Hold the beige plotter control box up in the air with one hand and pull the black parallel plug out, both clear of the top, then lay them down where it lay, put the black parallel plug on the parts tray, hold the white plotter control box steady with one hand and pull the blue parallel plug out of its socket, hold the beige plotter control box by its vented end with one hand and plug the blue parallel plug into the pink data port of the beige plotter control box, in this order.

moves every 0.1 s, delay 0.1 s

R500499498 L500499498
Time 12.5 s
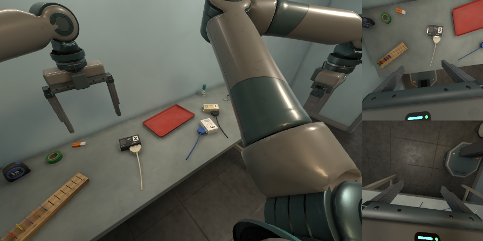C538 R611585361500600500421500439128e527510361 L435579346500600500579500561128e390525274

R498496501500498500500
R496492506500495499500
R490483516501488498500
R484474527501481498500
R478465538501474497500
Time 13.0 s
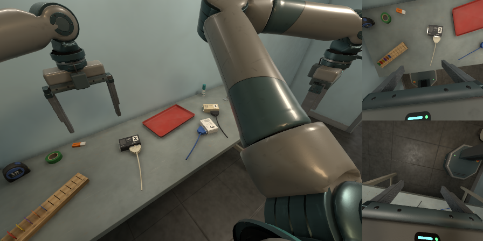C538 R609582365501600500427501432128e525509360 L435579346500600500579500561128e390525274

R474460545501469496500
R471463550502466496500
R470471552502465496500
R470485553502464496500e481495490
R469499553502464496500e483501494
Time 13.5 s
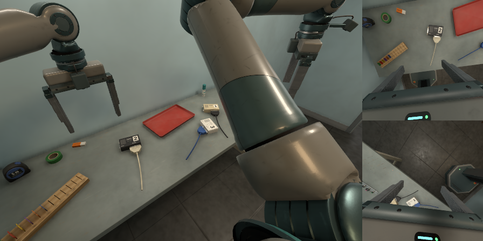C538 R596567388507600504472505404128e513503353 L435579346500600500579500561128e390525274

R469510553503464496500e486505497
R469515553503465496500
R469518553503465496500
R469518553502464496500
R470519553502464496500
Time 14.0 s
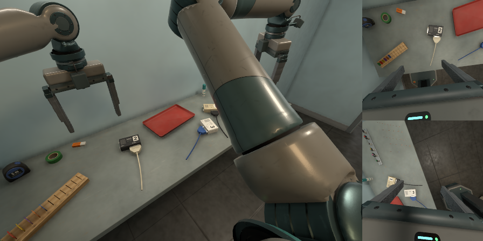C538 R582573412509599510527508404128e508506353 L435579346500600500579500561128e390525274

R469518553503464496500
R469519553503465496500
R469518552503464496500
R469518552502464496500
R469519552502464496500
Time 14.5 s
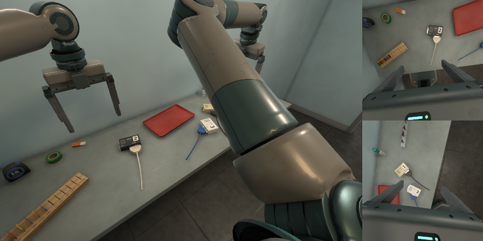C538 R568581435508598517574506433128e509513357 L435579346500600500579500561128e390524274

R469519553503465497500
R469519553503465497500
R470520551503466497500
R471523549503467497500
R476527541502472497500
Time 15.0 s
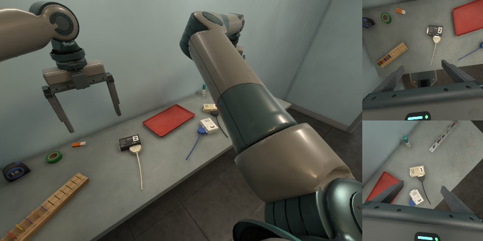C538 R555589456503598521597502475128e516521363 L435579346500600500579500561128e390524274

R482531531502478498500
R489529519502486499500
R495524509502493500500
R499515502
R500507499
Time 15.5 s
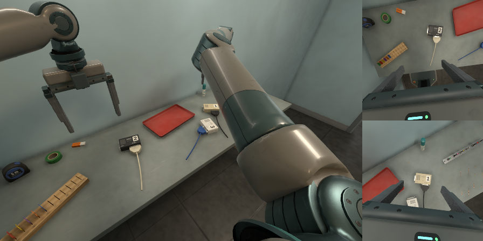C538 R548602467500597523600500501128e524534369 L435579346500600500579500561128e390524274

hold
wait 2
R500499498
hold
R500498497
R500497496
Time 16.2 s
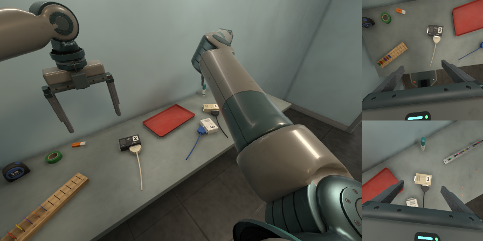C538 R548603468500597524600500501128e524534369 L435579346500600500579500561128e390524274

hold
R499497496
hold
hold
hold
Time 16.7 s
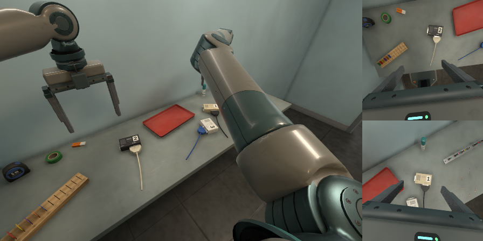C538 R548603467500597524600500501128e524534369 L435579346500600500579500561128e390524274

R500500498 L500500498
R500505498e506509502 L500505498e502508502
R500512498e506516502 L500513498e502516502
R500521498e505525502 L500522499e502524502
R500528498e503531502 L500528499e501529502
R500530498e502534502 L499531499e500532502
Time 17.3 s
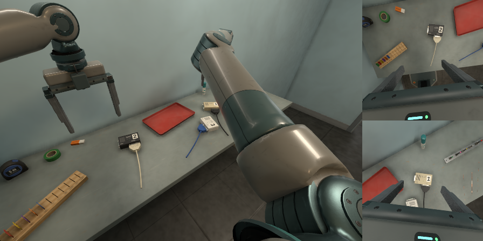C538 R548604467500597524600500501128e524534369 L435579346500600500579500561128e390525274

R500528498e503532502 L499529498e500530502
R499524498e503530502 L500525498e501528502
R499522497e503528502 L500523498e502526502
R500522497e504529502 L501522498e502526502
R500522498e504530502 L500523498e502526502
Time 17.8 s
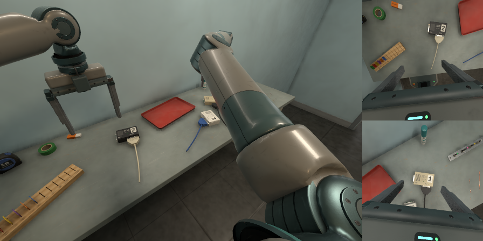C538 R548605467500597524600500501128e524534369 L435581346500600500579500561128e390526274

R500522498e504529502 L500523498e502526502
R500522498e504529502 L500523498e502526502
R500521498e504528501 L500522498e502526502
R500516498e505526501 L500517498e503522501
Le502516501
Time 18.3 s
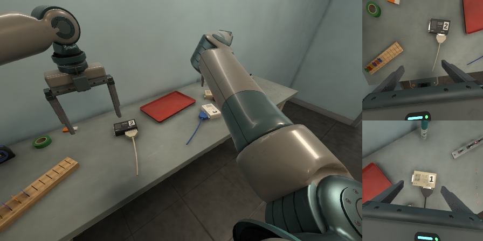C538 R548604467500597524600500501128e524534369 L435580346500600500579500561128e390525274

R500502498
hold
hold
hold
hold
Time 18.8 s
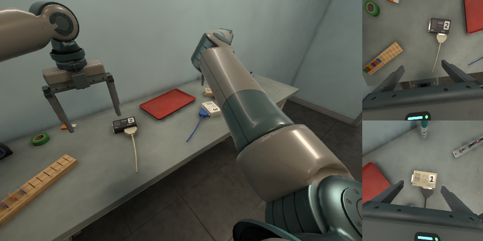C538 R548603467500597524600500501128e524533369 L435579346500600500579500561128e390525274

R500503499
R500509501
R501519505500499500500
R502527509
R502531510
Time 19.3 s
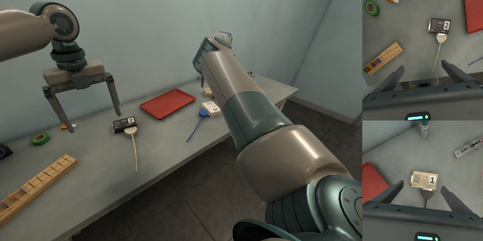C538 R548609470500597524600500501128e527538371 L435579346500600500579500561128e390525274

R501530508
R500525505
R500519503 L499499498
R500513501
R500508500
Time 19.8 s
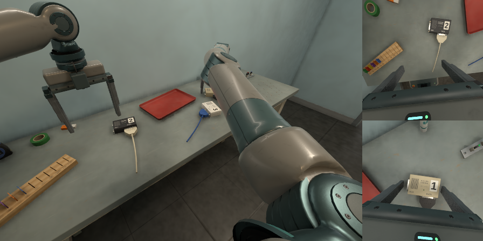C538 R549620473500597523600500501128e533548373 L435579346500600500579500561128e390525274

R500503499
hold
hold
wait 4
R500498496
hold
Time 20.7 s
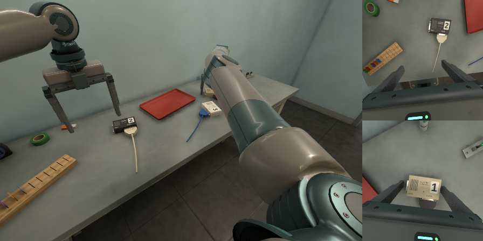C538 R549621473500597524600500502128e534549373 L435579346500600500579500561128e390525274

hold
hold
R500498497500500500460
R500498497500500500460
R500498497500500500460
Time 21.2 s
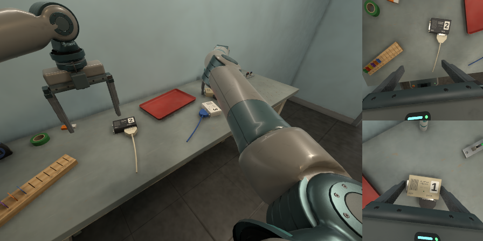C538 R549621473500597524600500501106e534549373 L435579346500600500579500561128e390525274

R499499497501500500490
R499498497501500500490
R500498497500500500490
hold
R500499498
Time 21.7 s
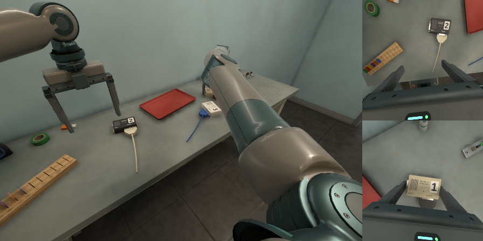C538 R549621473499597524600500501107e534549373 L435579346500600500579500561128e390525274

hold
hold
hold
hold
R500492497 L505499502502499498460
R500484497 L511498507504498495460
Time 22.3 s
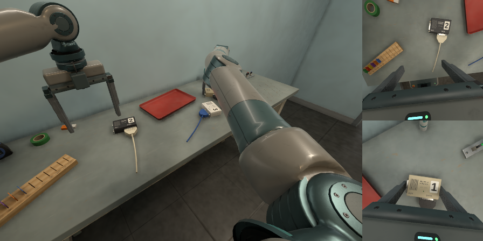C538 R549621473499597524600500502107e534549373 L435579346500600500579500562123e390525274

R499468496 L522497515508497489460
R497455494 L532496522512496484460
R491447486498501500500 L542495530516494478460e493522502
R482448478496501500500 L549494536518493475487
R471456465493503501500 L553493540519492473500
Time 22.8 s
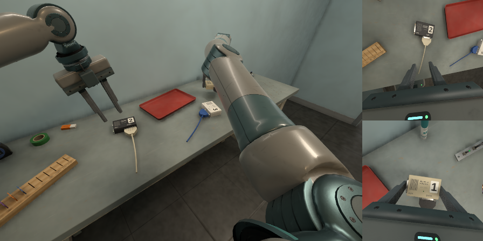C538 R546604470499598522600501501107e530538371 L449577357523595519571470564040e388532275

R461466455491504501500 L554492541520492472500
R454474447489505501500 L553490540520492471500
R450478443488505501500 L553489540521492471500e497546504
R448480441488505501500 L552488540521492471500
R448481440488505501500 L553488540521491472500
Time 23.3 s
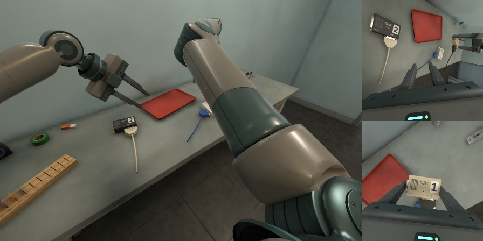C538 R528592449498600508600502494107e507524361 L472574376554569549542428556040e387549277

R448482440487505501500 L552489539519492474500
R448482441487505501500e463484474 L550492539517493477500
R452483446488504501500e469486476 L546497537514495482500
R458484453490504502500e474490479 L540502533510496487500
R469488464492503501500e482497486 L529504525507497492500
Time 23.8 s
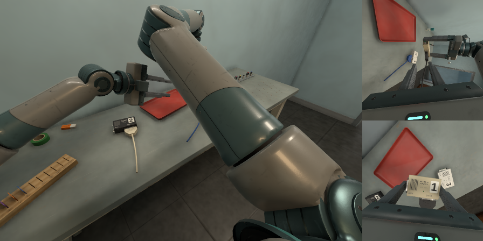C538 R507585425497600492599502486107e489517347 L492572394565537566511409539040e397567284

R479491475494502501500 L519505517
R488495486 L510503508
L505501502
L501499499500500500500
hold
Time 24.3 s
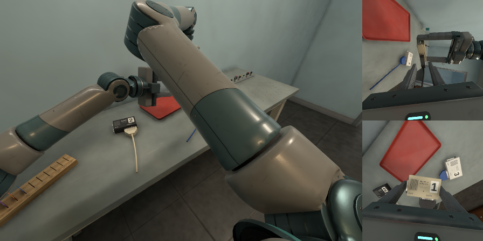C538 R501583419496599487599502484107e486515344 L497573399565532569508407536040e402570287

hold
hold
R500498498
hold
hold
L500498496
R500498499
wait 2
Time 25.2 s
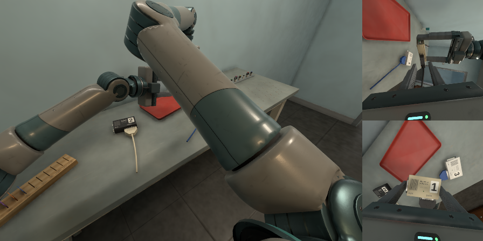C538 R501583419496599487599502485107e486516344 L497573398565532568508407537040e402570287

L504500502
L508502506501499499500
L515505512
R500498498 L519508516501498498500
L519507517
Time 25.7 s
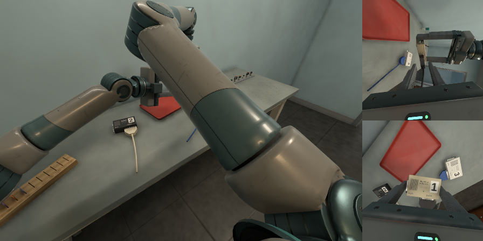C538 R501583420496599487599502485107e486516344 L501574402565532569507407536040e408572289

L517506515501499499500
L512504511e518500507
L507503507
L504500502
hold
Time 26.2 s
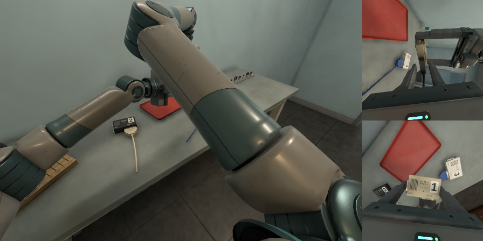C538 R501583419496599487599502485107e486516344 L506577408565530570505407536040e414572292

hold
hold
L500499498500500500460
hold
hold
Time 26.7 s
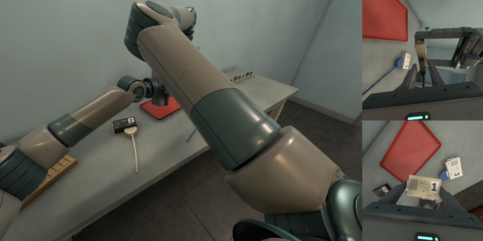C538 R501584419496599487599502485107e486516344 L507578408565530570505407536016e415572292

hold
hold
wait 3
R500498499 L499497496
R500499500 L499497494
R500499501501500501500 L499496493499498501500
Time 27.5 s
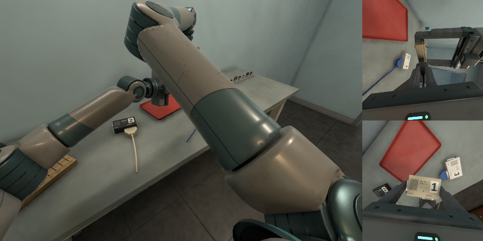C538 R501584419496599486599502485107e486516344 L507578408565530570506407536015e414572292

R501499502 L500496492500496501500
R501499503503500500500 L500495492500496502500
L500495491
R501499504 L499495491499505498500
L499495491499511495500
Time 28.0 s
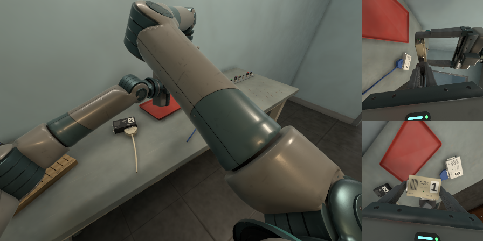C538 R501583419496599486599502484107e486516344 L506577407562532572506407536015e414571292

L499494490499512494500
L499494490
L500494490500499500500
L500496493501492504500
L501497495501491504500
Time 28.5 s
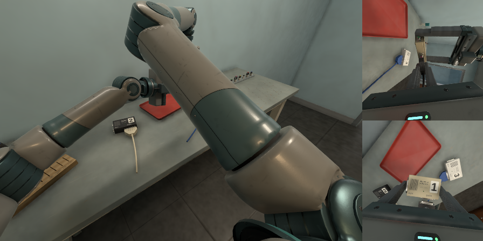C538 R501584420496599488599502485107e486516344 L506576405567531568505407536015e412570291

L501497496
R500499499 L500498496500500500500e499497500
R500499499 L499498496500504498500e498497500
Le499500500
L499497497
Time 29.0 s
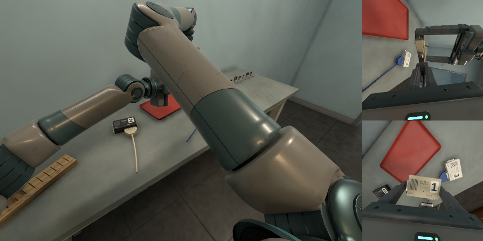C538 R501584421496599488599502485107e486516344 L506576404566531569505407536015e410567291

L500497497500501500500
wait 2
L500499498
hold
R501498499500499500500
R503498501501499500500
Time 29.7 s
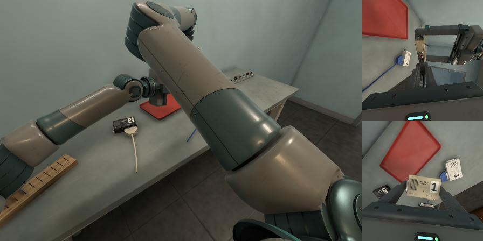C538 R501584421496599488599502485107e486516345 L506576404566531568506407536015e410567291

R510499508503497500500
R520500516505495500500
R534501529507491500500
R546502540510487500500
R555503548512485500500
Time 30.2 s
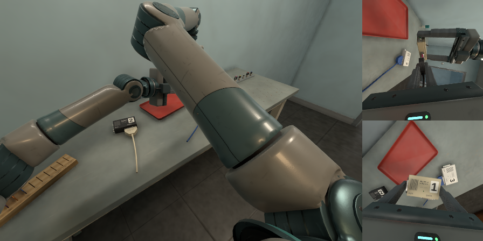C538 R509584428497600493600503493107e494517350 L506576404566531568506407536015e410567291

R558502551513484500500
R560502552514484500500
R559502553514484500500
R557506551514484501500
R552513547513485500500
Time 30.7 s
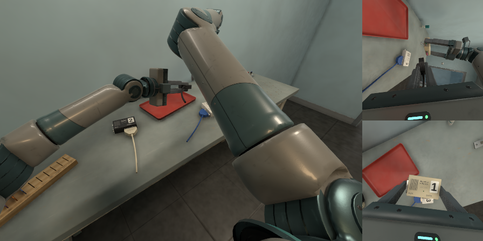C538 R531586449496599509599503515107e511520360 L506576404566531568506407536015e410567291

R542528537511488500500
R530544526508492500500
R516563514505495500500
R507571506
R501556500
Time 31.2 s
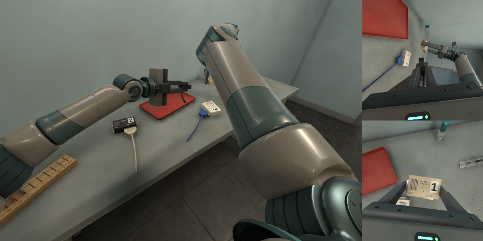C538 R548605466492597522595500533107e527534370 L506576404566531568506407536015e410567291

R500531498
R499511497
R499507496
R499508497
R499509498 L500499498
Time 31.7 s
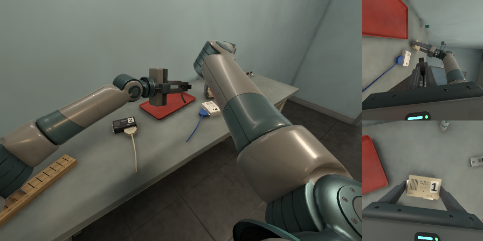C538 R549618466492597522595500533107e526540370 L506576404566531568506407536015e410567291

R500508499
R500506498
hold
hold
hold
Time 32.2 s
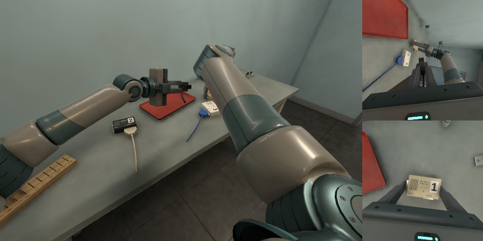C538 R549621466492597522594500533107e526541371 L506576404566531568506407536015e410567291

R500500498500500500521
hold
hold
hold
hold
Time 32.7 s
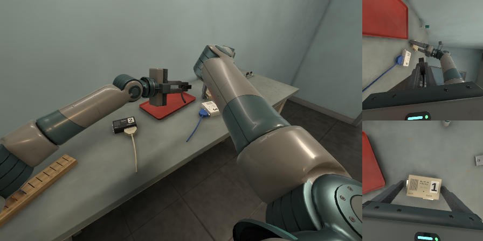C538 R549622466492597522595500533128e526542371 L506576404566531568506407536015e410567291

hold
R500490497
R500481496 L501500498501500500500
R501464495e503481497 L502501497502500500500
R500450493e502472494 L503502497504501500500
R499437489500501500500 L504502496505501499500
R495432484498503500500 L504503496506501499500
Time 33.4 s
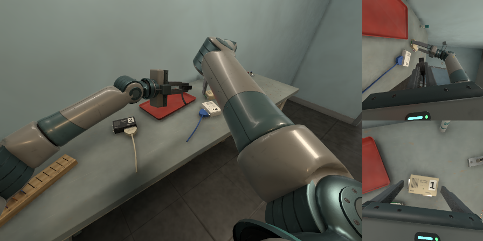C538 R549609465492597523595500533128e525531368 L507577404567529569506406534015e410570290

R488435474495506500500 L504504496505501499500
R479443464492509500500 L504505497505501500500
R470453451489512501500 L504504497506501500500
R463459442487515501500 L505504497506501500500
R458463436486517501500 L505504496506501500500
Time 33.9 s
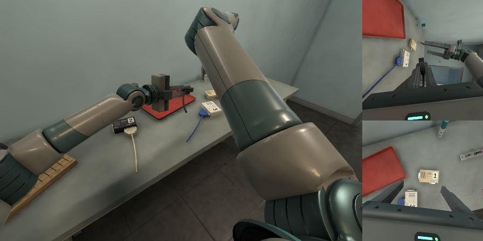C538 R542584451493599514598503521128e513515359 L508579403568523570506404526015e410575290

R457465434485517500500 L505504496506502500500
R456466433484517500500 L504505496506502500500
R457466434484517501500 L504505497505501500500
R459471436485517501500 L505504497505501500500
R461478441486515501500 L505503497505501500500
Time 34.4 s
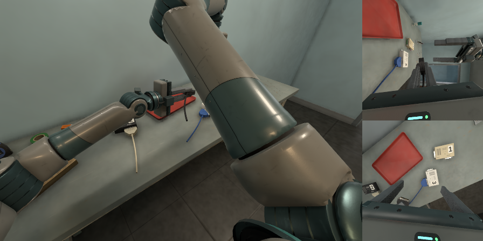C538 R525571426494600497600506497128e498507348 L510581403569518570507402518015e411578289

R468493450488512501500e475496479 L504503497505501500500
R476507462491509500500 L503504497505501499500
R485516476 L503503497
R492518486497502500500 L503502497503501500500
R497512493
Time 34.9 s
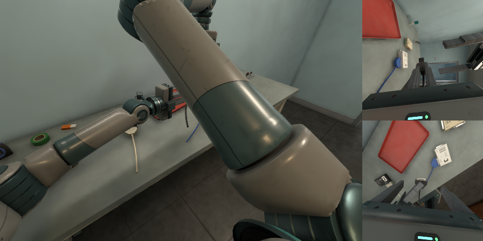C538 R513569406492598483598504478128e486505338 L512584403571512570506401511015e412582289

hold
hold
hold
hold
hold
R500499499
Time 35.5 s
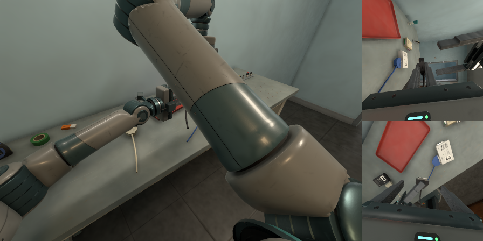C538 R512572405492598482598504478128e485506337 L512584403571512569507401510015e412582289

L501497496
hold
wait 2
R499504498500500500460
R498510497500500499460
R497519496500500499460
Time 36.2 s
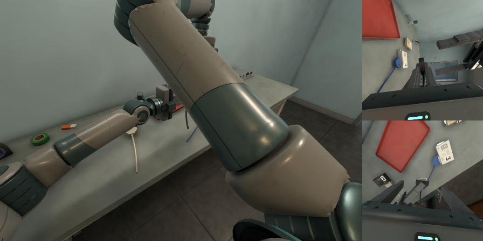C538 R512572405492598482597504478116e485506338 L512584403571512569507401509015e412582289

R496524495500500499480
R497525495
R498522495
R498516496
R499510496
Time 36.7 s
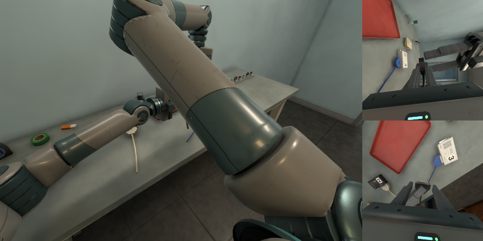C538 R511583403493598482598503478067e481511338 L512584403571512569507401510015e412582289

hold
hold
hold
R500499499500500500460
R500499499500500500460
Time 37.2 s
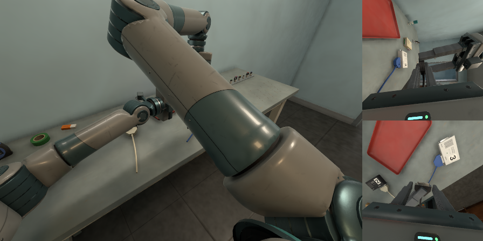C538 R511585403493598482598503478059e480512337 L513584403571512569507401509015e412582289

R500499498500500500460
R500499498500500500490
R499499498500500500490
R499499498500500500490
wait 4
L501498497500500500525
hold
hold
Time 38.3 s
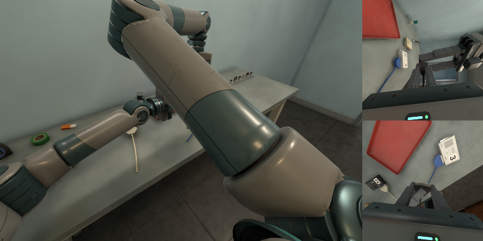C538 R511585403493598482598503478054e480512338 L512584403571512569507401510015e412582289

R500498499
hold
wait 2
L497498494
L493498490
L486496483
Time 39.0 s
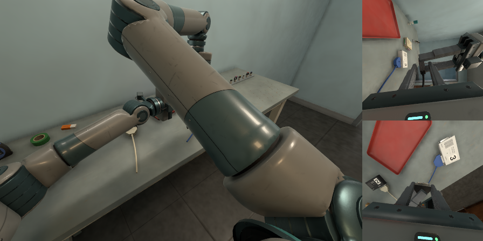C538 R511585403493598482598503478054e480512337 L511584402571512570507401510040e411582288

L481495477
L476495474
R503499500 L476495474
R510499506501499500500 L481495478
R520500514 L488497484
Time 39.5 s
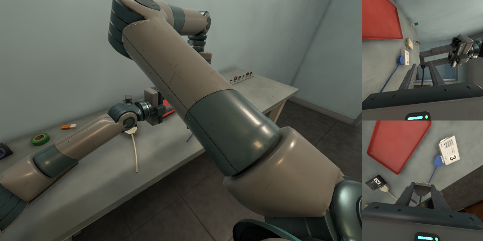C538 R512585404493598482598503478054e482512339 L502582393571512570507401510040e401587281

R534502526502498499500 L495498490
R546503536503497498500 L499498495
R556503543504497498500e549509538
R560503547505496498500
R562503548505496499500
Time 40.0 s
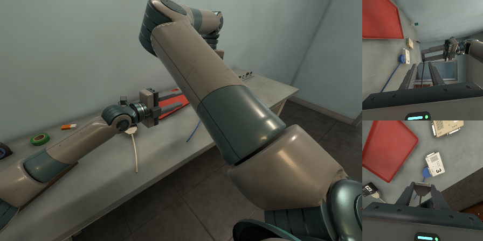C538 R531587420496599485598502483054e498515352 L501582391571512570507401510040e398588280

R562504548505496498500
R560506547505496498500
R556512544505497498500
R545526535504497499500
R534542526
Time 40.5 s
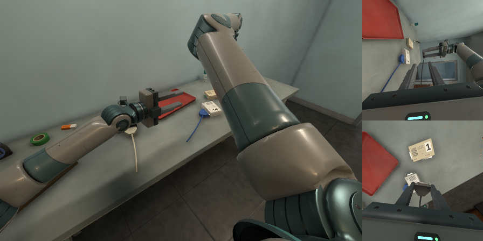C538 R556592441499599490599500488054e526525367 L500582391571512570507401510040e398588280

R519561515
R508570506 L499499498
R501555501
R500530498
R500513498
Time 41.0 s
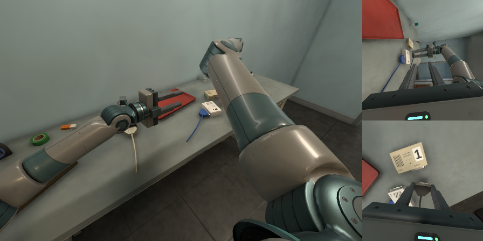C538 R561616445499600491599500489054e531540371 L500582390571512569507401510040e398588279

R500511497501500500500
R500514498
R499514498
R499510499
R499506498
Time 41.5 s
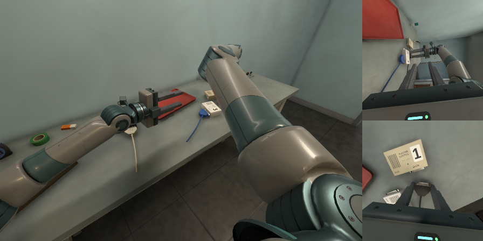C538 R561622445499600491599500489054e530543372 L500582391571512569507401510040e398588279

R500503498
hold
R500501498500500500500
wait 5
L500499499
hold
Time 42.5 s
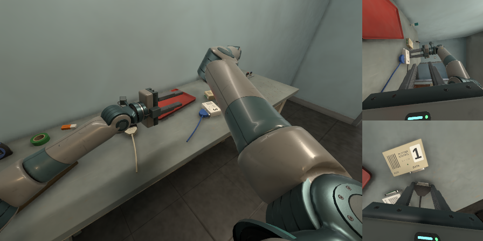C538 R561622445500600492599500489054e530543372 L500582391571512569507401510040e398588280

hold
hold
R500499498500500500500
hold
hold
hold
R500498498
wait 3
R500498498500500500513
hold
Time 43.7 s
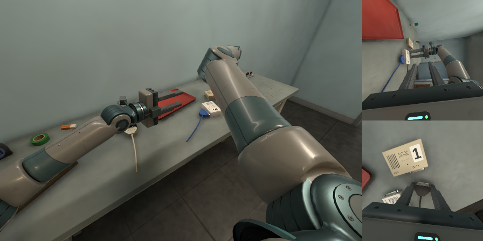C538 R561622445500600492599500489054e529543372 L500582391571512569507401510040e398588280

hold
L501499498
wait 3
R499495498
R499491498
R499484498
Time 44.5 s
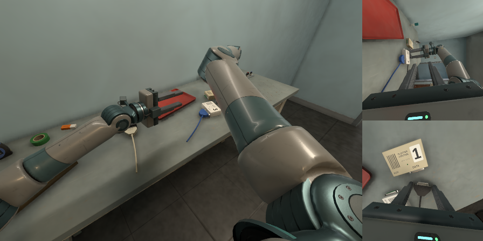C538 R561622445500600491599500489067e530543372 L500582391571512569507401510040e398588280

R500480497
R500479497
R500483497
R500489498
hold
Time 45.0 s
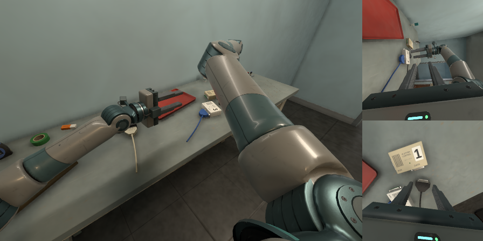C538 R561615445499600492599500489067e529539371 L500582391571512569507401510040e398588280

hold
hold
R499500498
R499503497
R500508497500500501500
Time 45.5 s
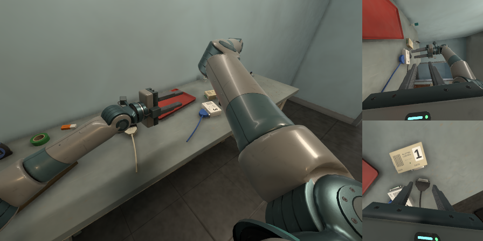C538 R561614445500600491599500489067e529539371 L500582391571512569507401510040e398588280

R500513497499500501500
R501515497
R500516497499501500500
R500512497499501500500
R500508498
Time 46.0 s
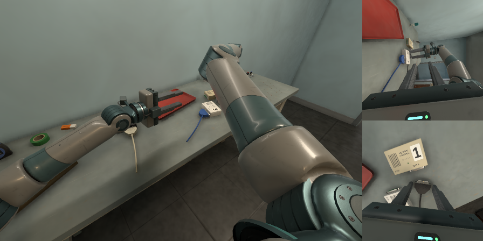C538 R561621444499599490599500489067e530543372 L500582391571512569507401510040e398588280

R500503498
hold
hold
hold
R500498498500500500460
R500499498500500500460
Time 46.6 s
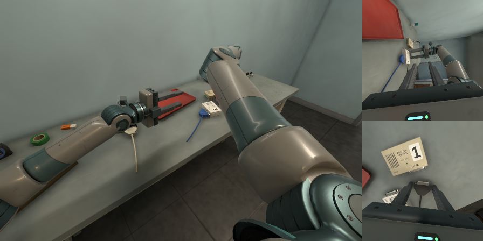C538 R561622444499599489599500488067e531544372 L500582391571512569507401510040e398588280

R500499498500500500460
R500499498500500500490
R500499498500500500490
R500499498500500500490
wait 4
R500492498
R499484498
R498469498500499500500
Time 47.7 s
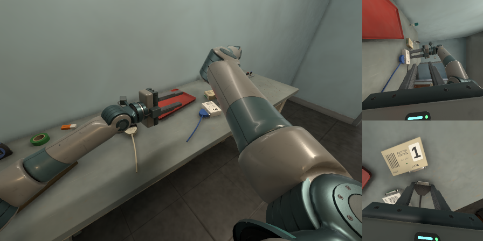C538 R561621444498599489599500488054e531543372 L500582391571512569507401510040e398588280

R495457497500497500500
R486452495500491500500
R475455493500485500500
R462466491500476500500
R452476490500470500500
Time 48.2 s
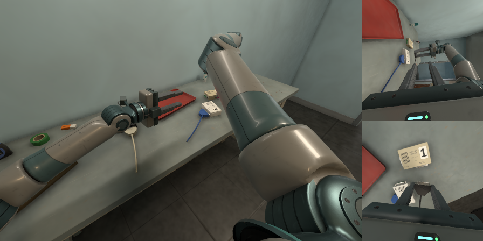C538 R557606443499599489600501498054e528534370 L500582391571512569507401510040e398588280

R445484488500465500500
R442487488500464500500
R442488487500463500500
R442489488500463501500
R442489488500463501500
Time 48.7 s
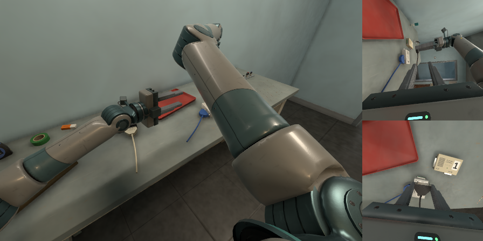C538 R532598438505599491586500551054e505527361 L500582391571512569507401510040e398588280

R441489488500464501500
R441488488501464501500
R441488488501463501500e471493481
R441488489500463501500e476494482
R441488489500463500500e478497484
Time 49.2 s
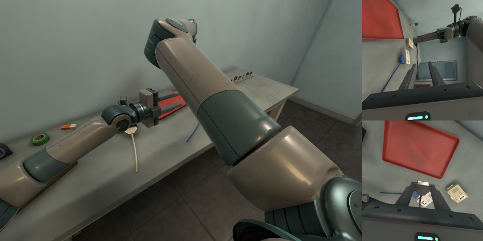C538 R506594434508600495545501589054e490522351 L501582391571512569507401510040e398588280

R441489489500464500500e480499485
R441490489500464501500
R442492489501465501500
R446497489501466501500
R454511490501472501500
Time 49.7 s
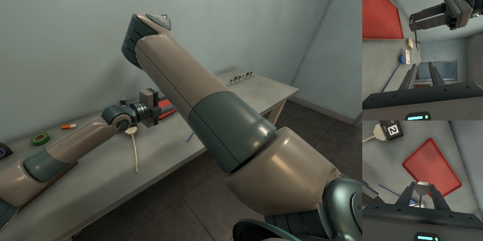C538 R483590430509600499496501600054e483521344 L501582391571512569507401510040e399588280

R465529492500478501500
R479553495500487501500
R489566497500493500500
R497553498
R499530498
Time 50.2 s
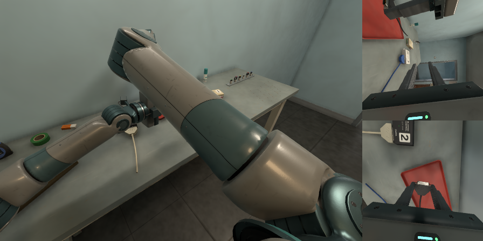C538 R468608427508600502466501594054e475531341 L501582391571512569507401510040e399588280

R500515498
R500515497
R500518498
R500518499
R500513499
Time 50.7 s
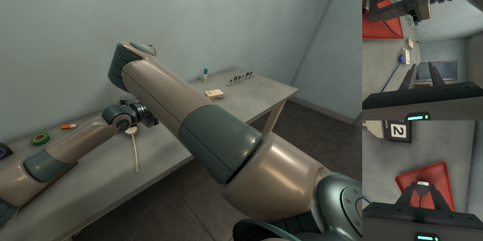C538 R468617427508600503465500594054e474534341 L501582391571512569507401510040e399588280

R500508498
hold
R500501498
hold
hold
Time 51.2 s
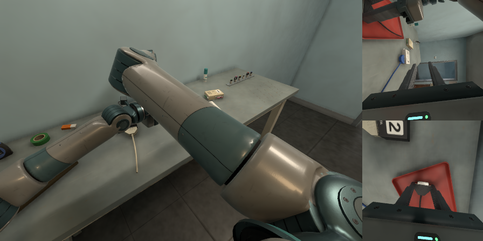C538 R468621427508600503465500594054e474537342 L501582391571512569507401510040e399588280

R501500499500500501513
hold
hold
hold
R500498498
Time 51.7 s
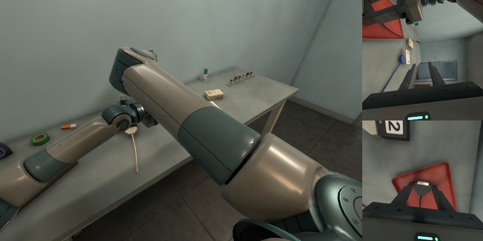C538 R468621427507600503465500594067e474537342 L501582391571512569507401510040e399588280

hold
hold
R499492498500500500518 L501499498501500502527
R499483498 L502500498503501504500
R499466498 L505502498506503508500
R500452498 L507505498509505512500
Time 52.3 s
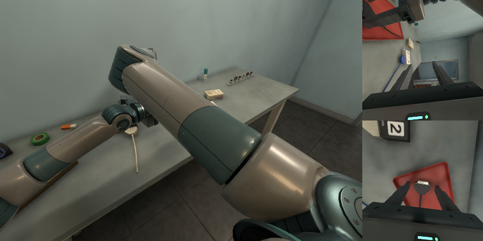C538 R468618427507600503465500594085e474536341 L501582391571512569510401508067e399587280

R501440499500501499500 L509507499512507516500
R505438498500504499500 L509508499514508519500
R515446500499510498500 L509509500515508520500
R527459501499516498500 L510509499515509521500
R540478503498524497500 L511509499515509521500
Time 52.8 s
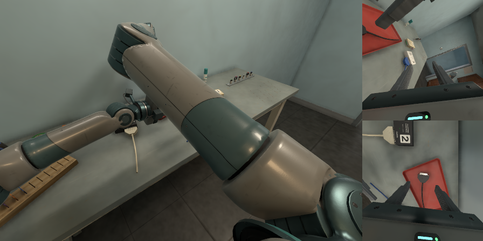C538 R472593428509600501475501597085e479524342 L505586392574520564537409485067e400575284

R549490505498530496500 L511509499515509521500
R554499505498534496500 L510509499515508520500
R556502505498535495500 L510509500515508520500
R557502505498536495500 L509510500515508521500e512495507
R556502505498536495500 L509509500515509521500e512492507
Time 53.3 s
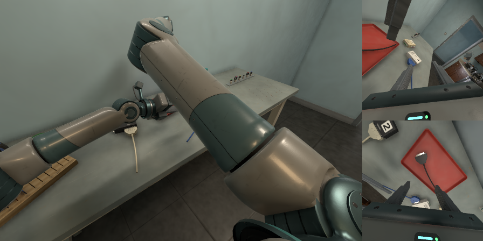C538 R495592431514599492524504597085e488525350 L509591393575530559560430460067e404574287

R556502505498536495500 L509509500515509521500
R556503504498535495500 L508509501515508520500
R556502505498535495500 L508509501515508520500
R555503504498535495500 L508509500515508521500
R552506504498534496500 L508509501515508521500
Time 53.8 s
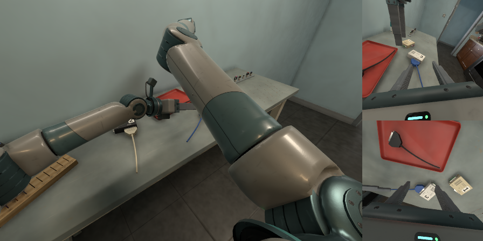C538 R517593434514597482568503574085e500528359 L513595393572539558569459441067e408571290

R548510503499531496500 L508508501515508520500
R538516502499524497500 L507508501514508519500e513487507
R528522500500518497500e527518514 L505507500512507516500
R515523499500510498500 L504504500509505512500
R507518498500505499500 L503503499506503508500
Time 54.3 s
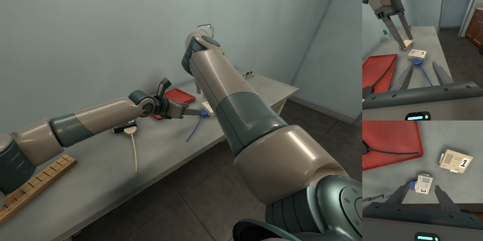C538 R535601436511596475592500540085e517535367 L516599395566547558568495427067e413563293

R502511497
hold
hold
hold
R500505497
R501513497
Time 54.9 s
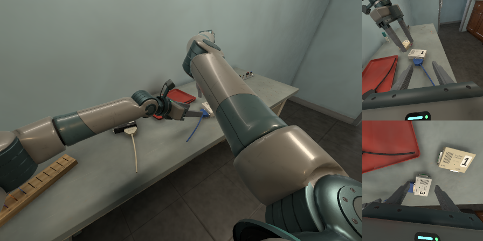C538 R536604436511596475592500539085e517537368 L516600395565548559567499426067e414562293

R502526495
R503533494500501500500
R504534492
R503529492
R502520493
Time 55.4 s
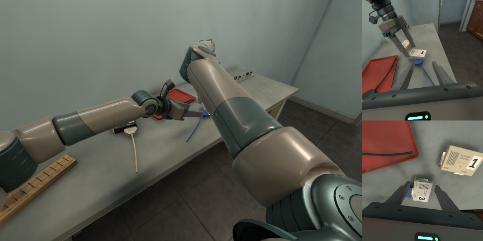C538 R537617435510596474592500539085e514543368 L516600395565548559567499426067e414562293

R501512494501500500500
R501505496
hold
hold
hold
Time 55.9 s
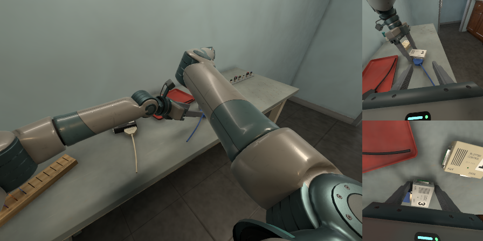C538 R537621433510596475592500538085e512544367 L516600395565548559567499426067e414562293

R500498499500500500460
R500498498500500500460
R500498498500500500460
R500498498500500500490
R500498498500500500490
R500498498500500500490
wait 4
R498495496500498500500 L500501498
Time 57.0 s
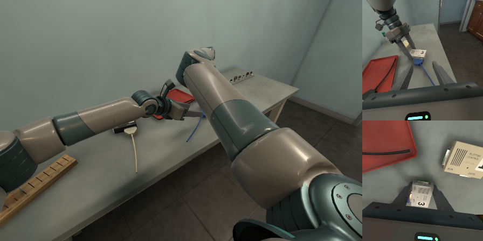C538 R537621433510596475592500538064e512544367 L516600395565548559567499426067e414562293

R495492493500496500500 L501504499
R489489486500490500500 L501510500501501501500
R483489479500484500500 L501514500
R478494474500479499500 L501517501
R478500474500479499500 L501517501
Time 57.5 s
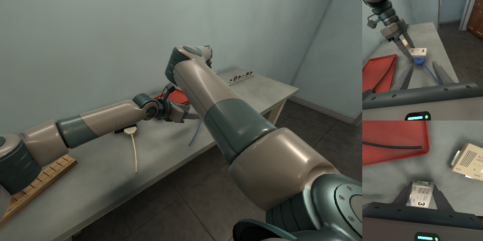C538 R533619428514597478584500553064e500539361 L516605396565549558567500425067e415566293

R483505480499483499500 L502514501
R490506487499490500500 L501509500500500500500
R496504494499495500500 L502504499
hold
L500499498
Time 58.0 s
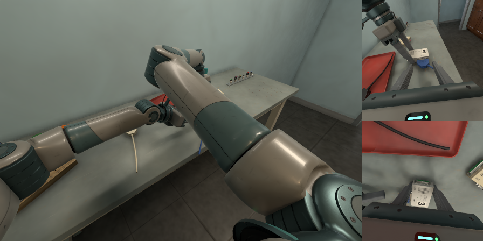C538 R528621423518596480575500566064e491539356 L517609397565549558566500425067e417569293

hold
R500498498
hold
hold
R500498498 L504501501
L509505505500499500500
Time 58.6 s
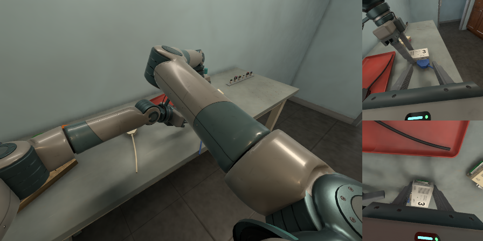C538 R528621423518596480575500567064e491539356 L517610397565549558567500425067e417570293

L516511511
L519515514500498500500
L519518513
L515517511
L509513507
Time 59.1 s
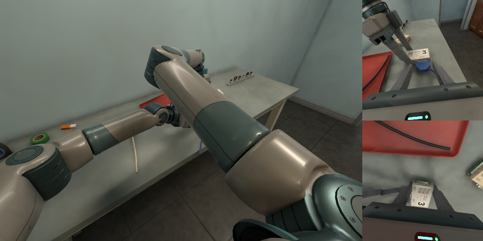C538 R528621423518596480575500566064e491539356 L524616403564549559568500426067e428575296

L505508504
L503503501
hold
L500499498
hold
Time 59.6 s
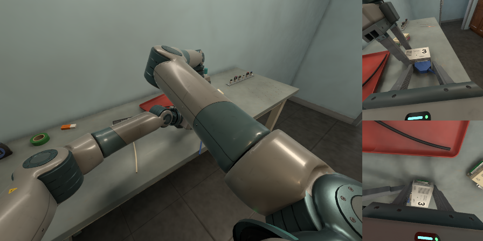C538 R528621423518596480575500567064e491539356 L526619404564549559568500427067e432578296

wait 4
L499498498
hold
hold
L500498497500500500460
L500498497500500500460
L499498498500499500460
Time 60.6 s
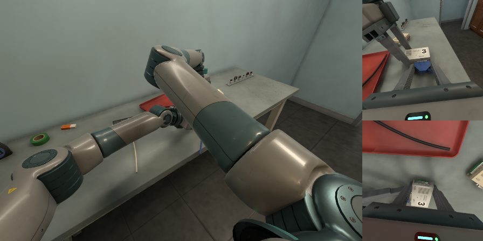C538 R528621423518596480575500566064e491539356 L525619404564549559568500427054e431577296

L500499498501500500490
L500499498501500500490e502501500
L499498498501500500490e501500500
Le501500500
hold
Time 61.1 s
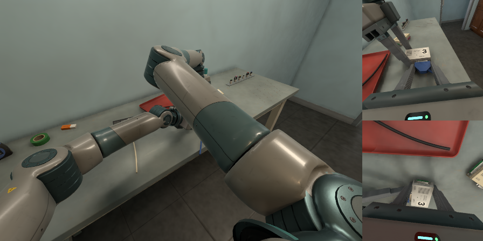C538 R528622423518596480575500566064e491539356 L526619404564549560568500427054e431577296

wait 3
R501498499 L498499496500501501500
R502498500500498499500 L496499495500500501500
L495499494499498502500
R504498501 L494499493499495502500
R504498502501498498500 L493499492499495502500e492485501
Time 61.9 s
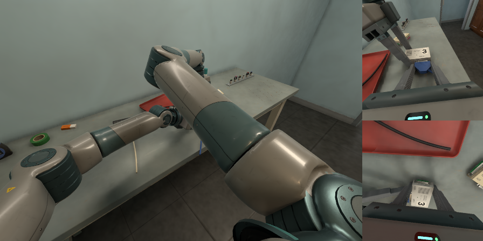C538 R528621422517596480575501567064e491539356 L525619404563549560569499428054e431575297

R505498503501498498500 Le493489500
L493500494500503502500
L492499495500508502500
L492499495500512502500
L493499494500510501500
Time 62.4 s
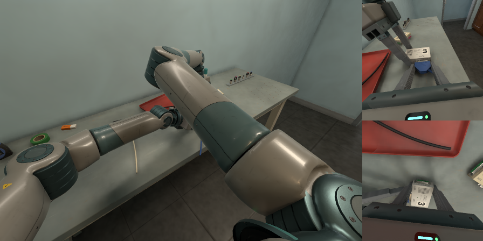C538 R527622422517596479576501565064e491539356 L524619404564550559568499427054e430576296

L493499493500505501500
L494499493500497501500e491496499
R500498499 L498498495500491501500e493488501
L500498495500491501500e496493501
Le498501499
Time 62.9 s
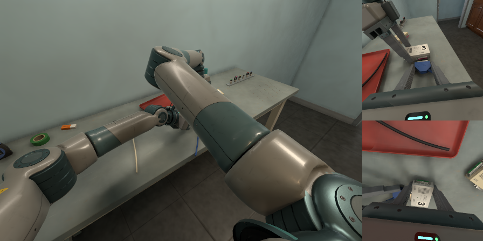C538 R529621423519596481573499568064e491539356 L523619402563551558568500427054e427574296

L498498496500500500500
L498499496500504499500
L498499497
hold
hold
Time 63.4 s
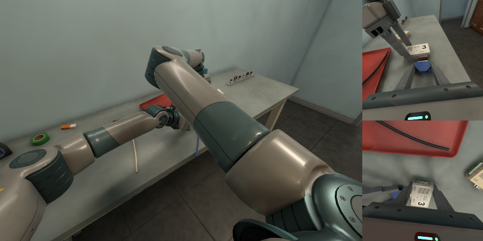C538 R529621423519596480573499568064e491539356 L522619402564551558567500426054e427577295

hold
R502495500501501500500
R504492503501504500500 L499499497
R510489509500511500500 L498499496
R516490515499518500500 L497500496501500499500
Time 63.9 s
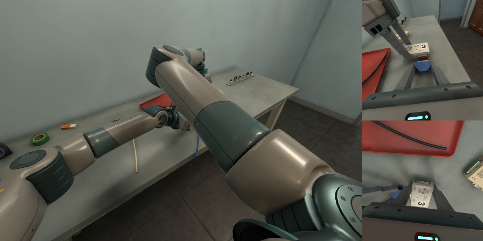C538 R530619425518596480577499564064e494539358 L522619401564551558567500426054e426577295

R520496519499522501500 L497500496
R520502520500522501500 L498501496501500498500
R515506515500517501500 L498500496
R509507509501511501500 L497499496501500499500
hold
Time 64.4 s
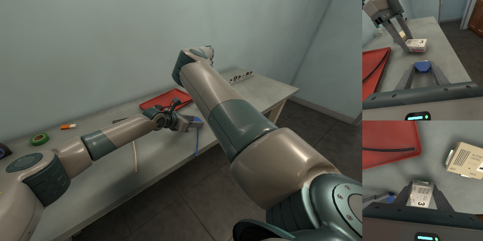C538 R537620433511596475591500541064e509543366 L521620400565549558567499426054e424578294

R500501500501502500500
hold
L501499498
hold
R500499498500500500521 L501499498500500500510
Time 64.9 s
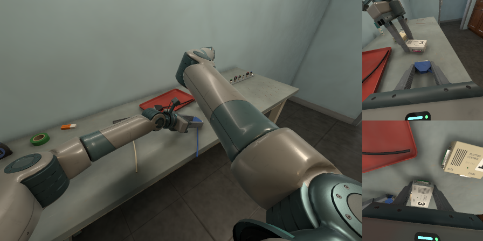C538 R537621434510596475592500538064e512545367 L520620400565549558567500426054e424579294

L500499498500500500508
hold
hold
R500498498
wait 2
L503498500500500501500
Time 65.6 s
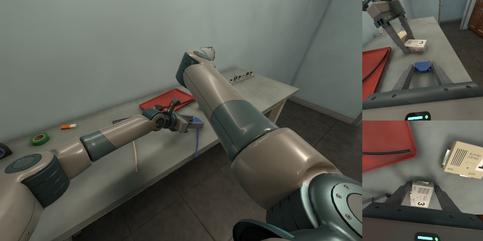C538 R538621433511596475592500539085e512545367 L520620400565549558567500426062e424579294

L505498502499500502500
L506497502
hold
hold
hold
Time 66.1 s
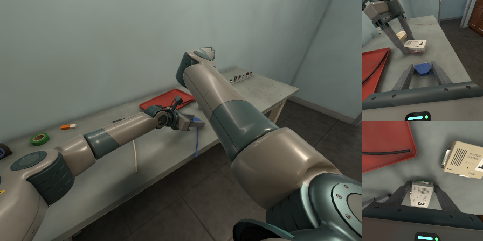C538 R537621433511596475592500539085e512545367 L522620402564550558567500426062e426578295

L500499498500500500460
L500499498500500500460
L500499498500500500460
L500499498500500500490
L500499498500500500490
L500499498500500500490
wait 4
R499492499 L498498498
R499483500 L496497498
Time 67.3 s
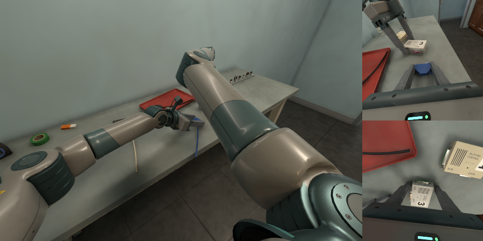C538 R537621434511596475592500539085e512545367 L522620402564550558567500426054e427578295

R498466502 L493495497
R498452503 L490492496
R498440504501502500500 L487490496e490495498
R498437505503504499500 L484489495
R498447506506509498500 L483489496
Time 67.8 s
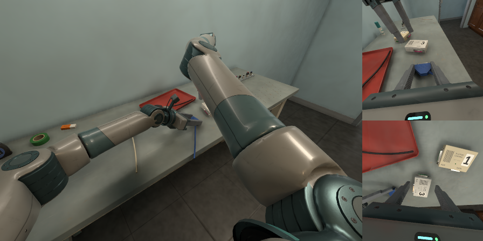C538 R537604436510596475593500538085e515538367 L518618401564551558567500426054e424577294

R497462509509515496500 L484489495
R496481512513522494500 L483489496
R496493515516526492500 L483489496
R497501516518529491500 L484489495
R497502516518530491500 L483489495
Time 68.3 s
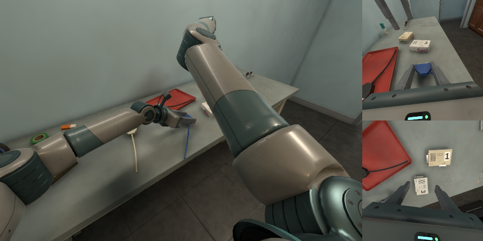C538 R535593442514599491599487504085e510530364 L510613400564551558567500426054e416574292

R498503516519530491500 L484489495
R498503516519530491500 L484490496
R498503516519530491500 L484489496
R498502516519530491500 L483489496
R499502516519530491500 L483489496e488496495
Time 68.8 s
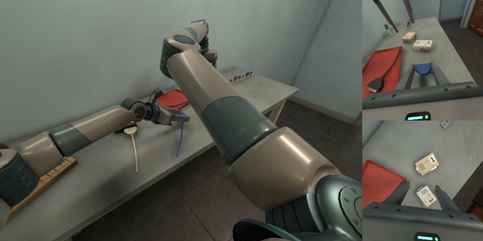C538 R534594450527596510587481455085e499534360 L503609398564551558567500426054e410572290

R499502515519530491500 L484489495
R499502515519530491500 L484490496
R499502514519530491500 L484490495
R499504513518529491500 L484490495
R500508512517527492500 L483489496
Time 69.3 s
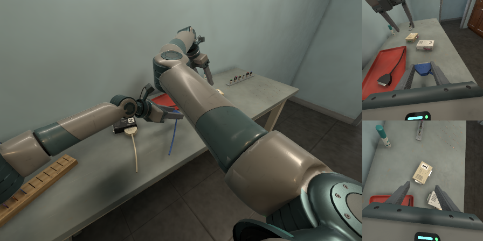C538 R534596457546587519555490417085e495545359 L496605397564551558567500426054e404570288

R501515509514522493500 L485490496
R501521507511517495500 L487490496
R502523503506510497500 L490493497
R502519500503505499500 L493495497
R501511498 L497497497
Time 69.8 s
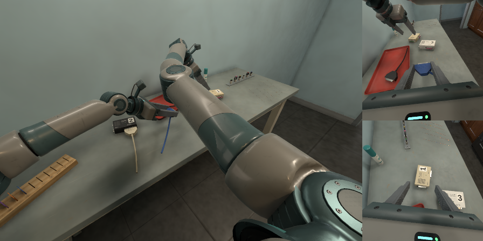C538 R534605461556580519533499405085e499555362 L490602396564551558567500426054e400569286

R501504498
hold
L500498499
hold
hold
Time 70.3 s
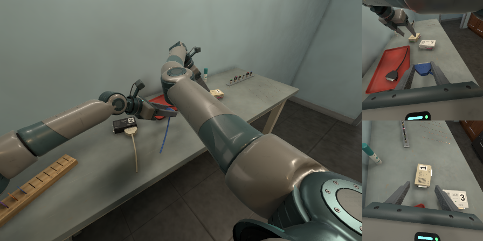C538 R534606461556581519532500405085e500555362 L490602396564551558567500426054e400569285

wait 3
R500498497
hold
hold
R503504498
R507511499
R513522501
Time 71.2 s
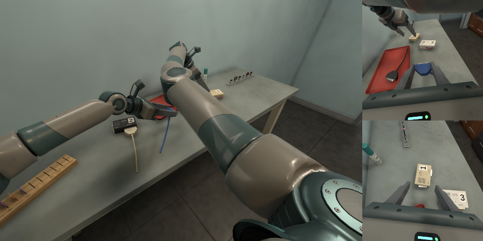C538 R535607461556581519533500405085e500556363 L490602396564551558567500426054e400569286

R516527502
R517528503
R515523502
R512515501
R507509500
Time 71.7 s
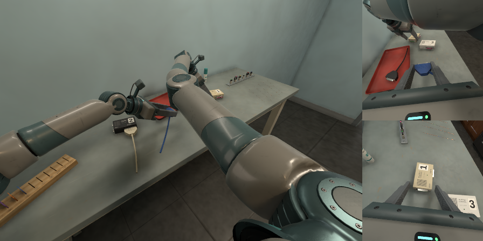C538 R541618463556581519532500405085e505563364 L490602396564551558567500426054e400569285

R504503499
R502500498
hold
hold
R500498497500499500460
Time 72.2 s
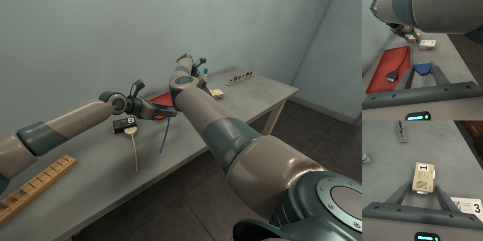C538 R543620464556581519532500405085e506563365 L490602396564551558567500426054e400569285

R500498497500499500460
R500498497500500500460
R500498497501500500490
R500498498501500500490
R500498498500500500490
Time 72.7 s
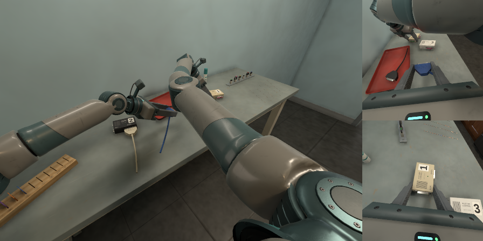C538 R542620464556580520533500406064e504563364 L490602396564551558567500426054e400569285

hold
hold
hold
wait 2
R500492497 L499497498501499501500
R500484497 L497495499502499501500
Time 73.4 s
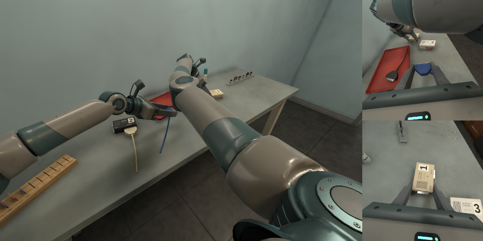C538 R542620464556581519533500406064e506563365 L490602396564551558567500426054e400569286

R499468497501500500500 L492492501505498502500
R497456495501501500500 L486490502508497503500e490491495
R488448491502505502500 L481489505513495505500e487487494
R477447486503510504500 L477488505515494507500e485488492
R462455480505516507500 L476487506516493507500e486498491
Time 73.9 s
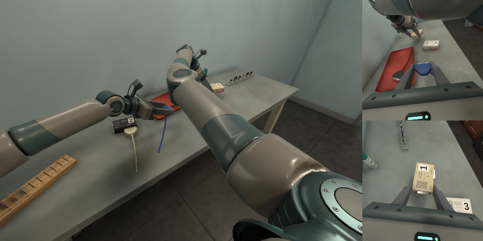C538 R540605463555581519530501405064e503553364 L485599398559547566570512430054e395564283

R450464474507521510500 L475487506517493507500e487508491
R440472469508525513500 L476487506517493507500e489522490
R435476466509528514500 L476487507517493507500
R432477465509529514500 L479486508516493507500
R431478466509529514500 L484486511514494506500
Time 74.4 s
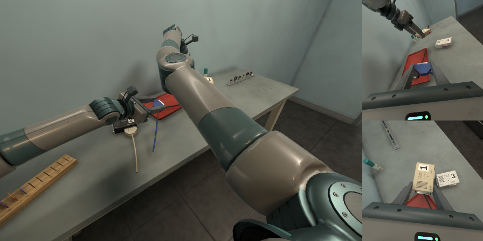C538 R520592453547588511499513401064e498544361 L475594401548536580574534441054e391569279

R431478466509529515500 L495488515511496504500
R432479467509528515500 L505489520508497503500
R437480469508526513500 L513490522
R445482473507523511500 L517491521
R460486479505517508500 L514493516
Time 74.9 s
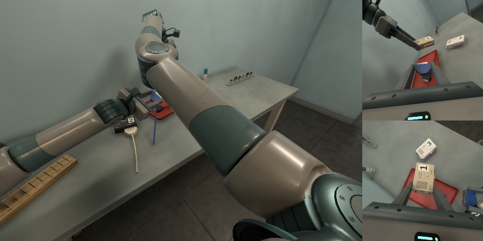C538 R490583439530595507454521414064e486535352 L473589409540526588574547452054e396577281

R473491486504511506500 L511495510
R486495492502506503500 L505497505
hold
L500498499
R501498497
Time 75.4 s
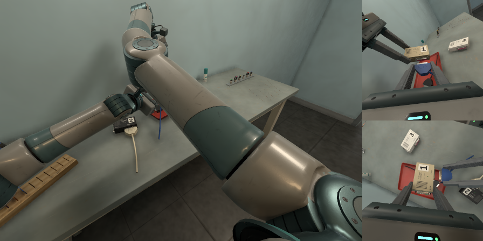C538 R478580434524597507438521424064e481533347 L478588414540526588574547452054e401575285

hold
hold
R500498497500500500500
hold
L502499500
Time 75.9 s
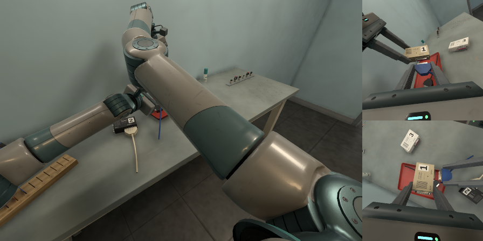C538 R478580434523597507438521424064e481533347 L477588414540526588574547452054e401575285

L503498502500499500500
L505497504
L505497504
L504497504
L504497503
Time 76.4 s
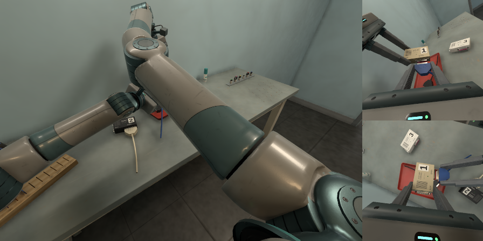C538 R478580434523597507438520424064e481533347 L479587416539526588575547453054e404575287

L503497502
L504497501
R500499497 L502498500501500499500
hold
R499499495499501501500 L501499499
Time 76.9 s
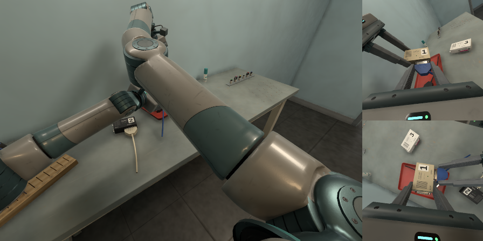C538 R478580434524597508438521424064e481533347 L480587417539525588575547453054e405575287

L501498499500500500500
hold
hold
hold
L502499498
R499499496 L503499497
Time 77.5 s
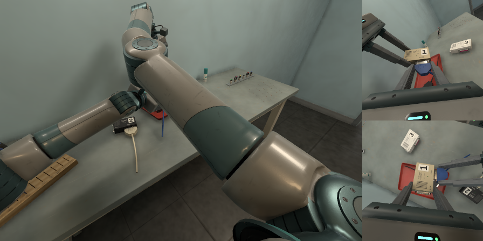C538 R479580434523597508438521424064e481533347 L480587417539526588575547453054e405574287

L502501498
L501502499
L499501500
L498499501
L498496500
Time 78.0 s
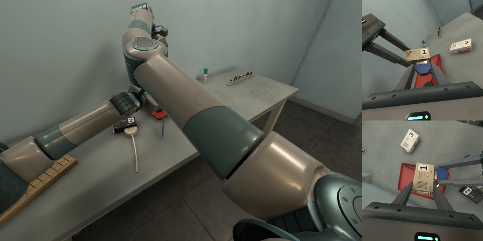C538 R479580434523597507438521424064e481533347 L480587417539525588575547453054e405575287

R499497495499500500500 L499494499
R500497495 L500494497
L502495496
L503498497
R500500497 L504501498
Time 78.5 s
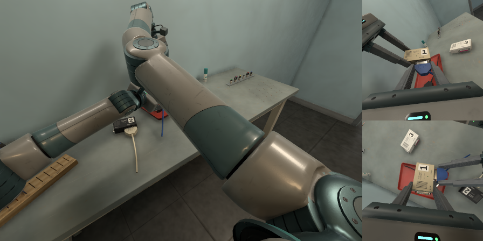C538 R478579434523597507438520424064e482532347 L480586417539526588575547453054e405574287

L503501499
R499499496 L501499501
R498498495 L502497502501501499500
R498498494499501501500 L503497502502500499500
R497499493498502502500 L505496504503497497500
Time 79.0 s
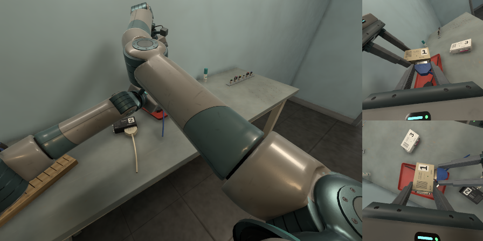C538 R479580434524597508438521424064e481533347 L480587417539525588575547453054e406575288

R496500492 L506496505504494496500
L506496505503494496500
R495501490 L506496505
R495501489496503503500 L506496504501504501500
L504496504499510504500
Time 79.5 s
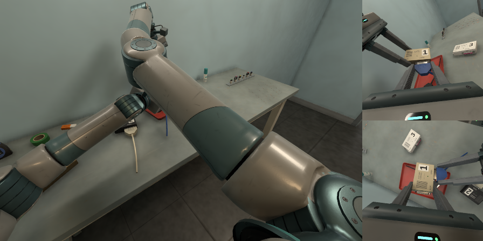C538 R479579435524597509439523424064e480533346 L481587418534522591579546459054e409582288

L503495505499510504500
hold
L506496504502498498500
L506496503504492494500
L506497503504491494500
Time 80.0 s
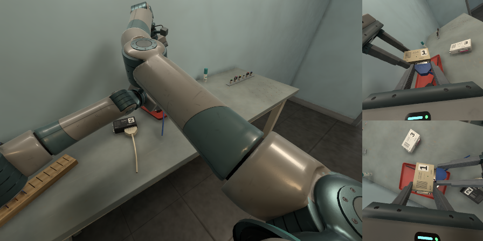C538 R479579434524597509439522424064e480533346 L481587419540525588575547453054e408577288

hold
L505496504501502500500
L503495504500507503500
L503495504499507503500
hold
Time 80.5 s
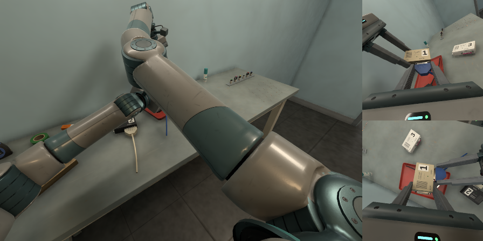C538 R479580434524597509438522424064e481533346 L482587419539524589576547455054e408575288

L505496504502499498500
L506497504503495496500
L506496504502496497500
L504496503501499499500
L503495504
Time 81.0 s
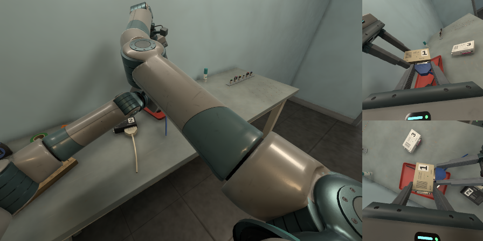C538 R479579434525596509440523423064e480533346 L482587419537523590577546456054e409579288

hold
hold
hold
R496501491496503502500 L502497501501501499500
R497500492497502502500 L501498498500501500500
R498500493498501502500 L500498496499501500500
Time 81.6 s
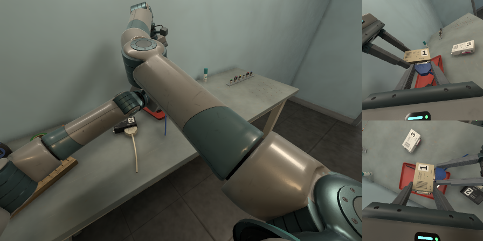C538 R479579434524597509439522424064e481533347 L482587419538524589576546455054e408577288

R499499495499500501500 L499499496499501501500
R500499497 L498499496
R501498498 L498499496499501501500
hold
R502497499501499499500
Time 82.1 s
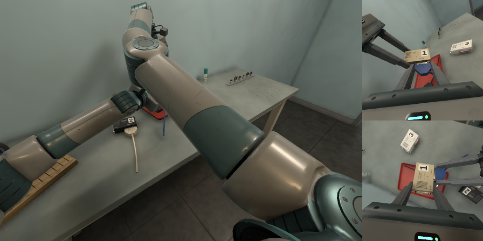C538 R478580434523597507438520424064e482532347 L481587418539526588575547453054e407575288

hold
hold
hold
L500498498500500500500
R502498499
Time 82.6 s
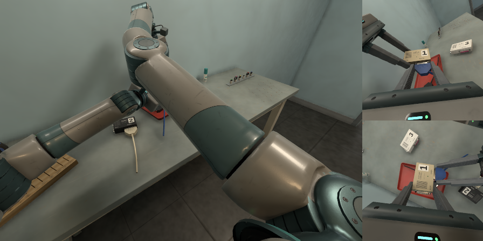C538 R478580434523597507438520424064e482532347 L481587418539526588575547453054e407575288

hold
hold
L500498498500500500500
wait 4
L499498498500500500510
L499498498500500500507
hold
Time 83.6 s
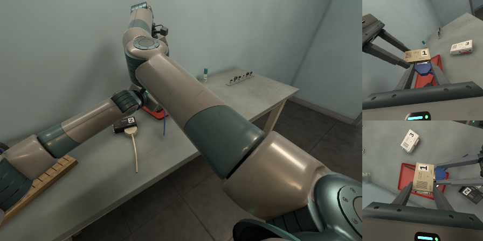C538 R479580434523597507439521424064e481533347 L481586418539526589575546454064e407575288

hold
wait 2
R500498497
L500499497
L499497493
L497495488
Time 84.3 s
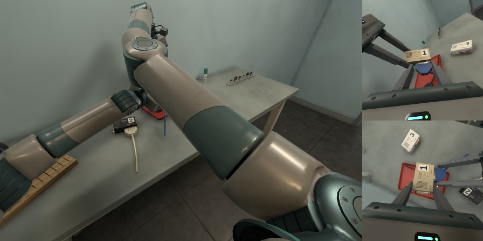C538 R479580434524597508439521424064e481533347 L481586418539526588575546453061e407575288

L495489481500500501500
L493484474
R503498498500499499500 L493480470
R508499500499497498500 L494480470
R521501506497492496500 L496483476
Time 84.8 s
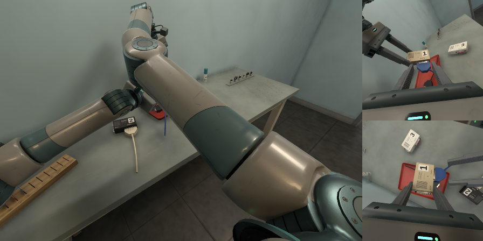C538 R479580434524597508440521423064e481533347 L479580408538526589575547454061e399575284

R535503512495486493500 L497488484
R552504520493479490500 L499493491
R564505525491474487500
R572506528490471485500
R575507529490470485500
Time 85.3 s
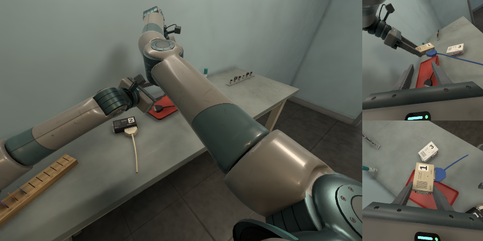C538 R501582444537593507470519406064e494536357 L478577404538526588575547453061e396574282

R575506530490470485500
R574506530491470485500
R571510528491471485500
R565516526492473486500
R551530520493478488500 L499499498
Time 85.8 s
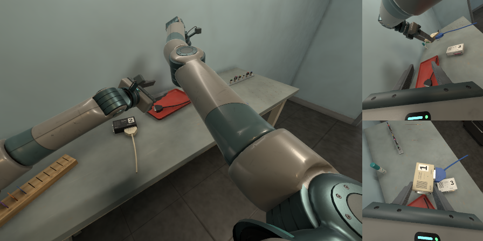C538 R532587459552584514517506402064e508543365 L478577404539526588575547453061e395574282

R537546514495484491500
R521565506498491495500
R509572501500496497500
R502556497
R499530497
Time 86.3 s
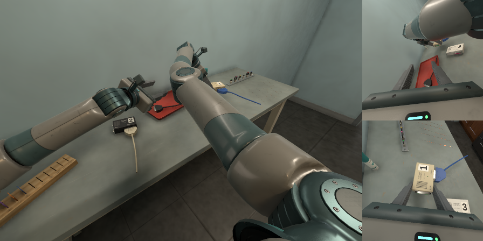C538 R542611464556581519532500405064e507556366 L478578404539526588575547453061e395574282

R499511496
R500508496
R500509496
R500509497 L500499499
R500507498
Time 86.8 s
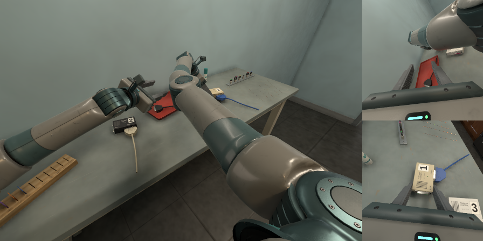C538 R542618464556580519532500405064e506563365 L478577404539526588575547453061e395574282

R500505497
R500502497
hold
hold
hold
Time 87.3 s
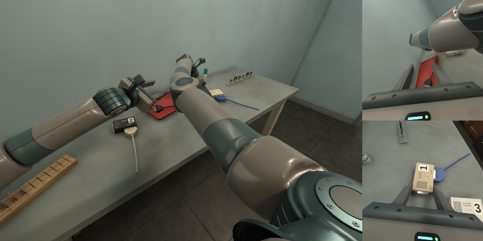C538 R542620464557580519532500405064e506564365 L478577404539526588575547453061e395574282

hold
hold
L500499499
hold
hold
R500498497500500500500
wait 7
R500498497500500500521
hold
hold
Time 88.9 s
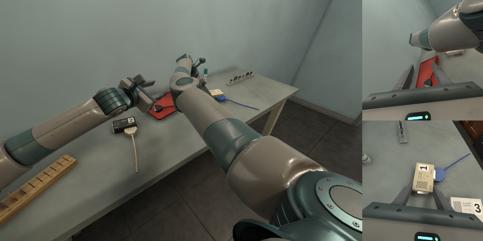C538 R542620464557580519532499405085e507564365 L478577404539526588575547453061e395574282

hold
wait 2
R498492496500500501500
R495484495
R490467494
R488451493
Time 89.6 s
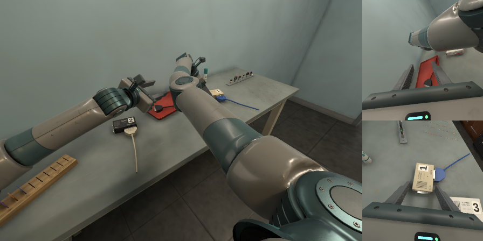C538 R541617464556580519532499405085e505562365 L478577404539526588575547453061e395574282

R488434494
R489426493
R491427494
R494434494
R496450495
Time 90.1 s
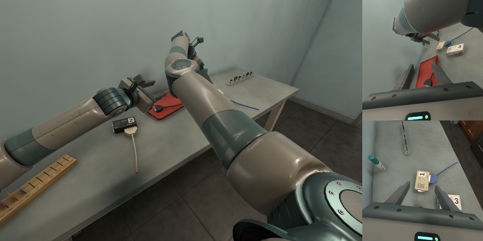C538 R536589462556580519533500405085e506545365 L478577404539526588575547453061e396574282

R497466496
R499482496
hold
hold
hold
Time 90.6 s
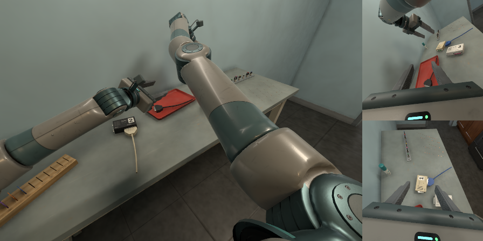C538 R535578462556580519532499405085e511539366 L478578404539526588575547453061e396574282

hold
hold
R500499495
R501500494
hold
hold
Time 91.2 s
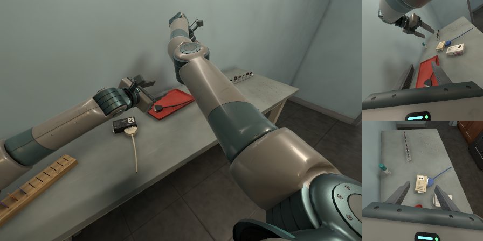C538 R535578462556580519532500405085e508539365 L478577404539526588575547453061e395574282

hold
hold
hold
hold
hold
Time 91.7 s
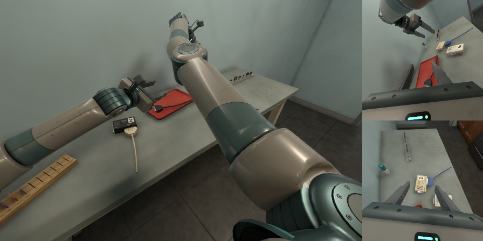C538 R535578461556580519532500405085e508539365 L478577404539526588575547453061e396574282

hold
hold
hold
hold
hold
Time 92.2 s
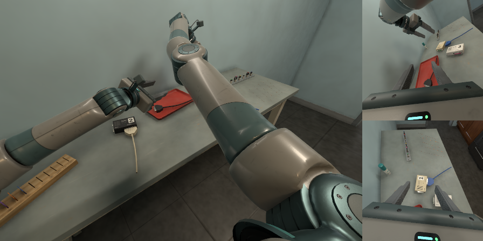C538 R535578461556580519532500405085e508539365 L478577404539526588575547453061e396574282

done
